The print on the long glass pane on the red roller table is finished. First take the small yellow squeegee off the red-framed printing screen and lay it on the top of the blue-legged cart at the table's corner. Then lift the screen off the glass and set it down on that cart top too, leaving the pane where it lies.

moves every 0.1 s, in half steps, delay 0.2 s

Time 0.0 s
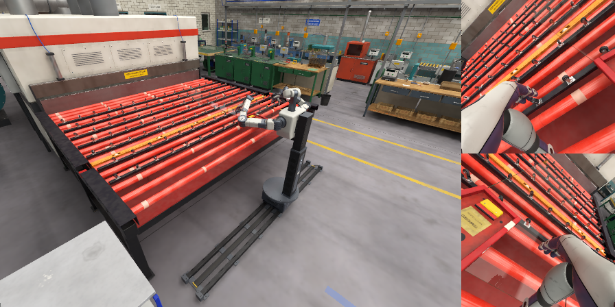C534 R644741900500600500427500568096t515488623i521606624m504606625r487607622l472604602e731736870 L531743831500600500573500432096t515512623i521394624m504394625r487393622l472396602e529729740

hold
Rt500499499i500502499
Rt500492497i500509496m500505498r500503499
Rt499485492i500517490m500514492r500509495l499505497
Rt500480487i500522484m500516488r500516490l499511492
Rt501483487i500517487m500515488r500517488l498518484
Rt499490491i500510490m500509492l499514487
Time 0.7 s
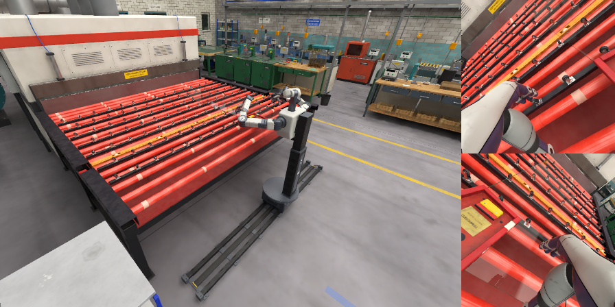C534 R644741900500600500427500568096t515481620i521611622m504612623r487610620l472605602e731736870 L531743831500600500573500432096t515512623i521394624m504394625r487393622l472396602e529729740

Rt500495495i500505495m500508494r500507494
Rt500498497r500506495l499504495
Rr500504496l499503496
hold
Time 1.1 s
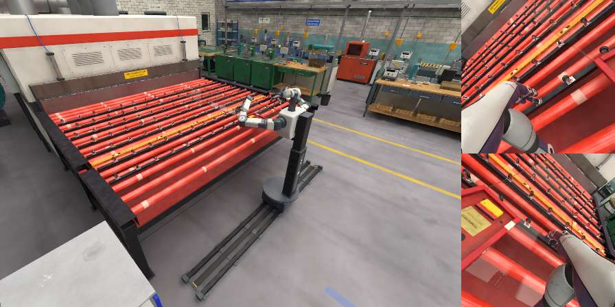C534 R644741900500600500427500568096t514464608i521629608m504627610r487627608l470622587e731736870 L531743831500600500573500432096t515512623i521394624m504394625r487393622l472396602e529729740

R498500500498502501500
R496502501495504503500
R493504502492508506500
R489504501490512508500
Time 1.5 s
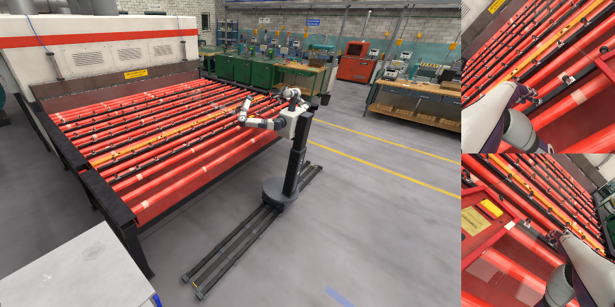C534 R644741900500600500427500569096t515464606i521630607m504630608r487631605l470624585e731736870 L531743831500600500573500432096t515512623i521394624m504394625r487393622l472396602e529728740

R487504501485516509500e493502504
R483504502482518512500
R481506503478522515500
R477506502475526516500e484510506
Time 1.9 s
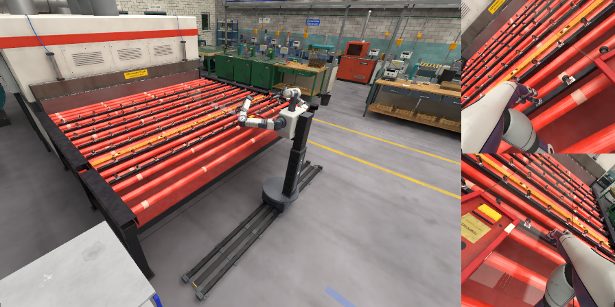C534 R641742900494600492433502574096t515464606i521630607m504630608r487631604l470624585e729738870 L531743831500600500573500432096t515512623i521394624m504394625r487393622l472396602e529729741

R472508503471528515500e486508507
R470506505469532517500e483506508
R467508506467534516500e482510508
R466506506464538518500e482508508
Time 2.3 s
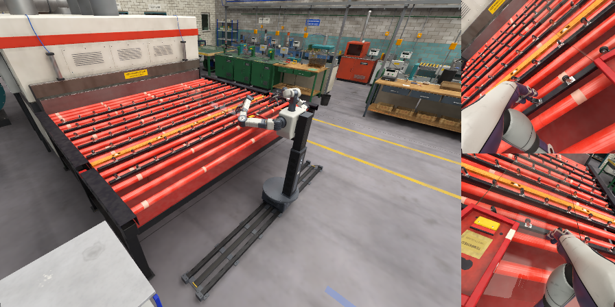C534 R636743900481595477447509584096t515464606i521630607m504630608r487631604l470624585e727739872 L531743831500600500573500432096t515512623i521394624m504394625r487393622l472396602e529728741

R463508507460540519500e477510509
R461508509456544518500e477512509
R458508512454546517500e473512510
R456508511453548515500e468512511
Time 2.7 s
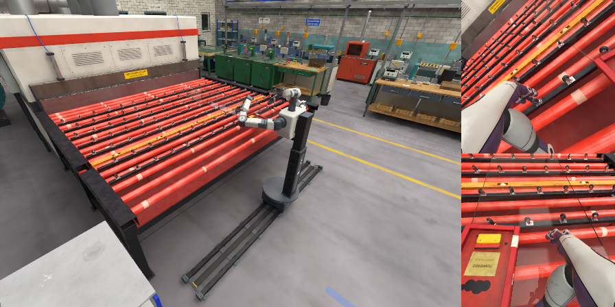C534 R628744900461584461468527591096t515464606i521630607m504630608r487631604l470624585e723741873 L531743831500600500573500432096t515512623i521394624m504394625r487393622l472396602e529729741

R453510513451550514500e468510511
R453508515449552512500e468506511
R453510515446554511500e466506510
R453512515444556508500e465506510
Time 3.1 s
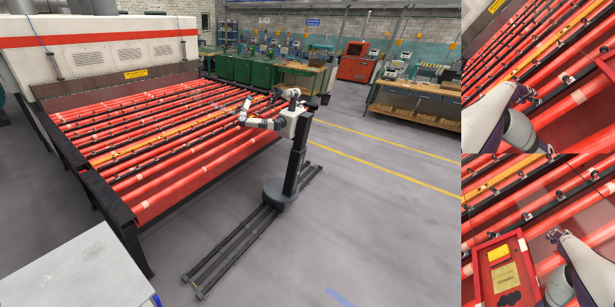C534 R618745902438563454494555583096t515464606i521630607m504630608r487631604l470624585e716743875 L531743831500600500573500432096t515512623i521394624m504394625r487393622l472396602e529729741

R450516516443556506500e463506509
R450516516443556504500e460504510
R451516514442558502500e458502510
R453518513441560497500e459502508
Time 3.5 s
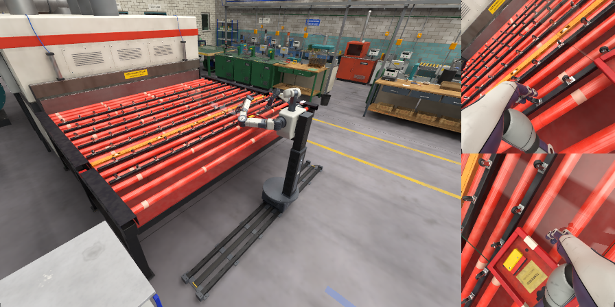C534 R607746906417541462517583553096t515464606i521630607m504630608r487631604l470624585e709745877 L531743831500600500573500432096t515512623i521394624m504394625r487393622l472396602e529728740

R456520511441560495500e459498508
R456522509444558494500e459496508
R457524508442558491500e459494506
R459524506443560490500e457494506
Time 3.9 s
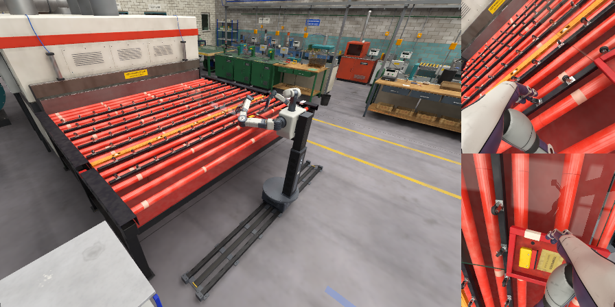C534 R597750910406530485530595504096t515464606i521630607m504630608r487631604l470624585e700745879 L531743831500600500573500432096t515512623i521394624m504394625r487393622l472396602e529728741

R460522502444560486500e455492505
R463522499446558484500e458492504
R466522495447558482500e458488504
R469520492449556483500e460488502
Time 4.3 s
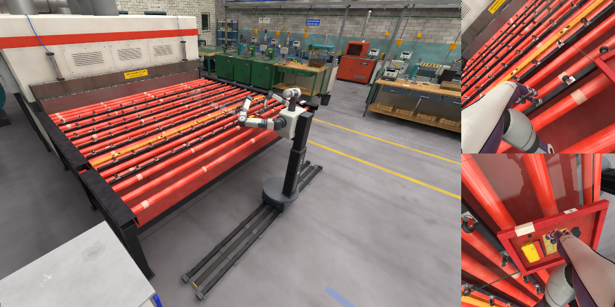C534 R589755912408537512528584454096t515464606i521630607m504630608r487631604l470624585e691744881 L531743831500600500573500432096t515512623i521394624m504394625r487393622l472396602e529729741

R469518490451554481500e461488500
R472516489454554480500e461486500
R472514487454554480500e461486500
R475510485457550481500e465486499
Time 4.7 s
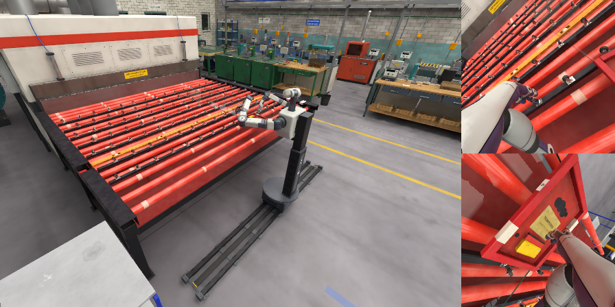C534 R582760911422555529510558419096t515464606i521630607m504630608r487631604l470624585e683741881 L531743831500600500573500432096t515512623i521394624m504394625r487393622l472396602e529728740

R477510484460548479500e466488497
R479506484464548480500e469484498
R480504482466546481500e469484498
R479500484468542481500e472486495
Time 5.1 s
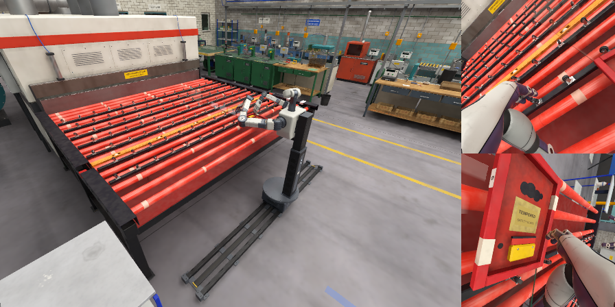C534 R578763908444576534484530406096t515464606i521630607m504630608r487631604l470624585e675738881 L531743831500600500573500432096t515512623i521394624m504394625r487393622l472396602e529729741

R481500485470540482500e472488495
R483500485473538483500e476482498
R483498485475534485500
R485496488479532486500
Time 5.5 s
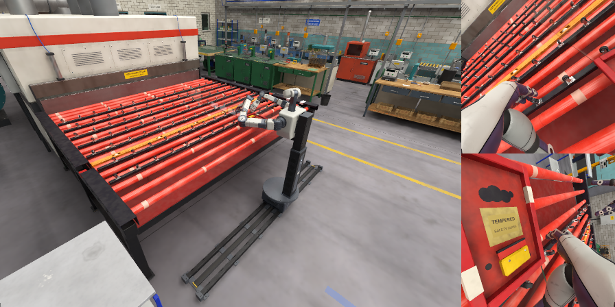C534 R574764905465589528457512410096t515464606i521630607m504630608r487631604l470624585e668735880 L531743831500600500573500432096t515512623i521394624m504394625r487393622l472396602e529729741

R486496488481530487500
R488496489482526489500
R490496491485520492500
R491498494487518493500
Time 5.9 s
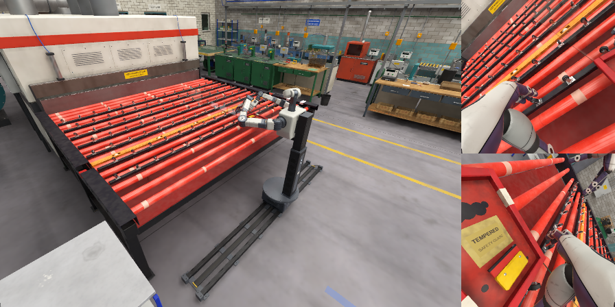C534 R572764902481596519438503422096t515464606i521630607m504630608r487631604l470624585e664733879 L531743831500600500573500432096t515512623i521394624m504394625r487393622l472396602e529729741

R493498494491514494500e492486500
R495498495493512494500
R497496497495508497500
hold
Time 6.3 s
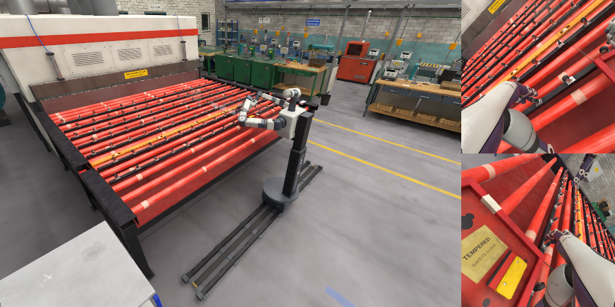C534 R570763900489599512428500431096t515464606i521630607m504630608r487631604l470624585e662731879 L531743831500600500573500432096t515512623i521394624m504394625r487393622l472396602e529729741

R498500500
R498500500500500500500
hold
R500500500
R500506500t500505505i500490508m500492507r500492507l502492508
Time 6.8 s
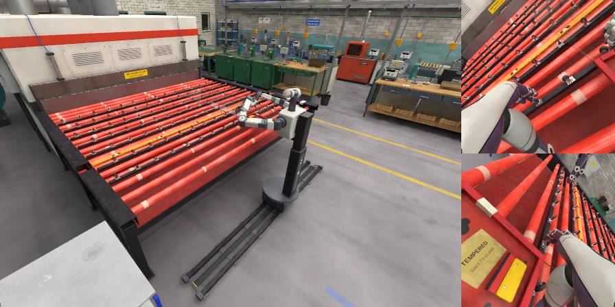C534 R570763899491599510425500433096t515464606i521630607m504630608r487631604l470624585e661730879 L531743831500600500573500432096t515512623i521394624m504394625r487393622l472396602e529729741

R502522500t500512510i500487511m500488510r500488510l502489511
R502536499i500486510m500488509r500488510l502488511
R502542499t500510507i500487508m500488509r500488509l500495504
R500544498t500506503i500492504m500495503r500494504l500497502
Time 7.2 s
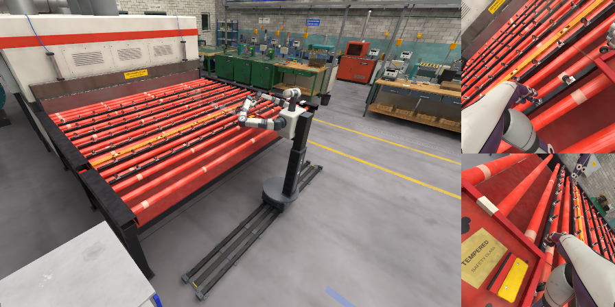C534 R570766899491599510425500433096t515471613i521621616m504621616r487622612l472613596e661731879 L531743831500600500573500432096t515512623i521394624m504394625r487393622l472396602e529729741

R500544498t500504502i500495503m500495503r500494504
R500542498t500504502m500497502
R502532500t500505503m500497502
R502522500t500501500i500497501m500497501l499503498
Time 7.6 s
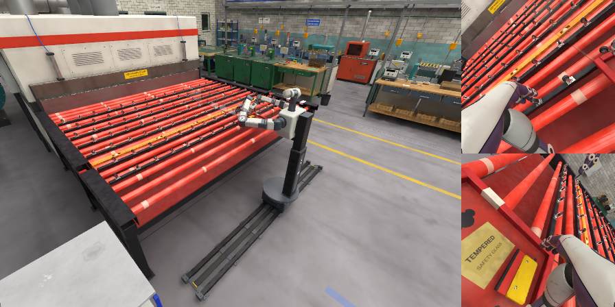C534 R570775899491599510426500433096t515479618i521610621m504613621r487613619l473606601e662735879 L531743831500600500573500432096t515512623i521394624m504394625r487393622l472396602e529729741

R500512500t500495497i501500500m500499500
Rt500501501i500501500
Rt500511504i500496502m500497501
Rt500524506i499489503m500494501
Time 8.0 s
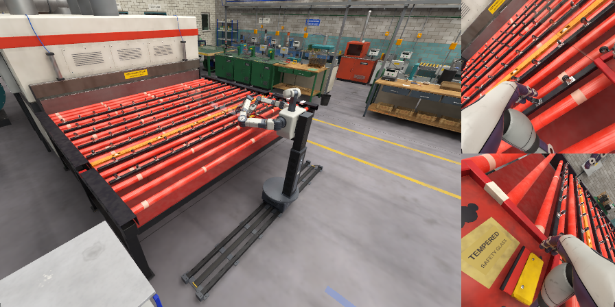C534 R570779899491599510426500433096t515479618i521609622m504610623r487612620l473606601e663738878 L531743831500600500573500432096t515512623i521394624m504394625r487393622l472396602e529729741

Rt500501500i500501499m500501500
Rt500493498i500505498
R500500500
hold
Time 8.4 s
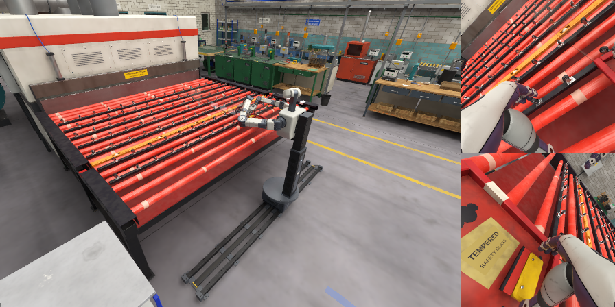C534 R570779899491599510425500433096t515492623i521605623m504608624r487612620l473607601e663738878 L531743831500600500573500432096t515512623i521394624m504394625r487393622l472396602e529729741

hold
R500502500
R500506500
R500510500
R500512498
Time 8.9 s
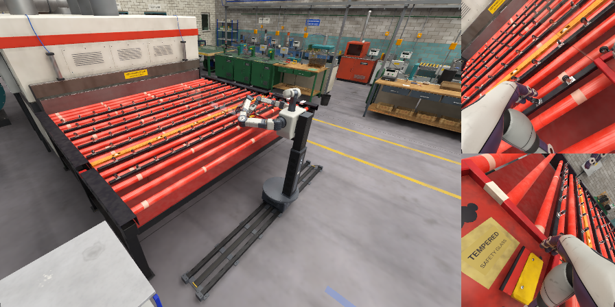C534 R570779899491599510426500433096t515484621i521610622m504611623r487612620l472607601e663738878 L531743831500600500573500432096t515512623i521394624m504394625r487393622l472396602e529729741

R500512498500498498500
R500512500
R500512500500500500500
R500512500
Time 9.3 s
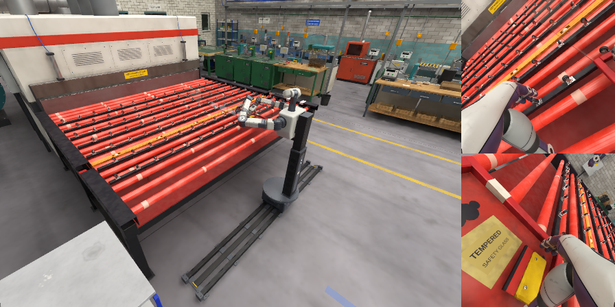C534 R570781899491599510426501433096t515484621i521610622m504611623r487612620l472607600e663739878 L531743831500600500573500432096t515512623i521394624m504394625r487393622l472396602e529729741

R502510500
R500510500
R500512500
R500512500
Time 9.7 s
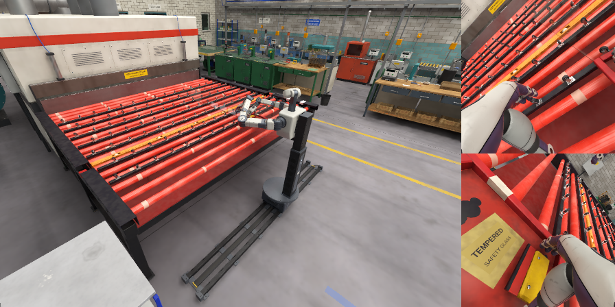C534 R570784899491599510426500433096t515484621i521610622m504611623r487612620l472607600e663740878 L531743831500600500573500432096t515512623i521394624m504394625r487393622l472396602e529729741

R500512500
R500510500
R500500500
hold
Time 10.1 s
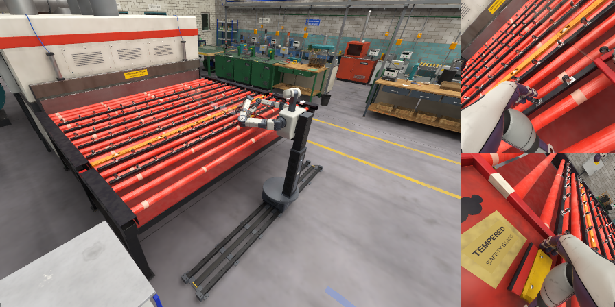C534 R570786899491599510426500433096t515484621i521610622m504611623r487612620l472607600e663741878 L531743831500600500573500432096t515512623i521394624m504394625r487393622l472396602e529729741

hold
hold
hold
hold
R500496502t500505503i500495503m500495503r500493502l500494504
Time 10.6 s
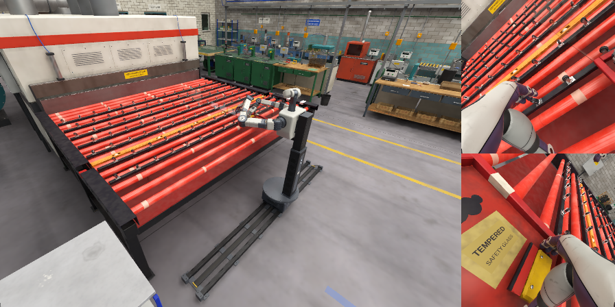C534 R570785899491599510426500433096t515484621i521610622m504611623r487612620l472607600e663741878 L531743831500600500573500432096t515512623i521394624m504394625r487393622l472396602e529729741

R500494502t500509504
R500494500t500504502i500495502m500494501
Rt500504501i500496501m500494500r500495500
Rt500503501i500497501r500496500
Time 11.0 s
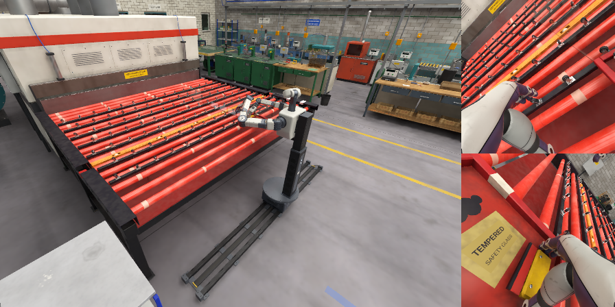C534 R570785899491599510426500433096t515489623i521606624m504607626r487606621l472601604e663740878 L531743831500600500573500432096t515512623i521394624m504394625r487393622l472396602e529729741

Rt500502500i500497501m500497500
Rt500507500i500493500m500495500r500494500l500496502
Rt500505500i500494500m500495500
Rt500506500i500495500m500494500r500495500l500496502
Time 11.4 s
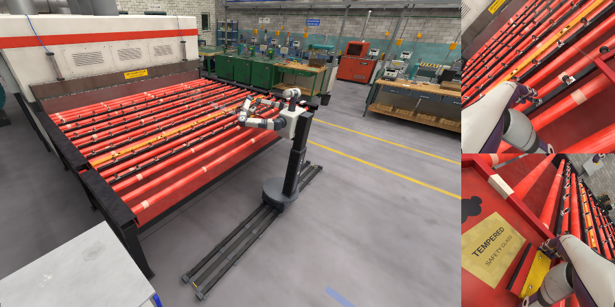C534 R570785899491599510426500433094t515493624i521602625m504602625r488601621l473600604e663740878 L531743831500600500573500432096t515512623i521394624m504394625r487393622l472396602e529729741

Rt500500501i500502500m500495500r500500501l500496502
Rt500506501i500496501m500499500r500499500l500496502
Rt500515502i500492501m500498500r500498500
Rt500525501i500487501m500495500r500498500
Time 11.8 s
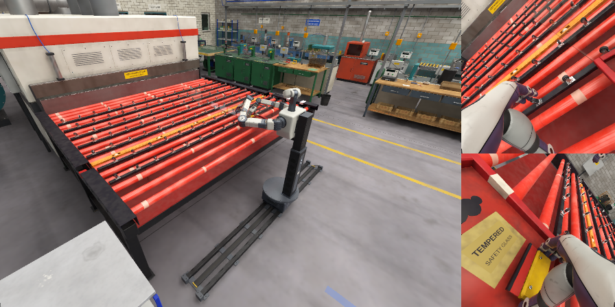C534 R570785899491599510426500433089t515494624i521598625m504597625r488598622l472595607e663740878 L531743831500600500573500432096t515512623i521394624m504394625r487393622l472396602e529729741

Rt500526500i500486501m500493500r500496501
R500498500t500525501
R500490500t500523501
R500478500t499523501
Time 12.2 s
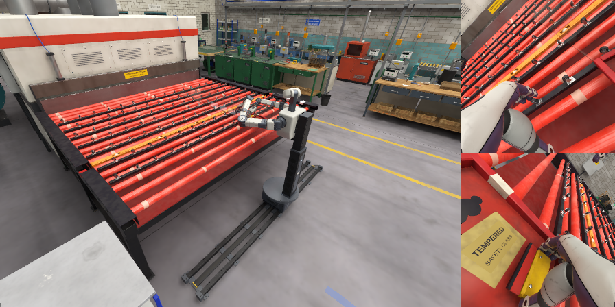C534 R570785899491599510426500433085t516498624i521597625m504598625r487598622l472593608e663740878 L531743831500600500573500432096t515512623i521394624m504394625r487393622l472396602e529729741

R500456498r500497500
R506436493
R521420481
R538416466
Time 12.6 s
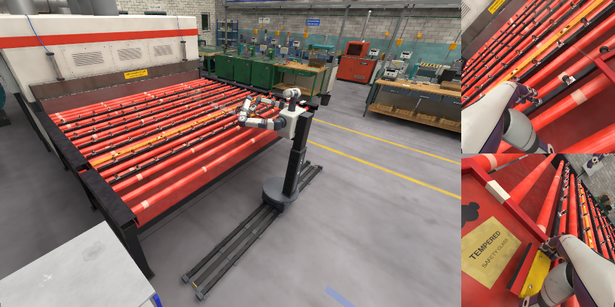C534 R570778898491599510426500433085t516497624i521597625m504597625r487597622l472593608e663738878 L531743831500600500573500432096t515512623i521394624m504394625r487393622l472396602e529729741

R545430460
R546450458
R538466464r500496501
R525476473
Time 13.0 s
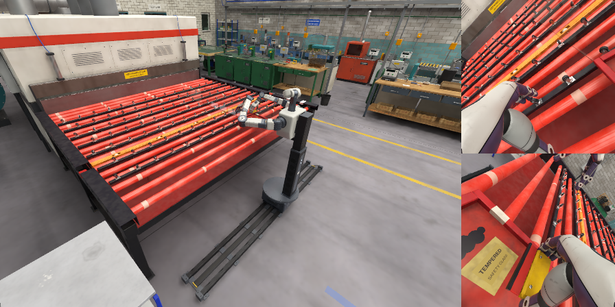C534 R578763892491599511426500433085t515497624i521597625m504597625r487597622l472593608e671733881 L531743831500600500573500432096t515512623i521394624m504394625r487393622l472396602e529729741

R514486487
hold
R500500500
hold
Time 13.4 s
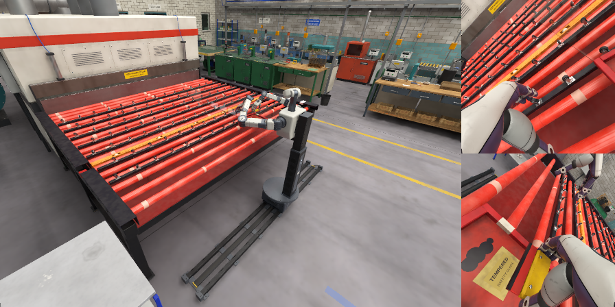C534 R582759887491599511426500433085t515497624i521597625m504597625r487597622l472593608e678731882 L531743831500600500573500432096t515512623i521394624m504394625r487393622l472396602e529729741

hold
hold
E506499
E523497
E551494
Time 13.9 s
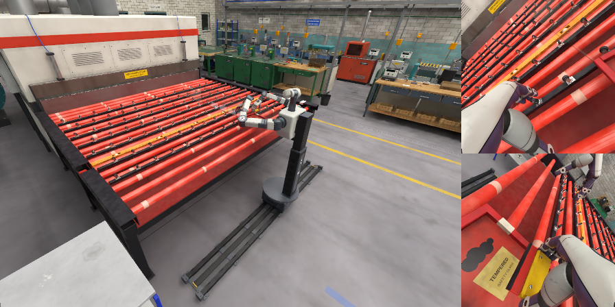C534 R582759887491599510426500433085t515497624i521597625m504597625r487597622l472593608e678731882 L531743831500600500573500432096t515512623i521394624m504394625r487393622l472396602e529729741

E582491
E612488
E637485
E656483
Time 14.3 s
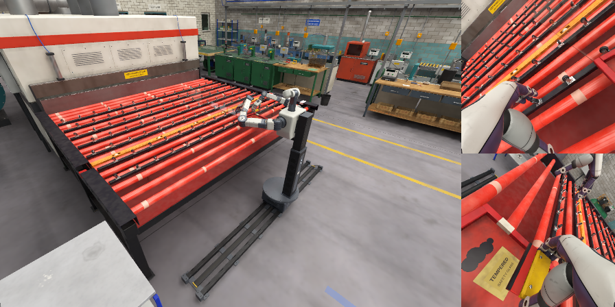C534 R582759887491599510426500433085t515497624i521597625m504597625r487597622l472593608e678731882 L531743831500600500573500432096t515512623i521394624m504394625r487393622l472396602e529729741

E666482
E668482
E662482
E649484
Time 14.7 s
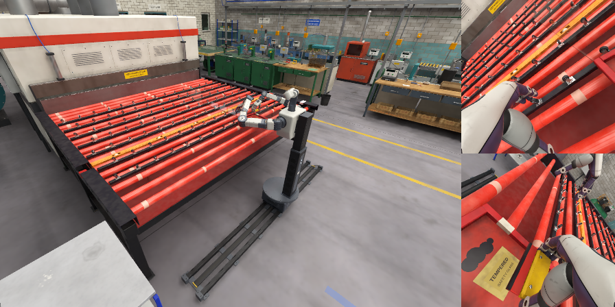C534 R582759887491599510426500433085t515497624i521597625m504597625r487597622l472593608e678731882 L531743831500600500573500432096t515512623i521394624m504394625r487393622l472396602e529729741

E627486
E600489
E566493
hold
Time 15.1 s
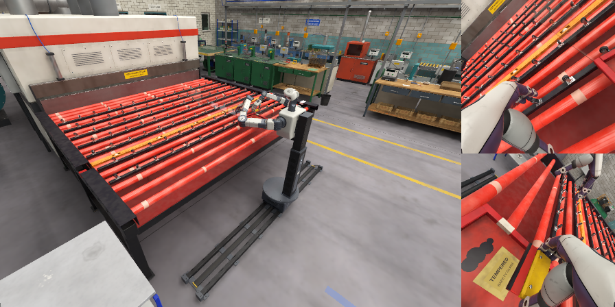C534 R582759887491599510426500433085t515497624i521597625m504597625r487597622l472593608e678731882 L531743831500600500573500432096t515512623i521394624m504394625r487393622l472396602e529729741

hold
hold
hold
hold
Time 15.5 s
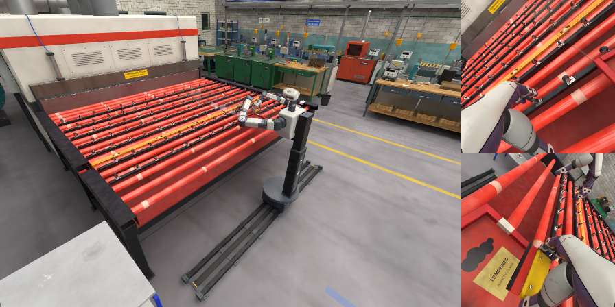C534 R582759887491599510426500433085t515497624i521597625m504597625r487597622l472593608e678731882 L531743831500600500573500432096t515512623i521394624m504394625r487393622l472396602e529729741

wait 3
B500502502
B500505505
B500508507
B500511509
B500514511
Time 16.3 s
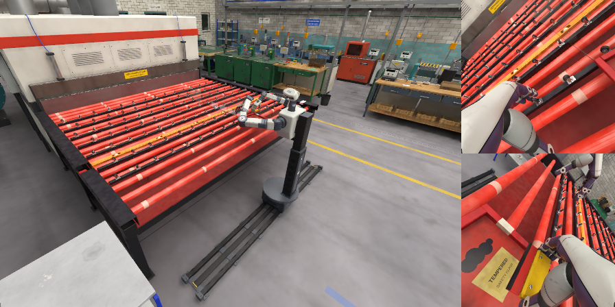C534 R581759886491599510426500433085t515497624i521597625m504597625r487597622l472593608e677731882 L531743830500600500574500432096t515512623i521394624m504394625r487393622l472396602e528729739

B500516514
B501519516
B501522519
B501525521
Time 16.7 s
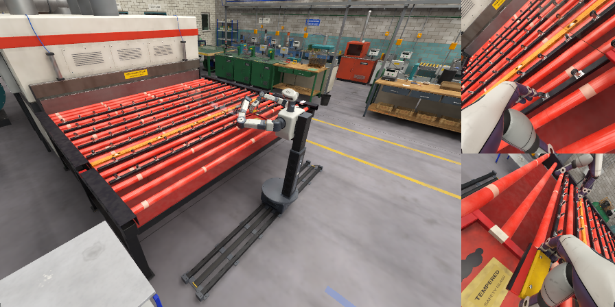C534 R573759880491599510428500430085t515497624i521597625m504597625r487597622l472593608e669731878 L524743822500600500576500435096t515512623i521394624m504394625r487393622l472396602e525729731

B502527523
Rt499523501i499486502r501497500 B503530525
B503533527
B504537529
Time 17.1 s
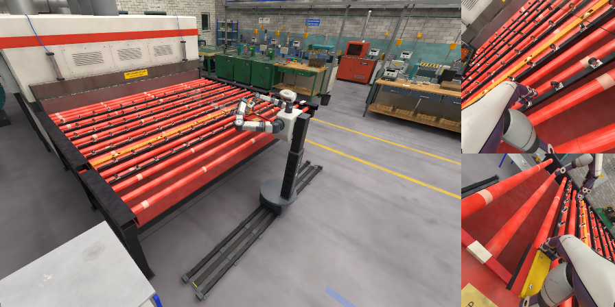C534 R558759867490599509433500426085t515497624i521597625m504597625r487597622l472593608e654731871 L512743806500600500579500439096t515512623i521394624m504394625r487393622l472396602e519729716

B505539531
B507542532
B508545535
B510548536
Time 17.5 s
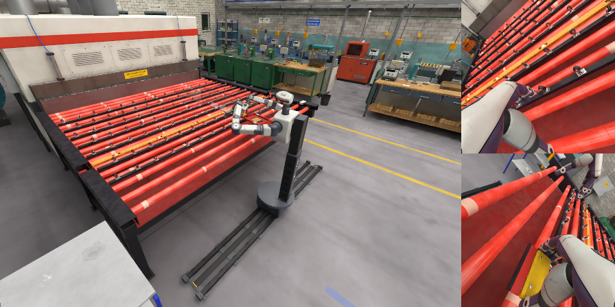C534 R537759848489599508439500421085t515497624i520597625m504597625r488597622l472593608e632731860 L497743784500600500584500446096t515512623i521394624m504394625r487393622l472396602e511729694

B512550538
B514553539
B516556541
B519559543
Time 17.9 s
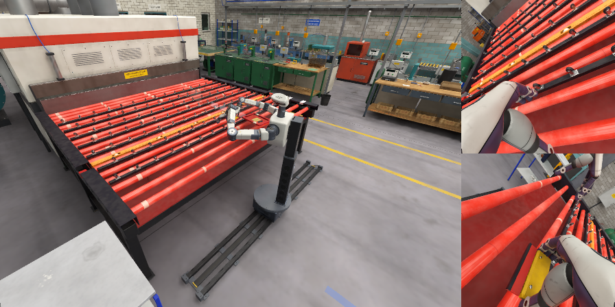C534 R511759822489599507447500415085t515497624i520597625m504597625r488597622l472593608e604731844 L477743754500600500589500455096t515512623i521394624m504394625r487393622l472396602e500729666

B522560544
B524562546
B526563546
B530563547
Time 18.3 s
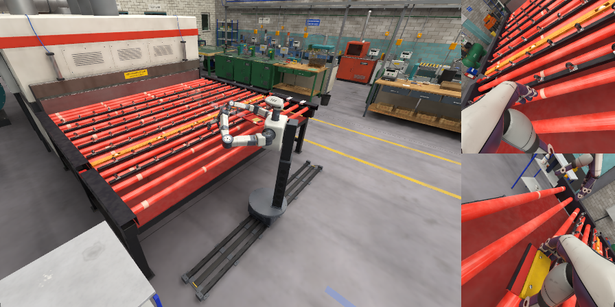C534 R481759789488599506458500409085t515497624i520597625m504597625r488597622l472593608e570731822 L456743717500600500594500466096t515512623i521394624m504394625r487393622l472396602e489729633

B534564547
B536565548
B539565549
B542565550
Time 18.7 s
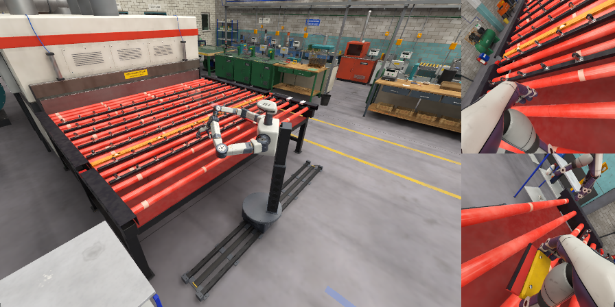C534 R448759749487599504471500404085t515497624i520597625m504597625r488597622l472593608e533731794 L434743674500600500598500479096t515512623i521394624m504394625r487393622l472396602e478729596

Rt501523501m501493501r500496501 B545565551
B549564551
B551562551
B553561551
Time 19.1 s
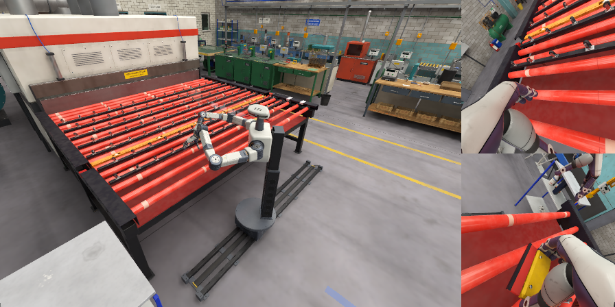C534 R416759704487599502485500401085t515497624i520597625m504597625r488597622l472593608e494731761 L412743629500600500600500494096t515512623i521394624m504394625r487393622l472396602e468729557

B555557550
R504498500501500502500 B558555551
B558553551
B559550550
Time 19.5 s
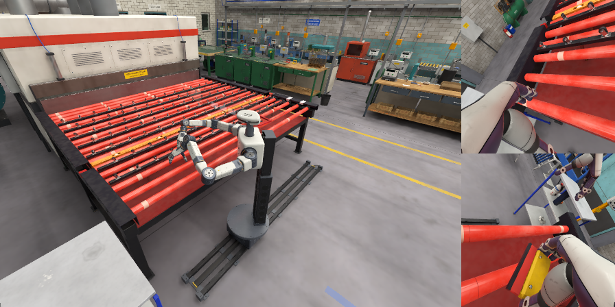C534 R386759657487599500500500400085t516497624i520597625m504597626r488597622l472593608e454731724 L393743581500600500600500508096t515512623i521394624m504394625r487393622l472396602e459729519

B561547549
B561544549
B562542549
B562539548
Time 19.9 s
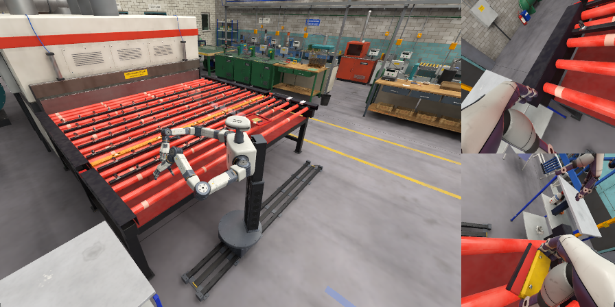C534 R360759610486599499514501401085t516497624i520597625m504597626r488597622l472593608e418731687 L378743536500600500597500523096t515512623i521394624m504394625r487393622l472396602e452729484

B561535546
B560531546
B559528545
B558526544
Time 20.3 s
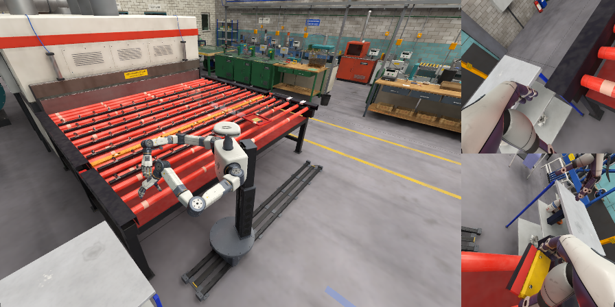C534 R339759564486599497528501404085t516497624i520597625m504597626r488597622l472593608e385731649 L367743494500600500593500536096t515512623i521394624m504394625r487393622l472396602e448729453

B556523542
B553520540
B551517539
B549515538
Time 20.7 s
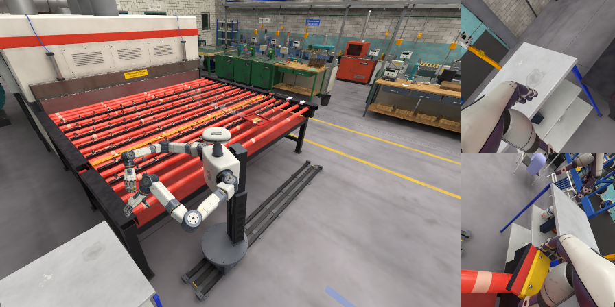C534 R323759525487599495540501408085t516497624i520597625m504597626r488597622l472593608e359731614 L360743458500600500588500548096t515512623i521394624m504394625r487393622l472396602e445729427

B546513536
B543510534
B541508532
B539508531
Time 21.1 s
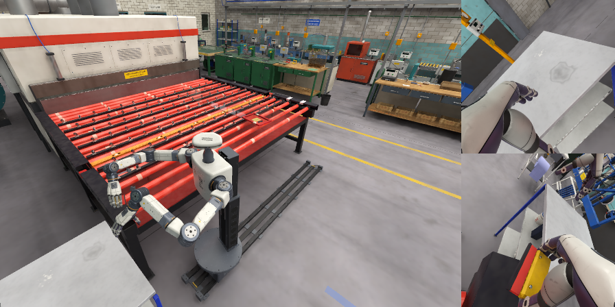C534 R313759492488599494550501413085t516497624i520597625m504597626r488597622l472593608e338731584 L357743430500600500582500557096t515512623i521394624m504394625r487393622l472396602e445729408

B536507529
B533505527
B529503524
B527503522
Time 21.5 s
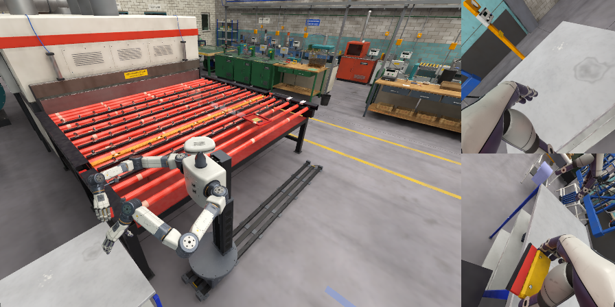C534 R307759466488599493557501418085t516497624i520597625m504597626r488597622l472593608e323731560 L356743408500600500577500564096t515512623i521394624m504394625r487393622l472396602e445729394

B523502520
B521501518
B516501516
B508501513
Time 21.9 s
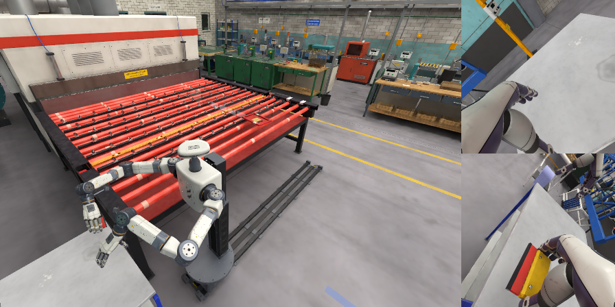C534 R303759448489599492563501422085t516497624i520597625m504597626r488597622l472593608e314731543 L356743393500600500572500569096t515512623i521394624m504394625r487393622l472396602e446729386

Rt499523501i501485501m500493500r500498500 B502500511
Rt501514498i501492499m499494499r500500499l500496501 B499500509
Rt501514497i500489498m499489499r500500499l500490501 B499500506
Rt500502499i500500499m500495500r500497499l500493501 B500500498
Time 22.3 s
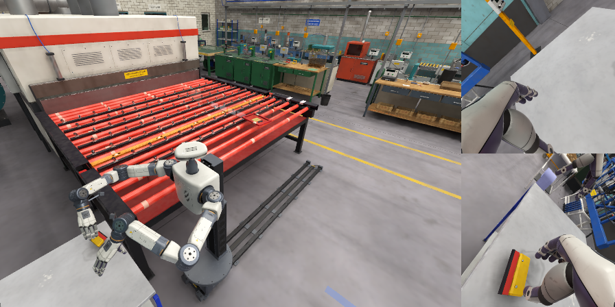C534 R303759438489599492566501425054t516518625i520583627m505591626r488594623l472593608e310731535 L358743386500600500570500572096t515512623i521394624m504394625r487393622l472396602e449729383

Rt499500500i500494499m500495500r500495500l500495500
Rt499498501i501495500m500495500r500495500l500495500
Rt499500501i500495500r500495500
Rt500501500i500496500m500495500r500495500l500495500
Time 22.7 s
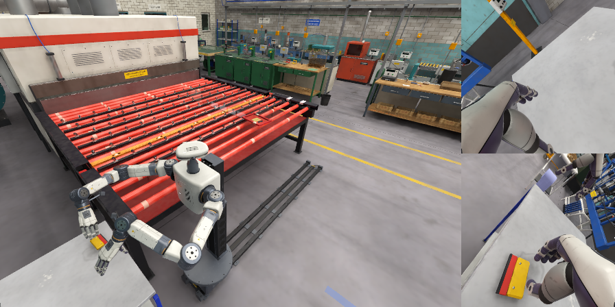C534 R304759438489599491566501425040t516525624i521578625m504583625r488592621l473584609e310731534 L359743386500600500569500572096t515512623i521394624m504394625r487393622l472396602e449729383

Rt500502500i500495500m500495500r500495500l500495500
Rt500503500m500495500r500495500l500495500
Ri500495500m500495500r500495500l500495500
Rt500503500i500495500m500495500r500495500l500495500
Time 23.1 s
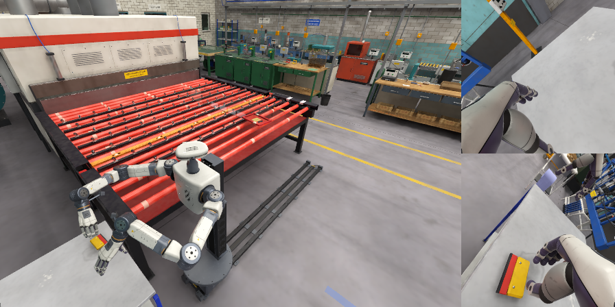C534 R304759438489599491566501425032t515526624i521570625m504576625r488585621l473577609e310731534 L359743386500600500569500572096t515512623i521394624m504394625r487393622l472396602e449729383

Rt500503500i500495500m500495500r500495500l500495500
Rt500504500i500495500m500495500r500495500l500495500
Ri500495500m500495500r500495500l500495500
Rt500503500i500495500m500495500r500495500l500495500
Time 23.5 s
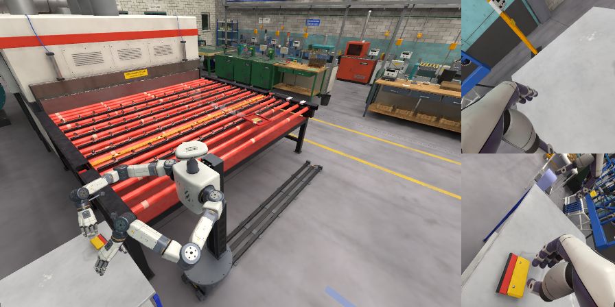C534 R303759438489599491566501425023t515529624i521564625m504570625r488579621l472571609e310731534 L359743386500600500569500572096t515512623i521394624m504394625r487393622l472396602e449729383

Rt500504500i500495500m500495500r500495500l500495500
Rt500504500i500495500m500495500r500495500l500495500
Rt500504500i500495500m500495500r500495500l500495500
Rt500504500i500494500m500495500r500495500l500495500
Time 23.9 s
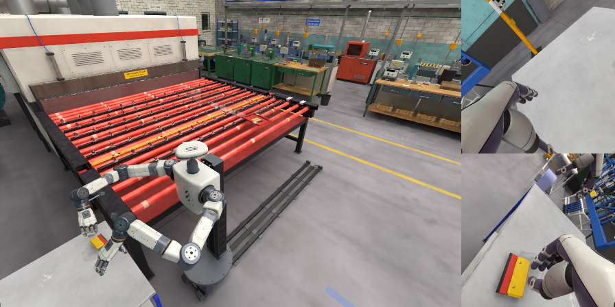C534 R303759438489599491566501425013t515533624i521558625m504564625r488573622l472565609e310731534 L359743386500600500569500572096t515512623i521394624m504394625r487393622l472396602e449729383

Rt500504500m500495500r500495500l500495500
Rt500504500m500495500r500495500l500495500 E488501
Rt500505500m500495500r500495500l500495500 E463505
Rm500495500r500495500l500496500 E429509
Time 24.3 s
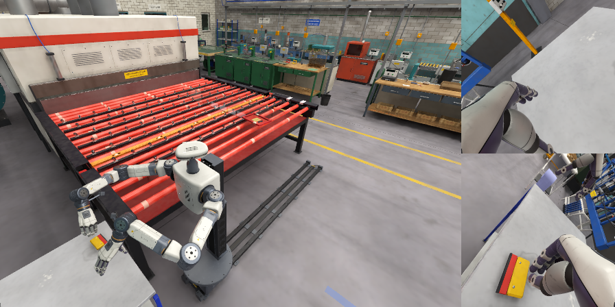C534 R304759438489599491566501425002t515538625i521552626m504558625r488567622l472559609e310731534 L359743386500600500569500572096t515512623i521394624m504394625r487393622l472396602e449729383

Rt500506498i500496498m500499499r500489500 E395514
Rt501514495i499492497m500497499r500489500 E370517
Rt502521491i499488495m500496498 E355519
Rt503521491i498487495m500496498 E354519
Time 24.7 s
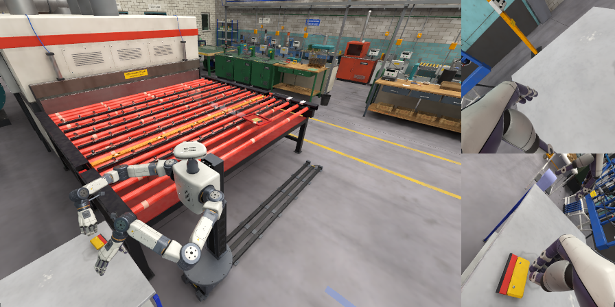C534 R304759438489599491566501425000t515541625i521552626m504552625r488560622l472553609e310731534 L359743386500600500569500572096t515512623i521394624m504394625r487393622l472396602e449729383

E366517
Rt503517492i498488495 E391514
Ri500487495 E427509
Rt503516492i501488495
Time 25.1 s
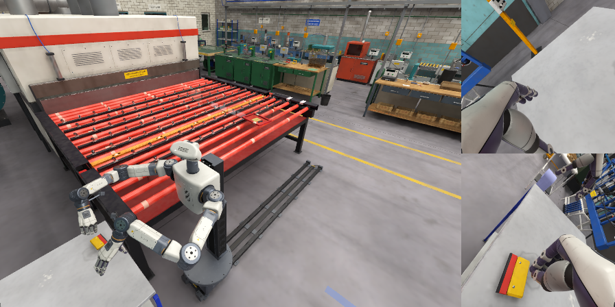C534 R304759438489599491566501425000t514546623i520552626m504551624r488551622l472553609e310731534 L359743386500600500569500572096t515512623i521394624m504394625r487393622l472396602e449729383

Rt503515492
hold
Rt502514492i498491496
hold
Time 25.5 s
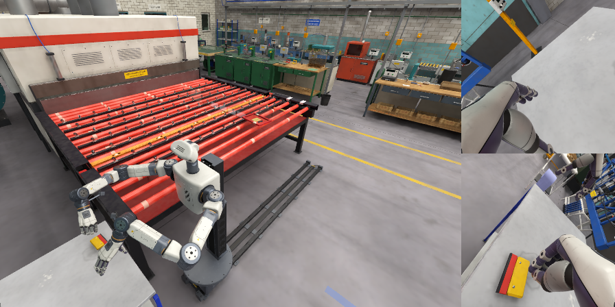C534 R304759438489599491566501425000t514547622i523550625m504552624r488551622l472553609e310731534 L359743386500600500569500572096t515512623i521394624m504394625r487393622l472396602e449729383

Rt502513493
Ri498493497
R500506500500498500500t501503498i499499500m500504501r499506502l499506501
R500516497500494500500t499475505i501522505m499526505r498529505l495524502
R500524494500492500500t496442502i502549502m499550502r499550500l498544496
R500524494500490500500t498441500i499557496m500549498r500549496l499544491
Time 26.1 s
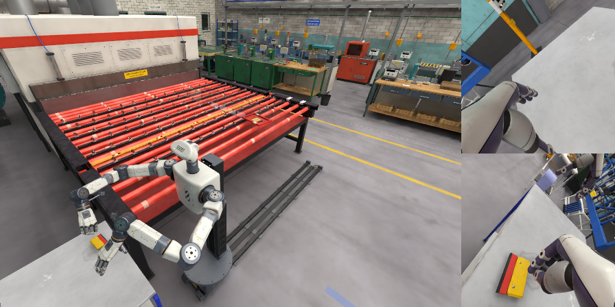C534 R304759438489599491566501425000t514549620i524549625m503553625r488552622l472554610e310731534 L359743386500600500569500572096t515512623i521394624m504394625r487393622l472396602e449729383

R500524494500490500500t502458495i500540493m501531495r502531494l504529490
R500524494500490500500t503480495i496519494m501515495r501515495l503513493
R500524494500490500500i497509497l502506496
R499524496500492500500t501496499i497505498
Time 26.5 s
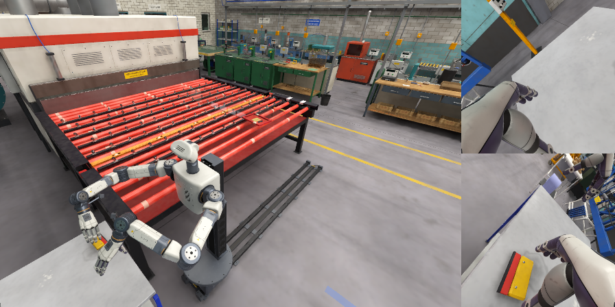C534 R304764437490599490571501430096t512491623i525603625m503605625r487606621l470602604e310733532 L359743386500600500569500572096t515512623i521394624m504394625r487393622l472396602e449729383

R499524496500492500500t501499500
R501526496500490500500
R501526496499490499500
R501524496499490499500t501501500i500499500m501500500
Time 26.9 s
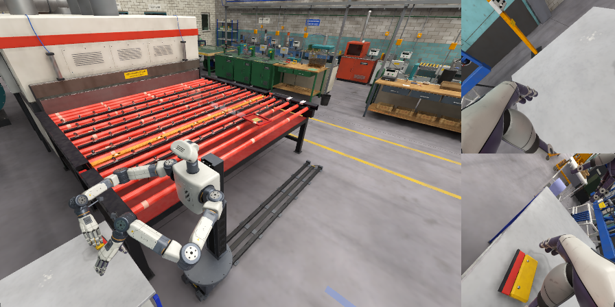C534 R303769436490599490575501434096t514483620i522611622m503611623r487611619l472608600e311735530 L359743386500600500569500572096t515512623i521394624m504394625r487393622l472396602e449729383

R499516496500494500500
R499508499
hold
hold
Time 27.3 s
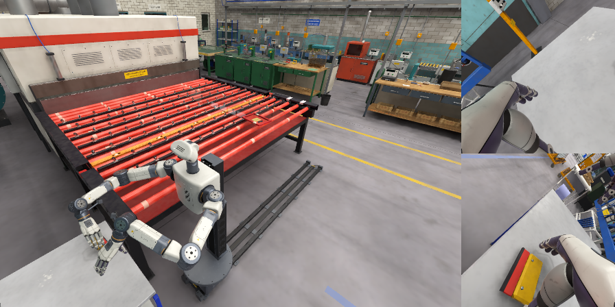C534 R304774435492599489579500439096t515484621i521610622m504611623r487611619l472608600e311738528 L359743386500600500569500572096t515512623i521394624m504394625r487393622l472396602e449729383

hold
R500504500500498500500
R501508499
R501512499
R500512497
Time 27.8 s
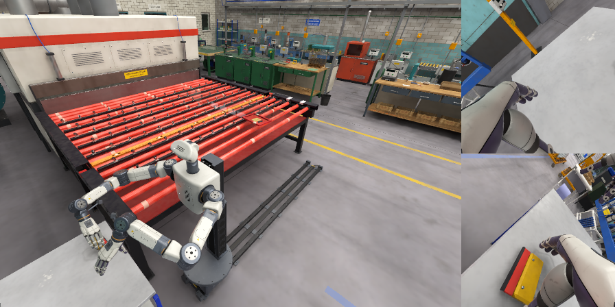C534 R304774435491599489580500440096t515484621i522610622m504611623r487611619l472608600e311738528 L359743386500600500569500572096t515512623i521394624m504394625r487393622l472396602e449729383

R499512499
R500512500
R500512500
R500512500
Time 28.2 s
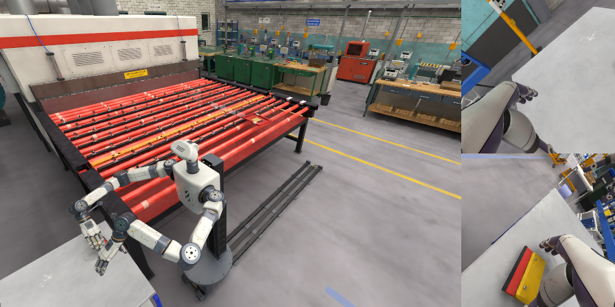C534 R304777435492599489580500440096t515484621i522610622m504611623r487611619l472608600e312739528 L359743386500600500569500572096t515512623i521394624m504394625r487393622l472396602e449729383

R500510500
R500512500
R500512500
R500512500
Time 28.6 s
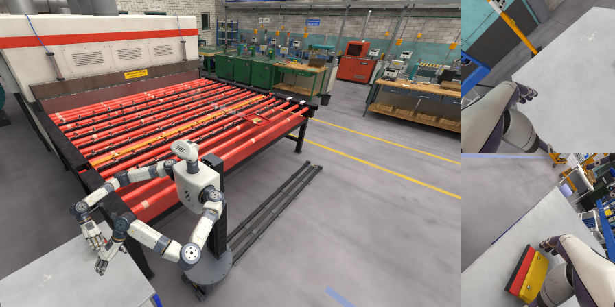C534 R304779435492599489580500440096t515484621i522610622m504611623r487611619l472608600e312740528 L359743386500600500569500572096t515512623i521394624m504394625r487393622l472396602e449729383

R500512500
R500512500
R500500500
hold
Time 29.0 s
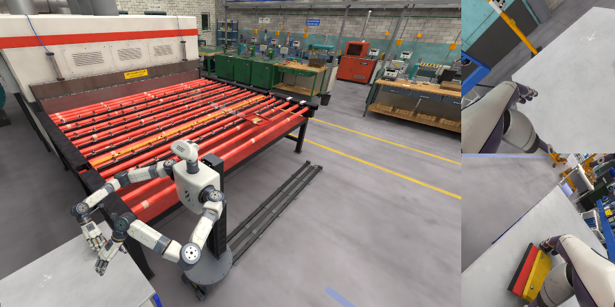C534 R304781435492599489580500440096t515484621i522610622m504611623r487611619l472608600e312741528 L359743386500600500569500572096t515512623i521394624m504394625r487393622l472396602e449729383

hold
R500500500
hold
hold
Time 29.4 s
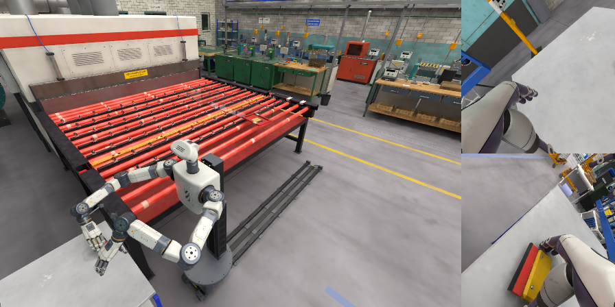C534 R304781435492599489580500440096t515484621i521610622m504611623r487611619l472608600e312741528 L359743386500600500569500572096t515512623i521394624m504394625r487393622l472396602e449729383

R500496500t500503502i500494503m500495502r500495503l500495503
R500494500t500509504r500490503
Rm500495502r500496502
R500498500t500504502i500496502m500496501r500495500
Rt500502501m500495501
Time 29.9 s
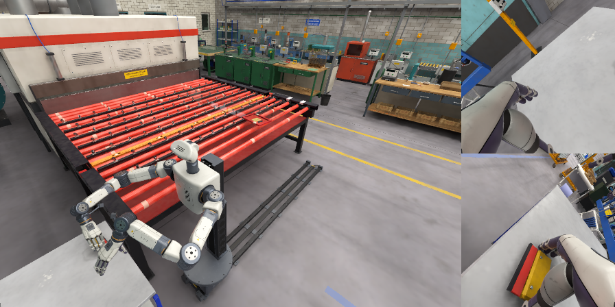C534 R304780435492599489580500440096t515488623i521605624m504607625r487605622l472604602e312741528 L359743386500600500569500572096t515512623i521394624m504394625r487393622l472396602e449729383

Rt500504501i499497501m500499500r500497500l501498502
Rt500509502i499497501m500499500r500496500l501496503
hold
R500500500i500496501
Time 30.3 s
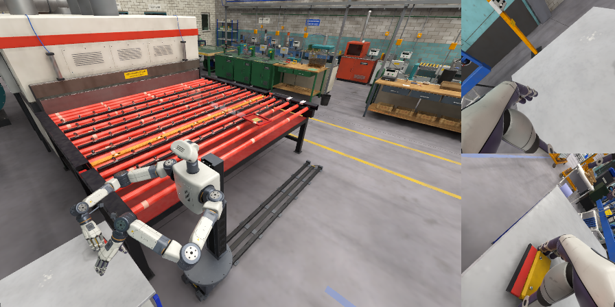C534 R304780435492599489580500440095t516492624i521602626m504603625r487602621l472602603e312740528 L359743386500600500569500572096t515512623i521394624m504394625r487393622l472396602e449729383

R500494500
R500488500t499506501i500494501m500499500r500499500
R500472500t499508501m500498500r500498500l499500500
R500462500t499509501i500494501r500497501
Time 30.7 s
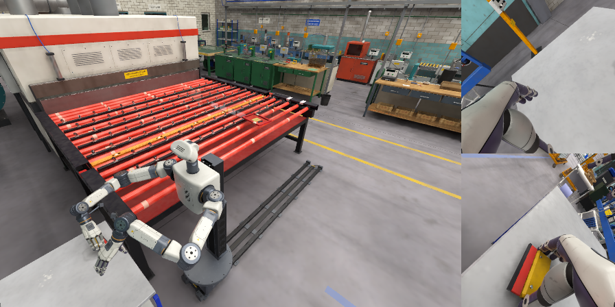C534 R304780435492599489580500440092t515495625i521601626m504603625r487599621l473598606e312740528 L359743386500600500569500572096t515512623i521394624m504394625r487393622l472396602e449729383

R500462500t500510501i500494501m500497500r500496501
R500472500t500511501i500493501m500497500l499500500
R500484500t500513501i500492501m500497500l501500500
Rt500515501i500491501m500497500l501500500
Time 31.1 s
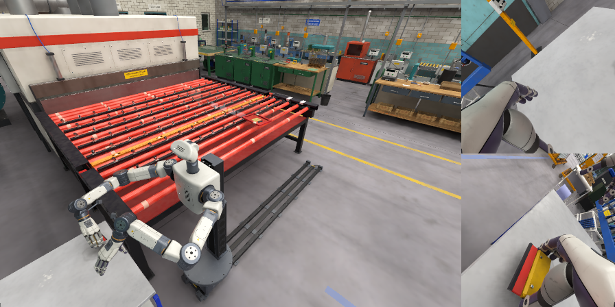C534 R304773435492599489580500440088t515497625i521599626m504600625r487599622l472596606e311738528 L359743386500600500569500572096t515512623i521394624m504394625r487393622l472396602e449729383

R500498500t500516501i500490501m500496500
Rt500517501i500489501l499500500
R497500500t500519502i500489502
R486500503501504499500t500520501i500489502m500496501r500496501
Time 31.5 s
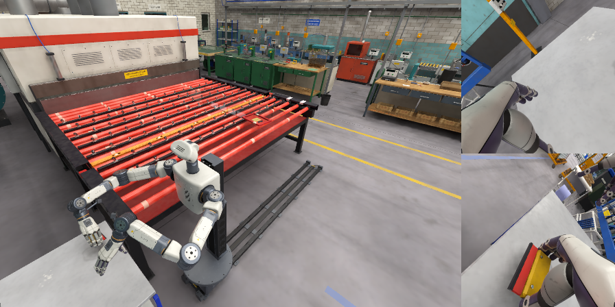C534 R304771435492599489580500440086t515497625i521598625m504599625r487599622l473596607e311737528 L359743386500600500569500572096t515512623i521394624m504394625r487393622l472396602e449729383

R473502507501510499500
R463506511500514500500t500521501i500487502m500495501
R459512512499516501500
R467520509500512500500
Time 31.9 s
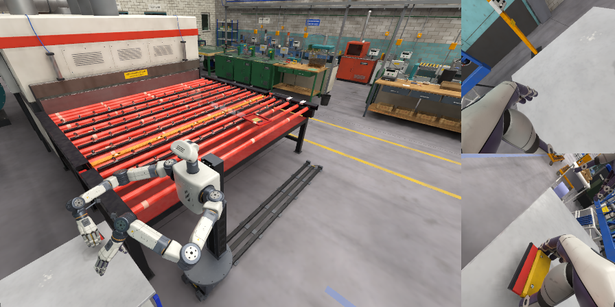C534 R300772436492599490577500436086t515498625i521599625m504599626r487599622l472596607e311736527 L359743386500600500569500572096t515512623i521394624m504394625r487393622l472396602e449729383

R479526507
R491526503
R497518500
R500510500
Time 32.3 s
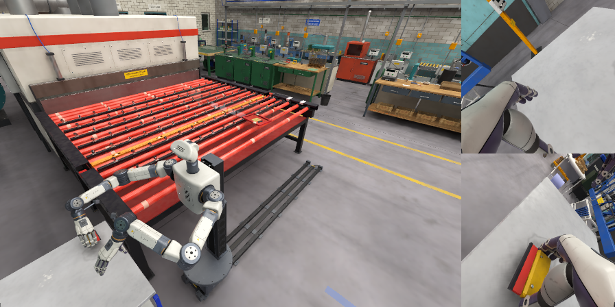C534 R294776438491599490573500432085t515498625i521598625m504599626r487599622l472596607e311738529 L359743386500600500569500572096t515512623i521394624m504394625r487393622l472396602e449729383

hold
hold
hold
R500500500
R500506500
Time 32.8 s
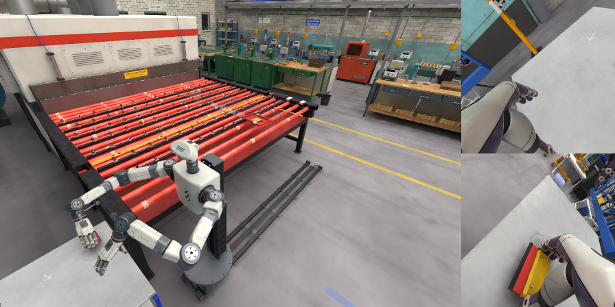C534 R294778438491599490573500432085t515498625i521598625m504599626r487599622l472596607e311739529 L359743386500600500569500572096t515512623i521394624m504394625r487393622l472396602e449729383

R500510500499500501500
R500512500
R500510500
R500512500t499521501i501486502m499495500
R500512500
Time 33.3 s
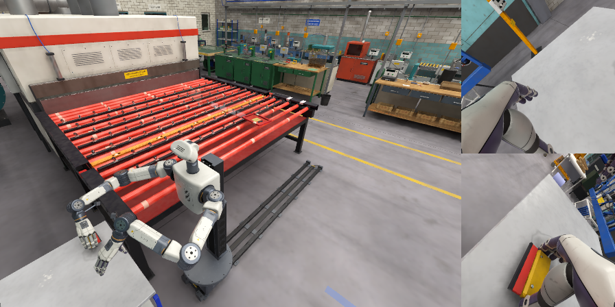C534 R294780438490599490573500432085t515498625i521598625m504599626r487599622l472596607e311739530 L359743386500600500569500572096t515512623i521394624m504394625r487393622l472396602e449729383

R500500500
hold
hold
hold
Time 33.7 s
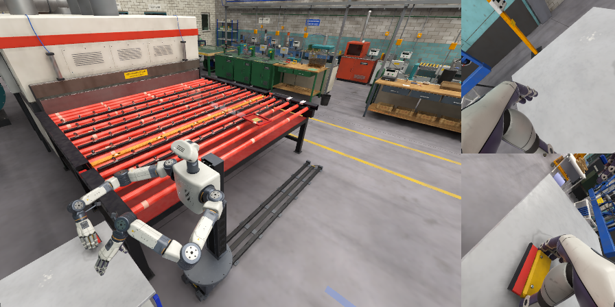C534 R294780438490599489573500431085t515498625i521598625m504599626r487599622l472596607e312740530 L359743387500600500569500572096t515512623i521394624m504394625r487393622l472396602e449729383

hold
hold
Rt500517501i500489501m500496500r500497500
Rt500506501i500496501m500499500r500499500
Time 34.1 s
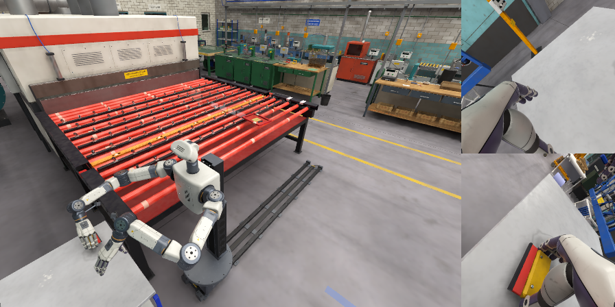C534 R294780438490599489573500432085t515498625i521598626m504599626r487599622l472596607e311740530 L359743386500600500569500572096t515512623i521394624m504394625r487393622l472396602e449729383

Rt500499500i500501500m500501500r500501500l500501500
Rt500497500i500501501m500503500r500503500l500503499
Rt500496500i500501500m500505500l500504498
Rt500490497i500509497m500509498r500509499l500509495
Rt500490497i500510496m500507499
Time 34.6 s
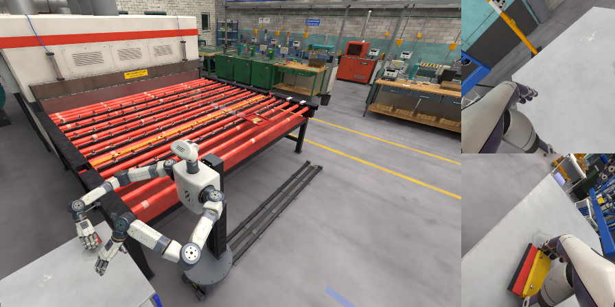C534 R294780438490599490573500432091t515494624i521601626m504601626r487601622l472597606e311740530 L359743386500600500569500572096t515512623i521394624m504394625r487393622l472396602e449729383

Rt500494498i500508497
R500498500i500502500m500501500
R500484500i500499501l500501499
R500468500i500498501
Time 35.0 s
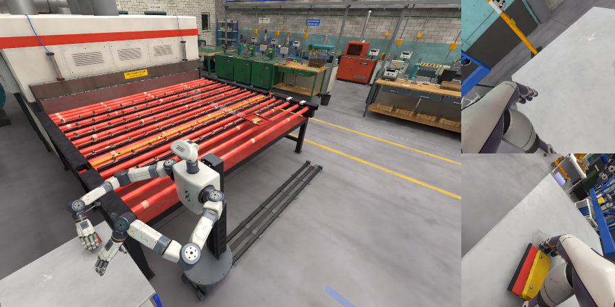C534 R294780438490599490573500432096t515485622i521610622m504608624r487609621l472605602e311740530 L359743386500600500569500572096t515512623i521394624m504394625r487393622l472396602e449729383

R510442502
R523424503
R554424509496500504500
R580438514493502507500
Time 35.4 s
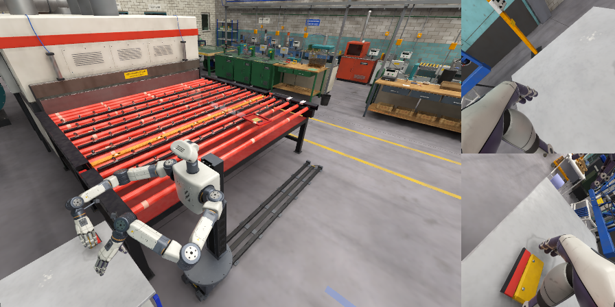C534 R295772438490599490573500432096t515485622i521608623m504608624r487609621l472606601e311737530 L359743386500600500569500572096t515512623i521394624m504394625r487393622l472396602e449729383

R587456519491502508500
R577466517493502507500
R561476511496500504500
R544484508496500501500
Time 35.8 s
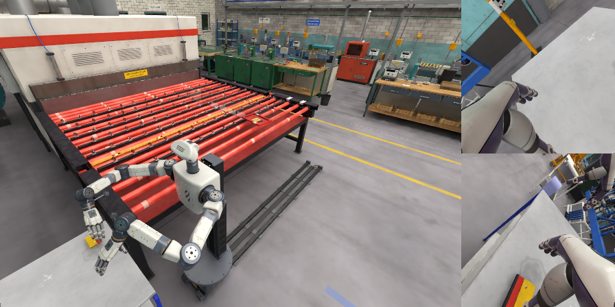C534 R310760441485598485572501431096t515485622i521608623m504608624r487609621l472606601e310733538 L359743386500600500569500572096t515512623i521394624m504394625r487393622l472396602e449729383

R525492503
hold
R500500500500500500500
hold
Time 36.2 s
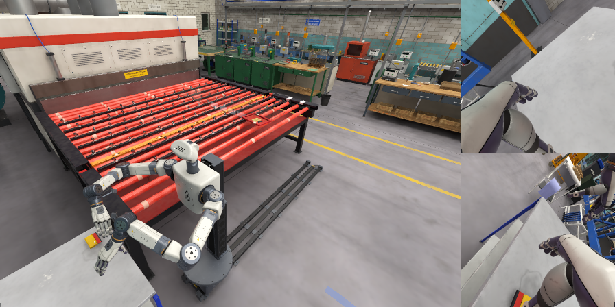C534 R318757442483597483572500431096t515485622i521608623m504608624r487609621l472606601e310732542 L359743386500600500569500572096t515512623i521394624m504394625r487393622l472396602e449729383

hold
B499500499
B497500497
B494500494
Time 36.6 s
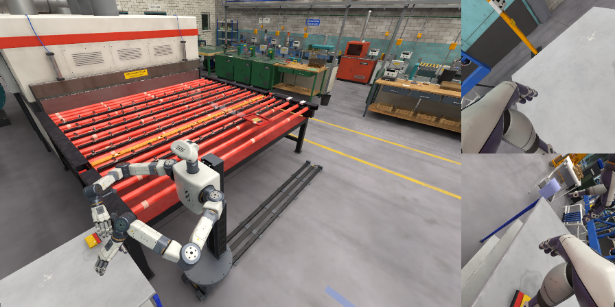C534 R318757442483597483572500431096t515485622i521608623m504608624r487609621l472606601e310732542 L359743386500600500569500572096t515512623i521394624m504394625r487393622l472396602e449729383

B492500491
B490499489
B488499486
B485500484
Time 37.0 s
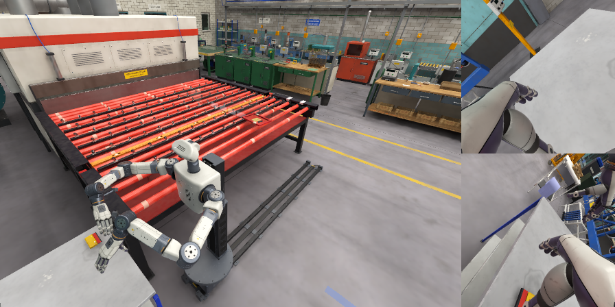C534 R318757446483597483571500429096t515485622i521608623m504608624r487609621l472606601e312732546 L358743390500600500571500571096t515512623i521394624m504394625r487393622l472396602e449729384

B482500481
B480498479
B477498476
B475498474
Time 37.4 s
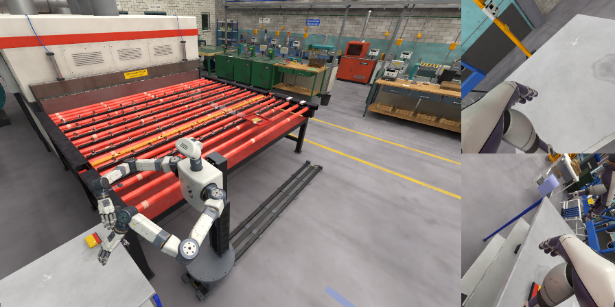C534 R319757457482597484567500426096t515485622i521608623m504608624r487609621l472606601e317732556 L356743399500600500574500567096t515512623i521394624m504394625r487393622l472396602e447729388

B472497472
B469496470
B466495468
B463493465
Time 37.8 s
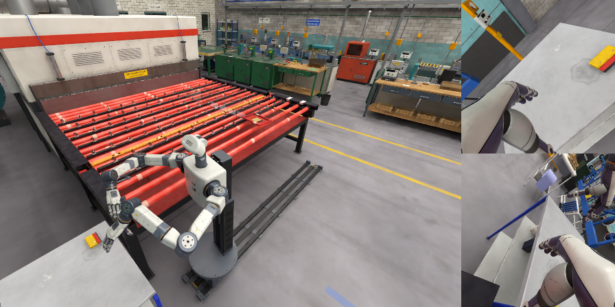C534 R322757476481597485561500421096t515485622i521608623m504608624r487609621l472606601e327732574 L354743415500600500579500561096t515512623i521394624m504394625r487393622l472396602e444729397

B459492462
B457491461
B455488460
B453486458
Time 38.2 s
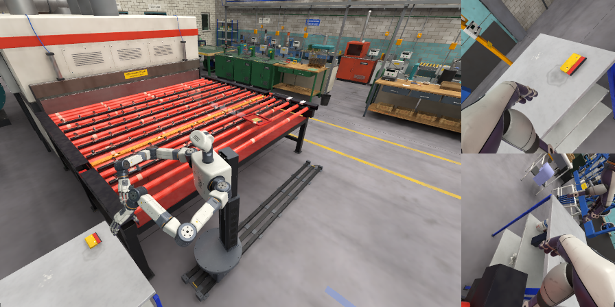C534 R328757502479597487553500415096t515485622i521608623m504608624r487609621l472606601e343732598 L354743439500600500585500553096t515512623i521394624m504394625r487393622l472396602e441729411

B449484455
B447482454
B446479453
B444475451
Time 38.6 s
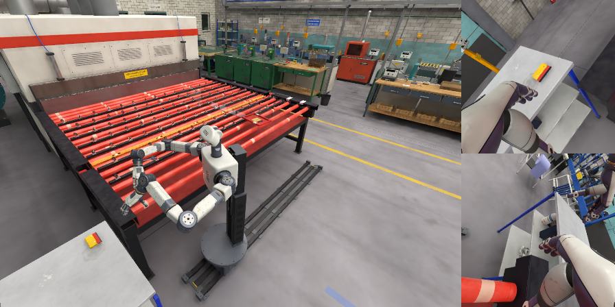C534 R339757536478597490542500409096t515485622i521608623m504608624r487609621l472606601e365732629 L356743469500600500591500542096t515512623i521394624m504394625r487393622l472396602e440729430

B442472450
B440470449
B439466448
B440462447
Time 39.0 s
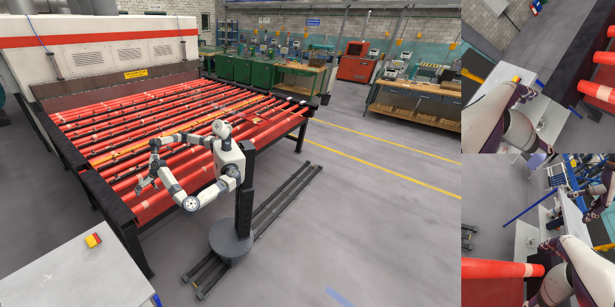C534 R355757576477597493528500404096t515485622i521608623m504608624r487609621l472606601e394732663 L363743508500600500596500528096t515512623i521394624m504394625r487393622l472396602e440729456

B439459446
B439456445
B439452445
B441449444
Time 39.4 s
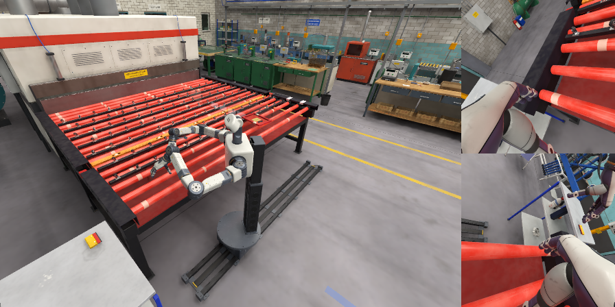C534 R378757621476597497513500401096t515485622i521608623m504608624r487609621l472606601e429732700 L375743552500600500599500513096t515512623i521394624m504394625r487393622l472396602e443728489

B443447444
B443443443
B445440443
B449439444
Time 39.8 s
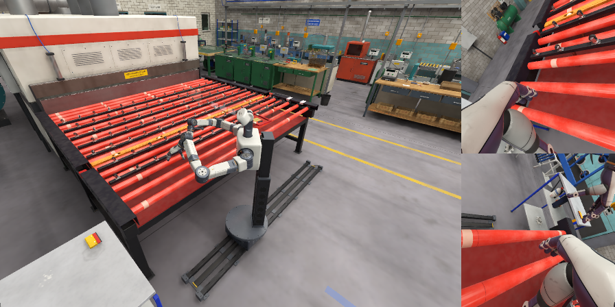C534 R406757668476597501497500400096t515485622i521608623m504608624r487609621l472606601e469732737 L392743601500600500600500497096t515512623i521394624m504394625r487393622l472396602e449728526

B451437443
B454436443
B457435444
B461433445
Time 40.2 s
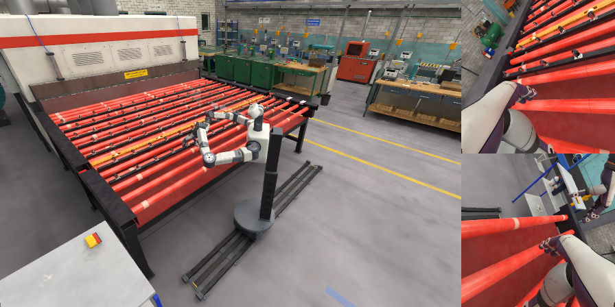C534 R438757716476597505480500402096t515485622i521608623m504608624r487609621l472606601e513732773 L413743651500600500598500481096t515512623i521394624m504394625r487393622l472396602e458729568

B464432445
B467434446
B471434446
B475435448
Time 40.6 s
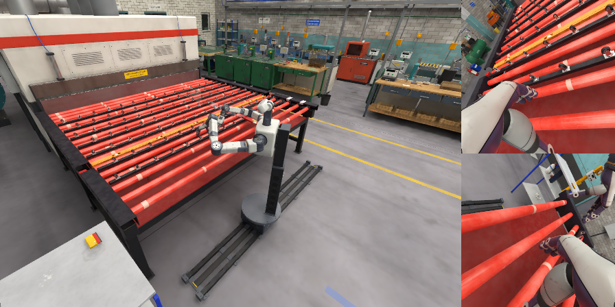C534 R473757759477597508465500406096t515485622i521608623m504608624r487609621l472606601e556732803 L438743700500600500594500465096t515512623i521394624m504394625r487393622l472396602e469728610

B478437449
B481438450
B484440452
B486441453
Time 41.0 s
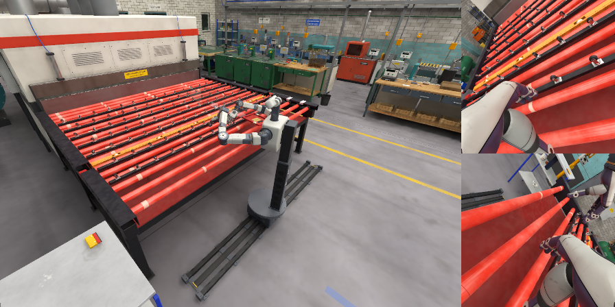C534 R508757797479597512451500413096t515485622i521608623m504608624r487609621l472606601e598732828 L464743744500600500587500451096t515512623i521394624m504394625r487393622l472396602e482728650

B489445454
B492447455
B494449457
B496452459
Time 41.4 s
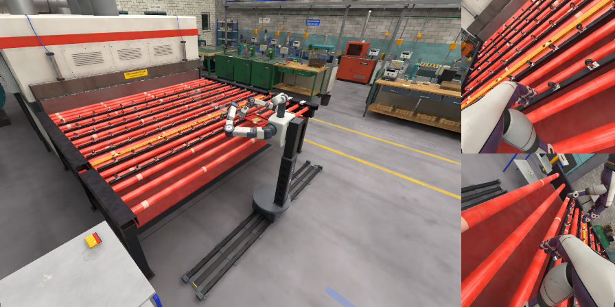C534 R540757828481597515440500420096t515485622i521608623m504608624r487609621l472606601e634732846 L490743781500600500580500440096t515512623i521394624m504394625r487393622l472396602e495728686

B497455461
B498459463
B500462465
B501465467
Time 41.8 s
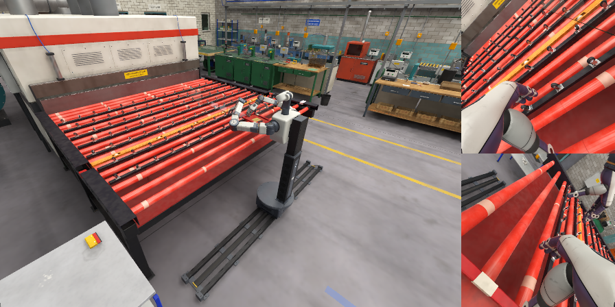C534 R568757852482597517431500428096t515485622i521608623m504608624r487609621l472606601e665732859 L512743811500600500572500431096t515512623i521394624m504394625r487393622l472396602e507728717

B502468469
B502470471
B502473474
B503476476
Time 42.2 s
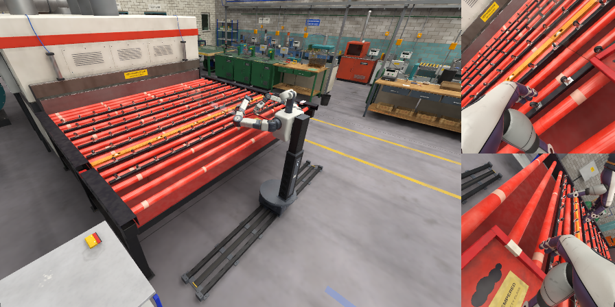C534 R590757869484597518424500435096t515485622i521608623m504608624r487609621l472606601e688732867 L531743833500600500566500425096t515512623i521394624m504394625r487393622l472396602e518729741

B503480479
B502483481
B503485484
B503487486
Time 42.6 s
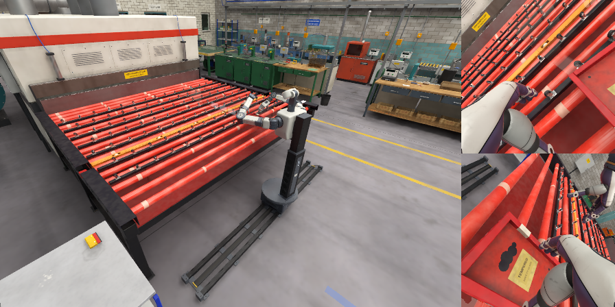C534 R606757880485597519420500440096t515485622i521608623m504608624r487609621l472606601e704732872 L544743848500600500560500420096t515512623i521394624m504394625r487393622l472396602e526728758

B502490489
B501492491
B501494494
hold
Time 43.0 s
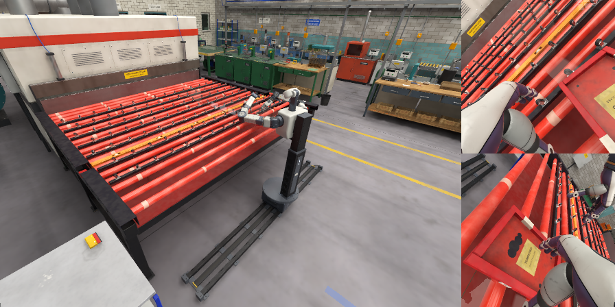C534 R614757885486597520418500443096t515485622i521608623m504608624r487609621l472606601e714732874 L552743856500600500557500418096t515512623i521394624m504394625r487393622l472396602e530729767

hold
hold
hold
hold
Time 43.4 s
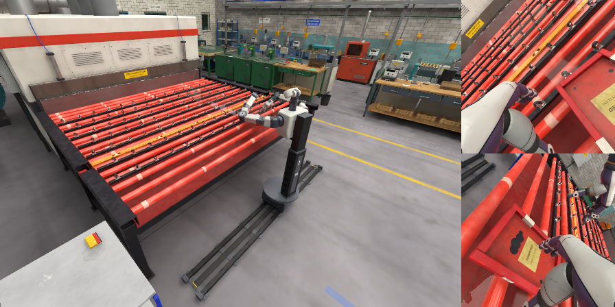C534 R616757886486597520418500443096t515485622i521608623m504608624r487609621l472606601e716732874 L553743858500600500557500418096t515512623i521394624m504394625r487393622l472396602e532729770

hold
hold
hold
hold
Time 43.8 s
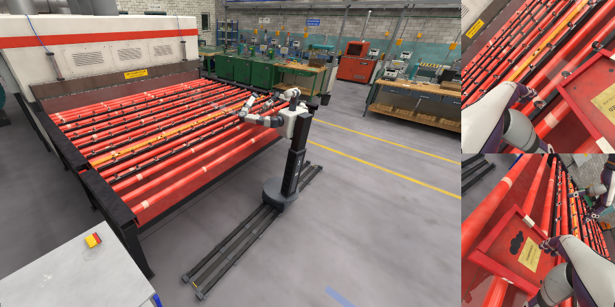C534 R616757886486597520418500443096t515485622i521608623m504608624r487609621l472606601e716732874 L553743857500600500557500418096t515512623i521394624m504394625r487393622l472396602e531729770

R496502502t500511502i500490502m500489501r500488501l501493504 L502504501502508501500t500490501i500510501m500511500r500511500l500508504
R494504505t500513502i500488502m500488501r500487501l501492505 L505508503501516503500t500489501i500512501m500512500r500512500l500509505
R490508510500498500500t500510502i500491502m500489501r500487500 L507514505499524504500t500487501i500513501m500512500r500512500
R488508514t500509500i500487500m500488500r500489500l500496502 L508518506501532506500t500488500i500511500m500512500r500512500l501507503
R487510513500496500500t500513500i500488500m500488500r500489500l500492504 L508520506501536506500t500488500i500512500m500512500r500512500l501509503
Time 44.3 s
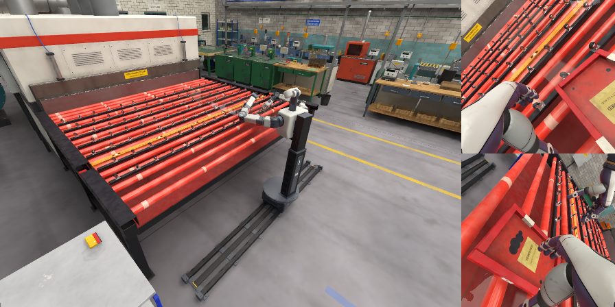C534 R615757887486597520418500443091t515494624i521599625m504600625r487599622l472601604e715732874 L554743858499600500552501415086t515504624i521403626m504402625r488402622l472402605e531729769

R487510513t500512500i500489500m500488500r500488500l500491503 L508518506501536506500t500488500i500510500m500512500r500512500l500510502
R487510513500496500500t500512500i500488500m500488500r500488500l500492503 L510518507501536506500t500488500i500511500m500512500r500512500l500512501
R485510514t500512500i500489500m500489500r500490500l500485501 L513520506503538507500t500497500i500501500m500501500r500506500
R485510514500496500500t500505500i500497500m500499500r500496500l500490501 L510520507503538507500t501487498i500507499m500503499r500505500l500507500
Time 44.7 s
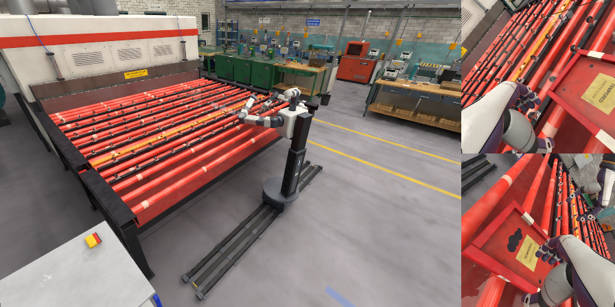C534 R613759889486597520419500442063t515507624i521586625m504586625r487586622l472592608e712733875 L555747859495600501530503405058t515490624i521417626m504416625r488416622l473412609e530732767

R487512515i500497500m500496500r500497500l500497500 L508520506501538506500t500498500i500503500m500503500l500503500
R487512513500498500500t500502500l500498500 L508518506501536506500t500501500i500501500m500502500
R488512511500498500500t500506499i500494499m500496499 L511520505501536506500t500491498i500507499m500504499
R489512512500496500500t500503500i500499500m500499500l500497500 L511520505501536506500t500501500i500501500m499500500
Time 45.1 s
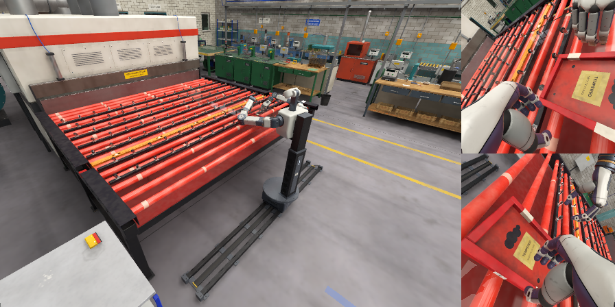C534 R610761892486597519420500440047t515516624i521578626m504579626r487577622l472580610e708734875 L557751860491599504503505400041t516479624i521425625m504422625r488424622l472422609e530735765

R489514512500496500500t500506500i500496500m500498500l500498500 L508520506503536507500t500491499i500505499m500503500
R489516512502496501500t500499500i500501500m500500501 L508518506503536507500t499505502i500497501m500500501e499504497
R490518510t500499500i500501500 L508518506500538507500t500504501i500498500
R492518509500498500500m500501500 L507516505500538507500
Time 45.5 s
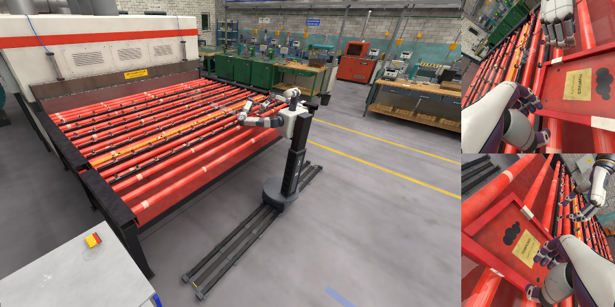C534 R607764895485597518422500438039t515520624i521574625m504575625r487576622l472578610e705735875 L559755862488599508477505403037t515478624i521427625m504424625r488424622l472422609e530738764

R493518507 L507518505501538506500t500502500
R493518507 L507518505501536506500
R493520507 L508516503501536506500
R494520505 L506514502501536506500
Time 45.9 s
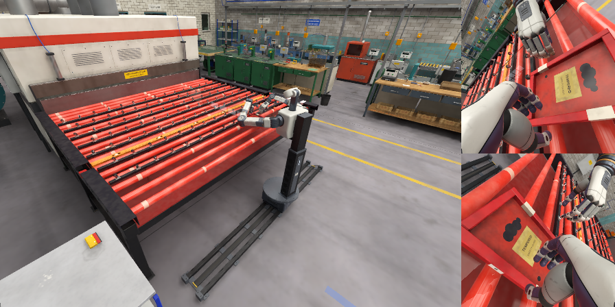C534 R606768897485597518423500437040t515519624i521575625m504575626r487576622l472577610e703736875 L561759863486598512451504413041t515481625i521426625m504425625r488424622l472422609e530739764

R496520502 L505518503501536506500
R499520502 L507528505501532506500
R499520502 L508540506501524506500
R500518500 L508552506501514503500
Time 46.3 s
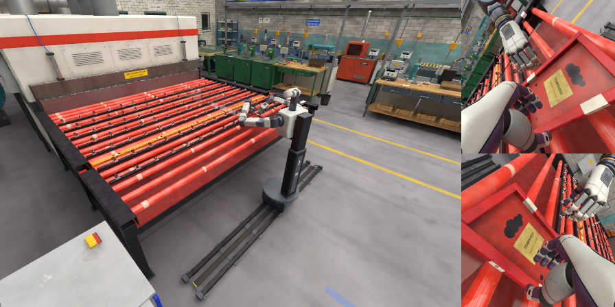C534 R604772898485597518423500437040t515519624i521575625m504575625r487576622l472577610e701738875 L562762864485597517430502429041t515481625i521426625m504425625r488424622l472422609e531741766

R500514500 L508556506
R500510500 L505548503
R500506500 L502534501
L500516500
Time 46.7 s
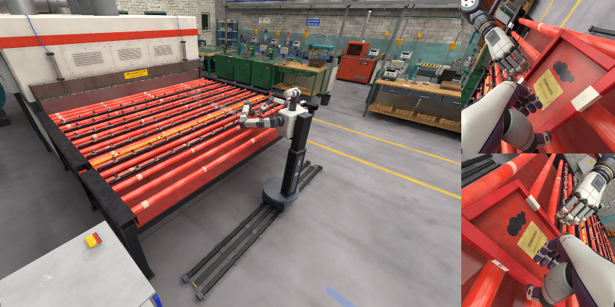C534 R604776898485597518423500437040t515519624i521575625m504575625r487576622l472577610e701740875 L564772865485597519422500437041t515481625i521425625m504425625r488424622l472422609e533746767

hold
L500500500
hold
R500502500 L500502500
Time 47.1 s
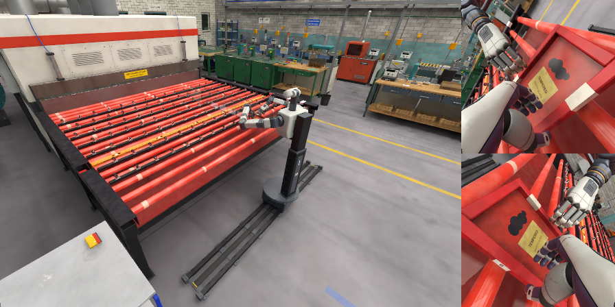C534 R604776898485597519423500437040t515519624i521575625m504575625r487576622l472577610e701740875 L564776865485597519422500437041t515481625i521425625m504425625r488424622l472422609e533748766

R500510500 L500510500
R502520501 L501520498
R502530501 L500530500
R502534501 L500532500e499508494
R500528500 L500526500499500502500
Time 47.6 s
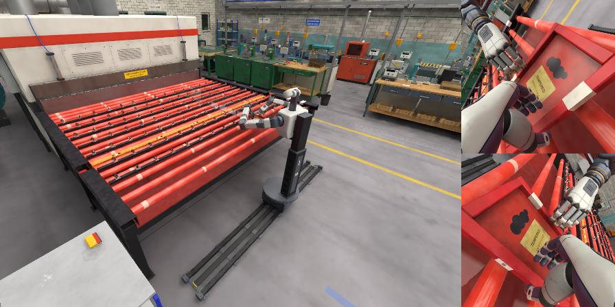C534 R604779898485597519423500437040t515519624i521575625m504575625r487576622l472577610e702741875 L564779865485597519422500437041t515481625i521425625m504425625r488424622l472422609e534750766

R500518500 L500516500
L500508500
hold
hold
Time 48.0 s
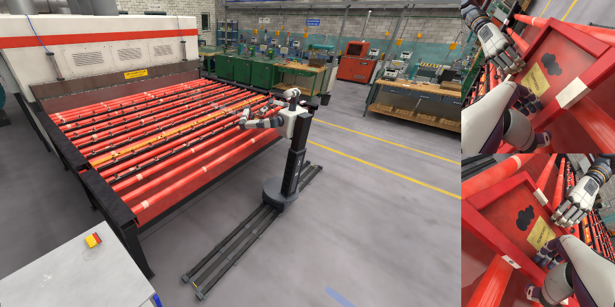C534 R604784898485597518422500437040t515519624i521575625m504575625r487576622l472577610e702744874 L564784865485597518422500437041t515481625i521425625m504425625r488424622l472422609e534751765

L500500500
Rt500504500i500495500m500495500r500495500l500496500 Lt500494500i500504500m500505500r500505500l500504500
hold
Rt500504500i500495500m500495500r500495500 Lt500494500i500504500m500505500r500505500l500504500
Rt500504500i500495500m500495500r500495500l500496500 Lt500495500i500504500m500505500r500505500l500504500
Ri500495500m500495500r500495500l500496500 Lt500495500i500504500m500505500r500505500l500505500
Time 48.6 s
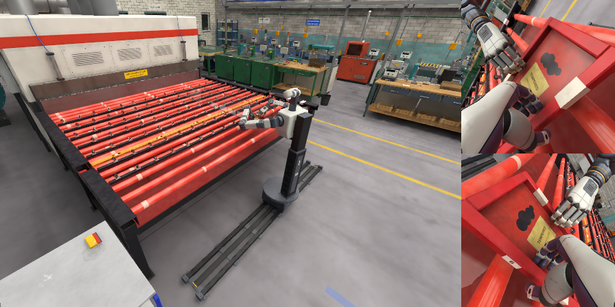C534 R605784898485597518423500437034t515522624i521571625m504571626r487572622l472574610e702744874 L564784865485597519422500437034t515477625i521428625m504428625r488428622l472425609e534751765

Rt500503500i500495500m500495500r500495500l500496500 Lt500495500i500504500m500505500r500505500l500505500
Rt500503500i500495500m500494500r500495500l500495500 Lt500495500i500504500m500506500r500505500l500505500
Rt500504500i500495500m500494500r500495500l500495500 Lt500496500i500504500m500505500r500505500l500505500
Rt500504500i500497500m500499499r500495500l500494500 Lt500500499i500504500m500501499r500505500l500505500
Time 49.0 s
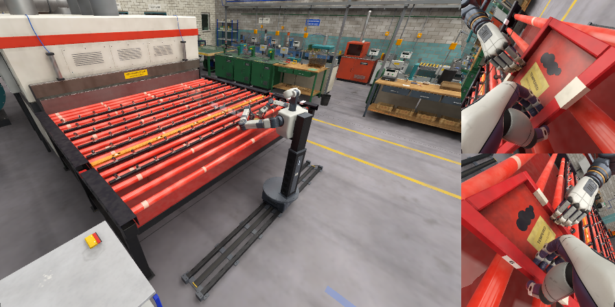C534 R605784898485597518423500437025t515525624i521566625m504566626r488566622l472570610e702744874 L564784865484597519422500437023t515471625i521433625m504434626r488434622l472431609e534751765

Rt500504500i500500499m500501499r500499500l500494500 Li500504500m500500499r500500499l500506500
Rt500504499i500496499m500496499r500498499l500493500 Lt500491497i500502499m500504498r500502499
Rt501516495i499489497m500492498r500496499 Lt502478493i500508497m500508498r500503499
Rt503527489i499482494m500488496r501494498 Lt503467488i499514495m501511497r500504499
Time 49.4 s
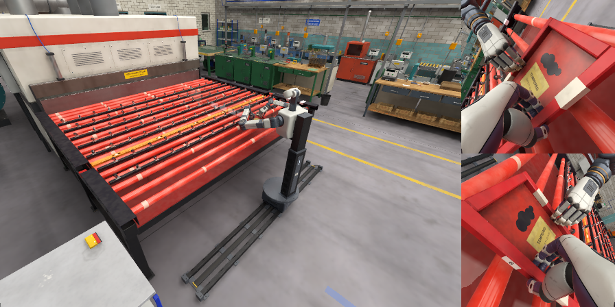C534 R604784898485597518423500437020t515529624i521564626m504564625r487563622l472563610e702744874 L564784865485597519422500437020t515471624i521436626m504436625r487437622l472437609e534751765

Rt503531487i499481493m501489495 Lt504467486i499516494m501511496r501505498
Rt504531487m501488496r501494498l500499500 Lm501512495r501506498
R500496500i499481493r500495498 L500496500i500517494
R500488500t503531487 L500488500r500505498
R500472500m500488495 L500472500
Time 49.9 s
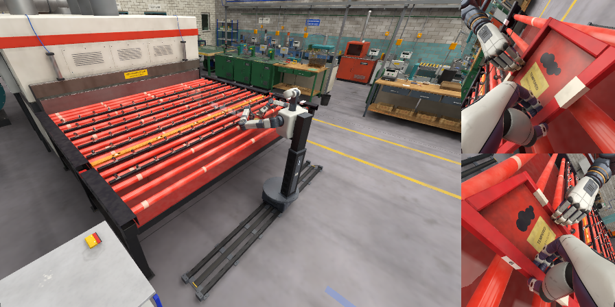C534 R604784898485597519423500437016t515531624i521562625m504562626r488562622l472558610e702744874 L564784865484597519422500437016t515467624i521436625m504436626r488436622l472439609e534751765

R500454500 L500454500
R500436500 L501436498
R501426498 L501426498
R500432500 L501432498500498500500r501502500
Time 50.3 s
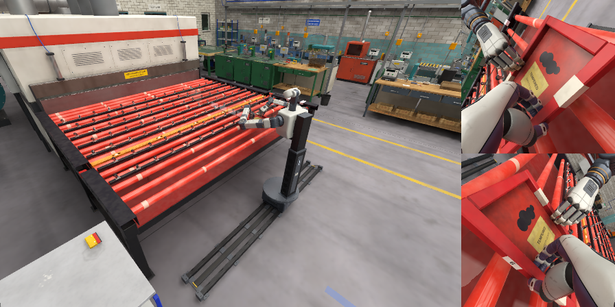C534 R604779898485597518423500436016t515530624i520561625m503562626r487560621l472557610e702742875 L564779865485597518422499437016t516467624i522436625m505436626r487438621l472439609e533749766

R500442500 L500442500
R500458500r501498500 L500458500
R500470500 L500470500
R501484498 L501484498
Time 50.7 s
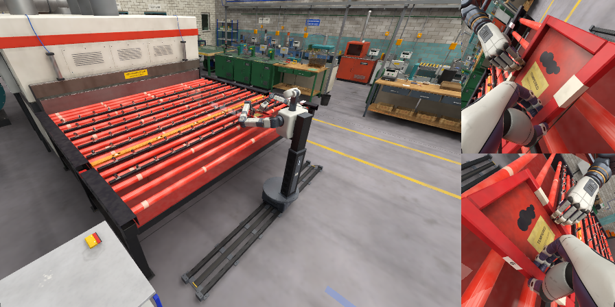C534 R604766898485597518423500436016t515530624i520561625m503562626r487560621l472557610e701736876 L564766865485597519422500437016t516467624i522436625m505436626r488438621l472439609e533743768

R501494498 L501494498
hold
hold
hold
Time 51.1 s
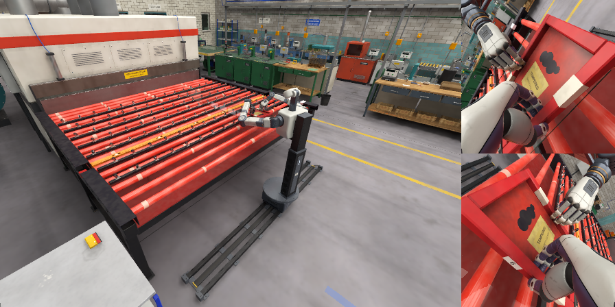C534 R604762898485597518423500437016t515530624i520561625m503562626r488560621l472557610e700734876 L564762865485597519423500437016t516467624i522436625m505436626r488438621l472439609e533741769

B500502502
R500498500500502500500 B499504505
B498507508
B498509510
B498511512
B497513514
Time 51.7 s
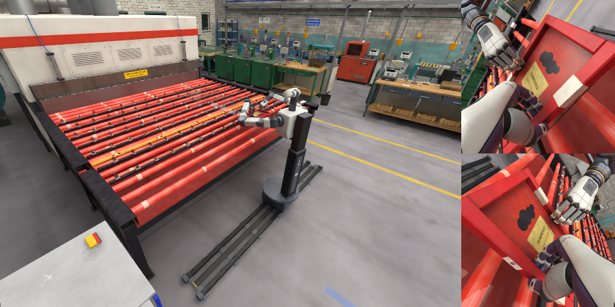C534 R602762897484597518423500436016t515530624i520561625m503562626r488560621l472557610e698734875 L562762863484597518423500436016t516467624i522436625m505436626r488438621l472439609e531741766

B497516517
B497519520
B496521522
R500498497 B496524524
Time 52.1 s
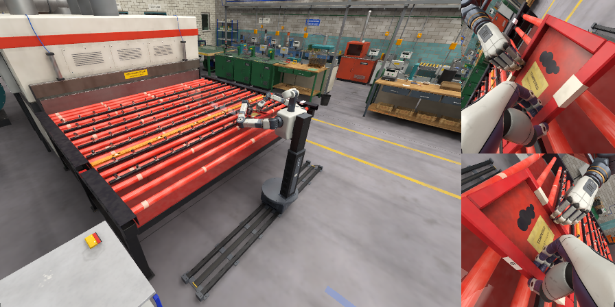C534 R592762890484597517426500433016t515530624i520561625m503562626r488560621l472557610e688734873 L553762855484597518426500433016t516467624i522436625m505436626r488438621l472439609e527741757

B497527527
Li498518493m500513494 B497530529
B497533531
B497536533
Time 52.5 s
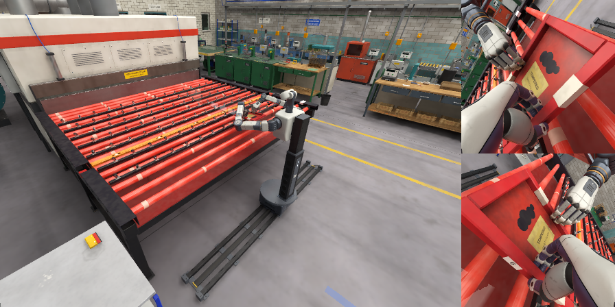C534 R575762878483597516431500428016t515530624i520561625m503562626r488560621l472557610e673734867 L539762840482597517431500428016t516467624i522436625m505436626r488438621l472439609e519741741

B498538535
B499541537
B500545539
B501548540
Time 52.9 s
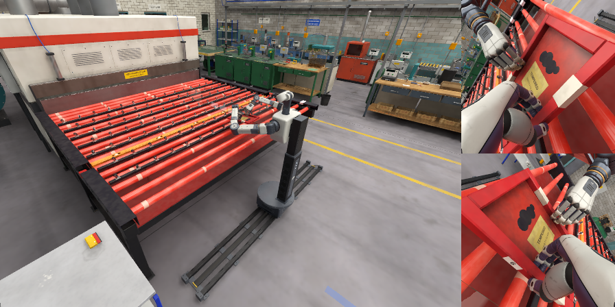C534 R551762859481597515438500422016t515530624i520561625m503562626r488560621l472557610e650734858 L519762818481597515438500422016t516467624i521436625m504436626r488438621l472439609e509741717

B503552543
Rt504532486m501487494r499499500 B505554544
B506556545
B508559547
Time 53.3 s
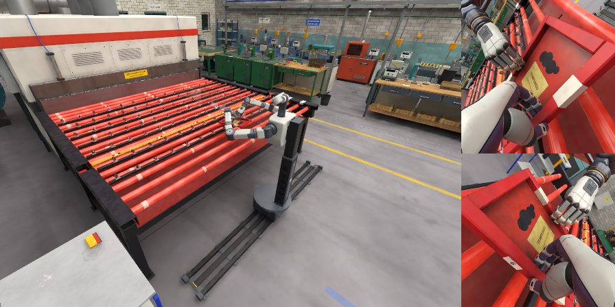C534 R522762834480597512447500415016t515530624i520561625m503562626r488560621l472557610e620734844 L495762789479597512447500415016t516467624i521436625m504436626r488438621l472439609e497741688

B512562549
B515563550
B517566551
B519568552
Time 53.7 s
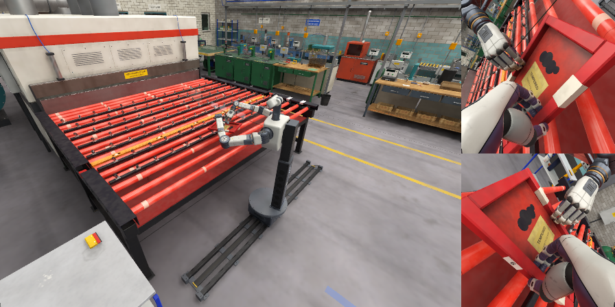C534 R490762800478597509459500409016t514530624i520561625m503562626r487560621l472557610e585734824 L469762753478597510459500409016t516467624i521436625m504436626r488438621l472439609e484741653

B523569553
B527568553
B530570555
B533571555
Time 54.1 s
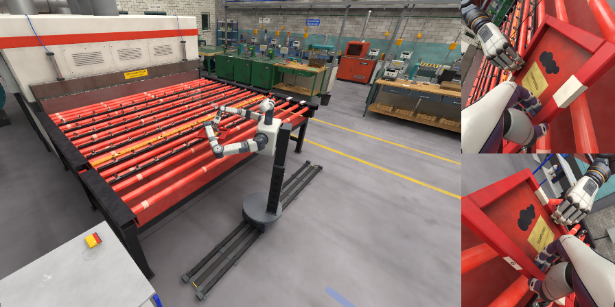C534 R455762760477597506473500404016t514531624i520561625m503562626r487560621l472557610e546734797 L441762710477597506473500404016t516467624i521436625m504436626r488438621l472439609e471741613

B536569554
Lt503469487m500514494r500501500 B540569555
B542567556
B545566557
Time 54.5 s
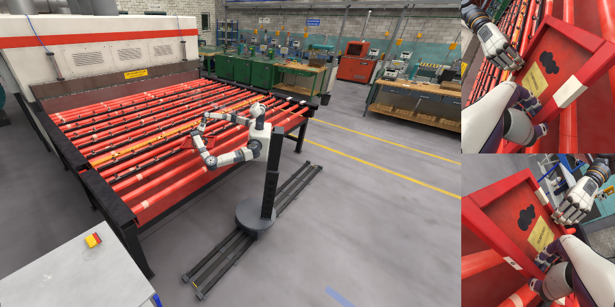C534 R420762714476597502489500401016t514531624i520561625m503562626r487560621l472557610e504734765 L414762662476597502489500401016t516467624i521436625m504436626r488438621l472439609e460741571

B548564556
B551563556
B553561556
B554557555
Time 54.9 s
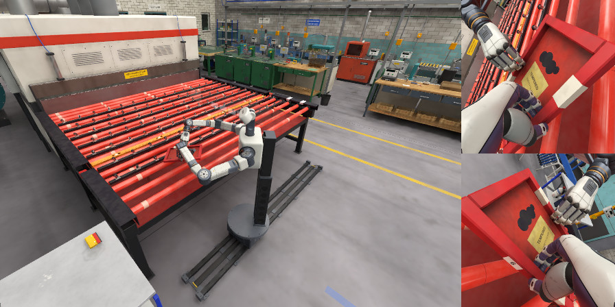C534 R388762665476597498505500400016t514531624i520561625m503562626r487560621l472557610e463734729 L391762613476597498505500400016t515467624i520436625m503436626r488438621l472439609e450741531

B556554555
B556549554
B557547554
B558544553
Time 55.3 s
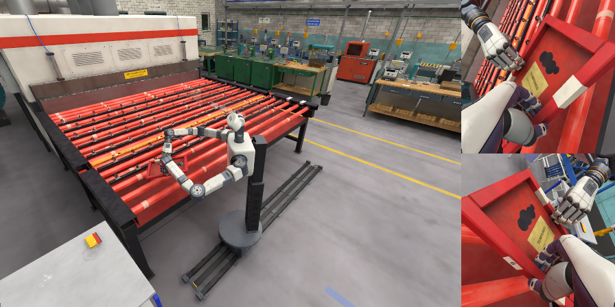C534 R361762614477597495521500402016t514531624i520561625m503562626r487560621l472557610e424734690 L372762563476597495521500402016t515467624i520436625m503436626r488438621l472439609e444741492

B558540552
B557537551
B556533549
B556530549
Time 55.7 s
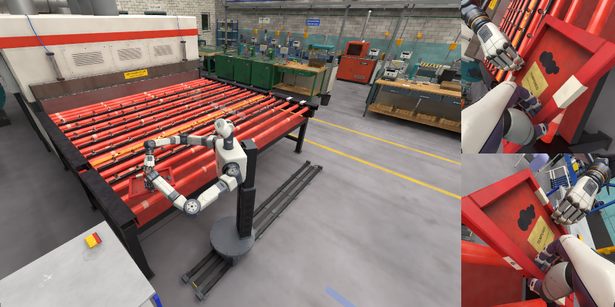C534 R339762567478597491536500407016t514531624i520561625m503562626r487560621l472557610e390734652 L358762519478597491536500407016t515467624i520436625m503436626r488438621l472439609e440741459

B553526546
B552524546
B550521544
B548518543
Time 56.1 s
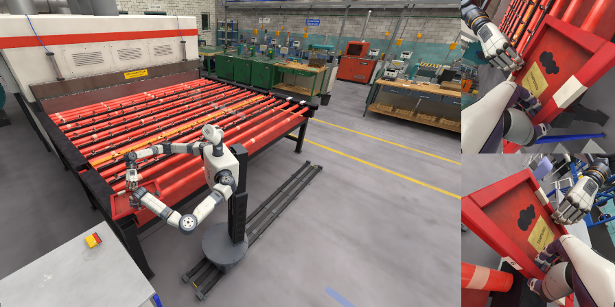C534 R324762525479597488549500413016t514531624i520561625m503562626r487560621l472557610e362734616 L349762480479597488549500413016t515467624i520436625m503436626r488438621l472439609e439741432

B546515540
B543513538
Ri501482493m501487493r500500501 B540511537
B537509535
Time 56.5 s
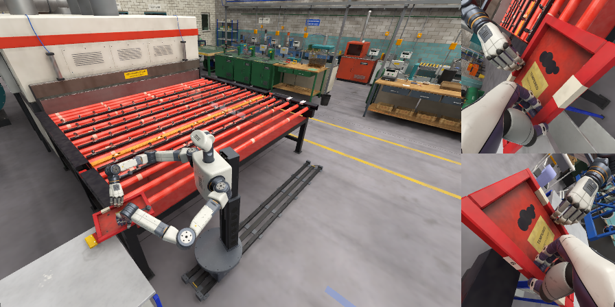C534 R314762489481597486559500419016t514531624i520561625m503562626r487560621l472557610e341734584 L345762447481597486559500420016t515467624i520436625m503436626r488438621l472439609e440741411

B535507533
Lt503469486m501515493r500500501 B532506531
Ri498483493r500498500 B530505529
B527504527
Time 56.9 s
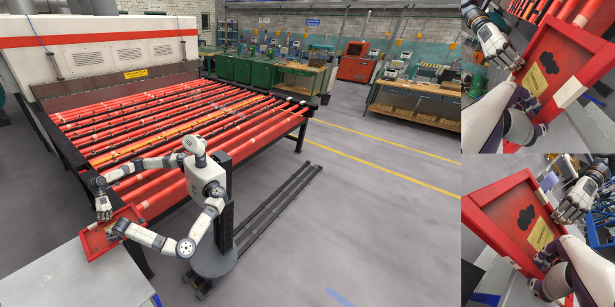C534 R309762461483597484567500426016t515530624i522561626m503562626r487560622l472557610e326734559 L344762423482597484567500426016t515467624i520436625m503436626r488438621l472439609e442741397

Lr500501500 B525503525
B522502522
B519502519
B510501517
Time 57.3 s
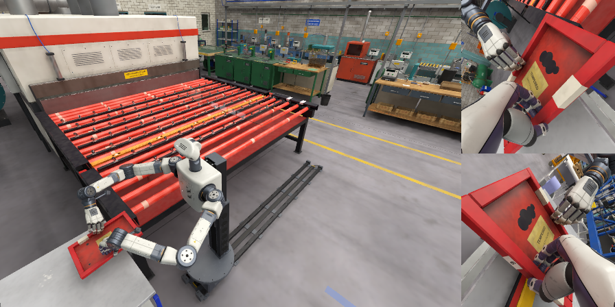C534 R306762441484597483573500431016t515530624i521561625m503562626r487560622l472557610e316734539 L344762406484597482573500432016t515467624i520436625m503436626r487438622l472439609e444741388

B503500515
B499500513
B499500510
B499500507
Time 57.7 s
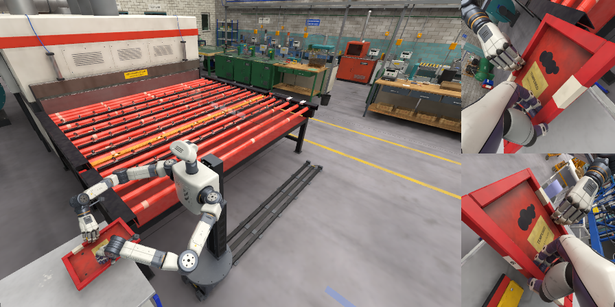C534 R307763430485597482576500435016t515530624i521561625m503562626r487560622l472557610e311734529 L346763396485597482576500435016t515467624i520436625m503436626r487438621l472439609e447741384

B500500505
hold
Rt502532486i499482493r501497499
hold
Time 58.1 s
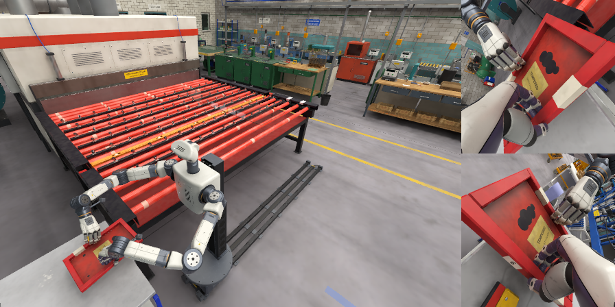C534 R309762427485597481578500437016t515530624i521561625m503562626r487560622l472557610e311734526 L350762395485597481578500437016t515467624i520436625m503436626r487438621l472439609e451741384

hold
hold
hold
R496502484500502500500 L495502483500500500500
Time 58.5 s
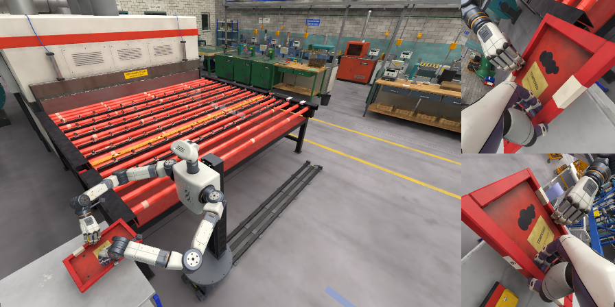C534 R309762427485597481578500437016t515530624i521561625m503562626r487560622l472557610e311734526 L350762395485597481578500437016t515467624i520436625m503436626r487438621l472439609e451741384

R490506466500504500500 L487508463500502500500
R482514443499506501500 L476514434499504501500
R475520424499506501500 L467518416499506501500
R472522413497508503500 L463522403497506503500
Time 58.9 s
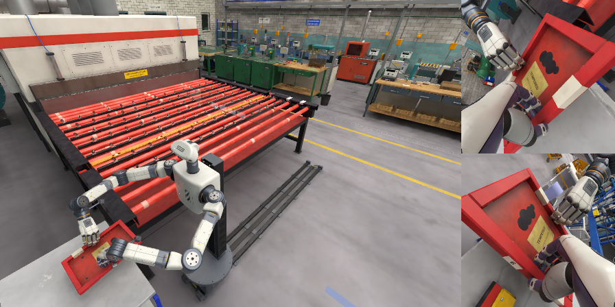C534 R308763424485597481577499436016t515530624i521561625m503562626r487560622l472557610e312734522 L349763391485597481577500437016t515467624i520436625m503436626r487438621l472439609e449741384

R472526413497508503500 L464526404497506503500
R478538430498506504500 L471540423
R484550452 L480550447499504501500
R491552473499502501500 L489552471
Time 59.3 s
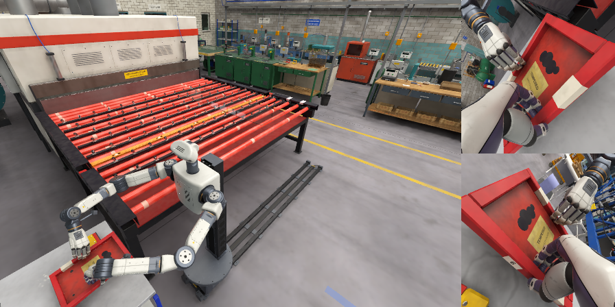C534 R303768407484597481574499433016t515530624i521561625m503562626r487560622l472557610e317734506 L341768372483597481574500433016t515467624i520436625m503436626r487438621l472439609e440740388

R496544490 L496542490497500500500
R500528500499502501500 L500528500
R501516501 L501516501
Rr500499500 Lr500499502
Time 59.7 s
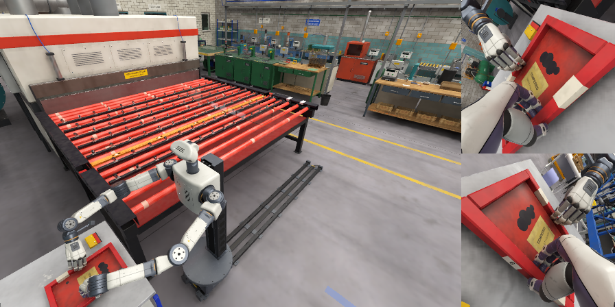C534 R300778400483597481573499432016t515530624i521561625m503561626r487559622l472557610e323736497 L338778365482597481573500431016t515467624i520436625m503436626r487438621l472439609e434741392

hold
hold
R499500499500500500500 L499500499500500500500
hold
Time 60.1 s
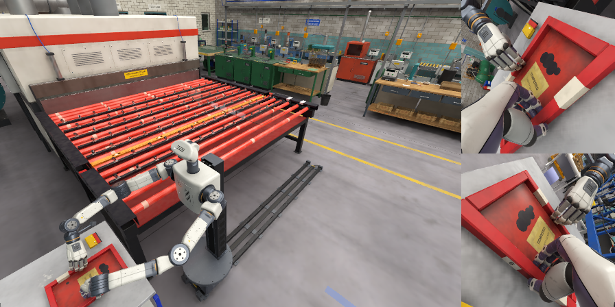C534 R301779401482596480573499431016t515530624i521561625m503561625r487560621l472557610e322737498 L338779365481596480573500432016t515467624i520437625m503436626r487438621l472439609e434742392

hold
hold
L500500500500500500500
hold
hold
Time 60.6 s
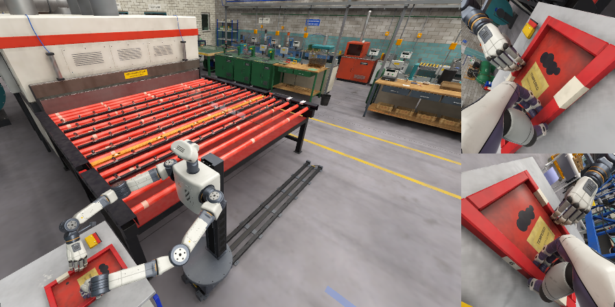C534 R300779400482596479573499432016t515530624i521561625m503561625r487560621l472557610e322737498 L338779365480596479573500431016t515467624i520436625m503436626r487438621l472439609e435742391

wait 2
R500500500500500500500t501517494i500491497m501494497r500499500 Lt501484495i500509497m501508497r500500501
Rt500501500i500499500m500499500r500499500 Lt500499500i500501500m500501500r500501500
Rt500498500i500502500m500502500r500502500l500502500 Lt500502500i500498500m500498500r500498500l500498500
Rt500496500i500504500m500504500r500505500l500505500 Lt500504500i500496500m500496500r500495500l500495500
Rt500491499i500510499m500509499r500508500l500513500 Lt500511499i500489500m500491499r500488500l499487500
Rt500490500i500511500m500511500r501514500l500516500 Lt500512499i500488500m500491499r500488500l499488500
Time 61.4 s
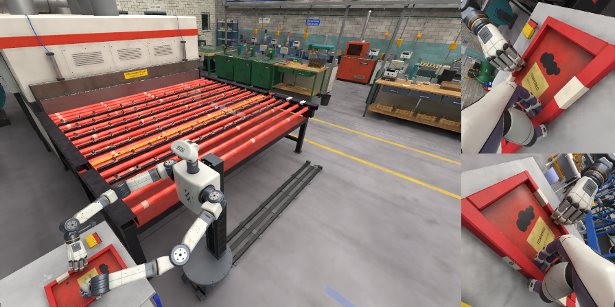C534 R300779400482596479573499432019t515528624i521562626m503563626r487560621l472558610e322737498 L338779365480596479572500431020t515470625i521435625m504435626r487439621l472439609e435742391

Rt500494500i500508500m500508500r501510500 Lt500508500i500494500m500494499r500492500l501490500
Ri500503500m501503500l501507499 Lt500502500i500501500m500499500
Rt500501500
Rl500501500
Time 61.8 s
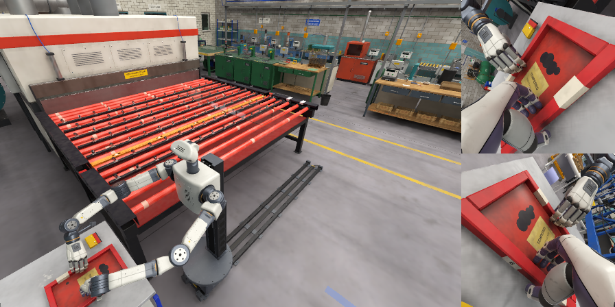C534 R300779400482596479573499432039t515519624i521573625m503573626r487573621l472573610e322737498 L338779365480596479573500431041t515481624i521424625m504426625r487426621l472426610e435742391

R500494500501500499500 L500494500501500499500
R500484500 L500484500503498497500
R503462503 L503462503
R505438509 L508438506
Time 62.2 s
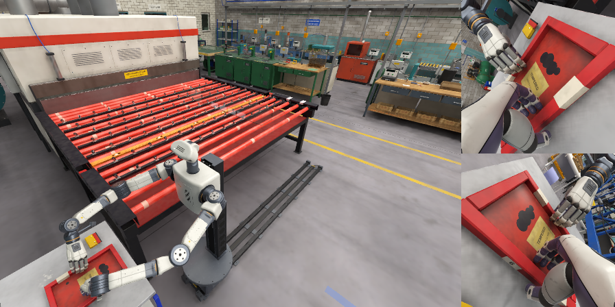C534 R300779400482596480573499432039t515520624i521573625m504573625r488574621l472576609e322737498 L338779365481596480573500431038t515480624i521427625m504427626r487426621l473424610e434742391

R513422526 L525424515
R524422549 L546422528
R534432567 L564430538
R539438576 L572438544e577498468
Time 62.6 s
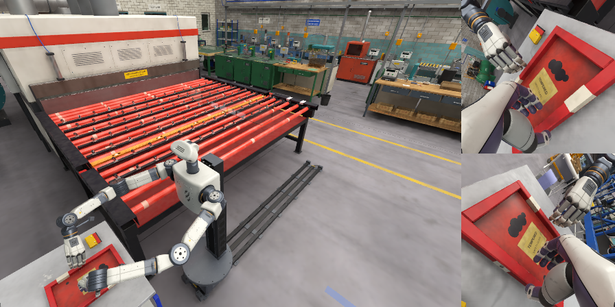C534 R302768402482596480573499432038t515520624i521574625m504573625r488574621l472576609e320732500 L340768366482596480573500432038t515480624i521427625m504427626r487426621l473424610e436738390

R538448572501500499500 L568450543e570496475
R534456562 L560456537e557494482
R527464549 L549464528e543492487
R519472537 L538474522
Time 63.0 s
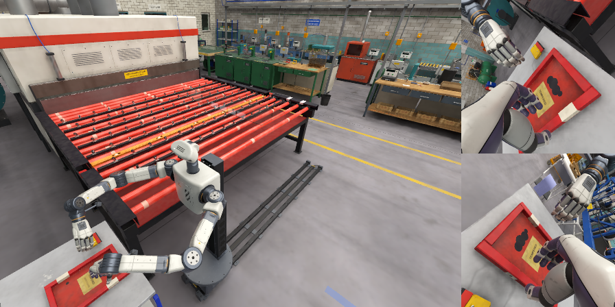C534 R309755417481596480573500431038t515520624i521574625m504573625r488574621l472576609e313730517 L354755375481596480573500432038t515480624i521427625m504427626r487426621l473424610e451738383

R512482524 L522484515
L508494506
hold
R499502499
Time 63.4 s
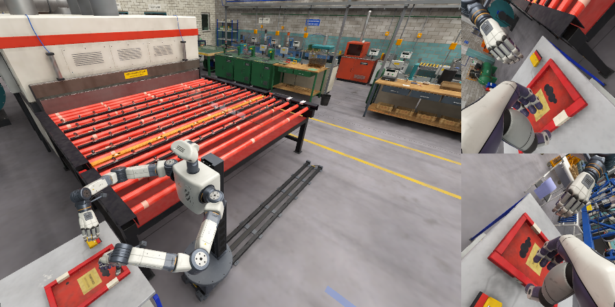C534 R313748425482596480573500431038t515520624i521574625m504573625r488574621l472576609e311728525 L362749380481596480573500432038t515480624i521427625m504427626r487426621l473424610e459737381

L500500500
hold
hold
hold
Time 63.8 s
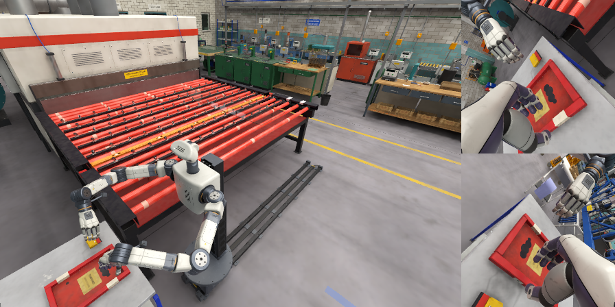C534 R314748425482596480573500432038t515520624i521574625m504573625r488574621l472576609e311728525 L362749380482596480573500432038t515480624i521427625m504427626r487426621l473424610e459736381

hold
hold
hold
hold
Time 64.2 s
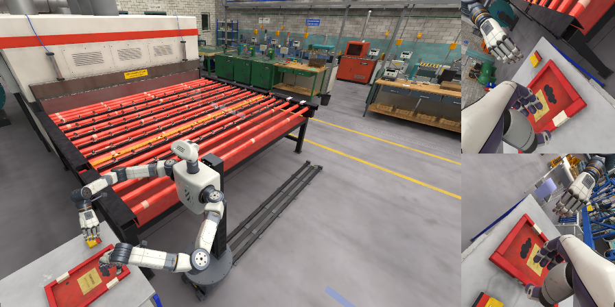C534 R314748425482596480573500432038t515520624i521574625m504573625r488574621l472576609e311728525 L362749380482596480573500432038t515480624i521427625m504427626r487426621l473424610e459736381

hold
hold
hold
hold
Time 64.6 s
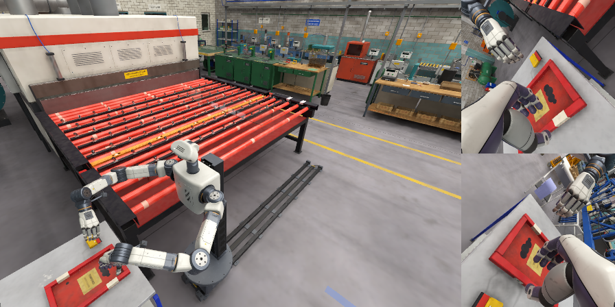C534 R314748425482596480573500432038t515520624i521574625m504573625r488574621l472576609e311728525 L362749380482596480573500432038t515480624i521427625m504427626r487426621l473424610e459736381

done
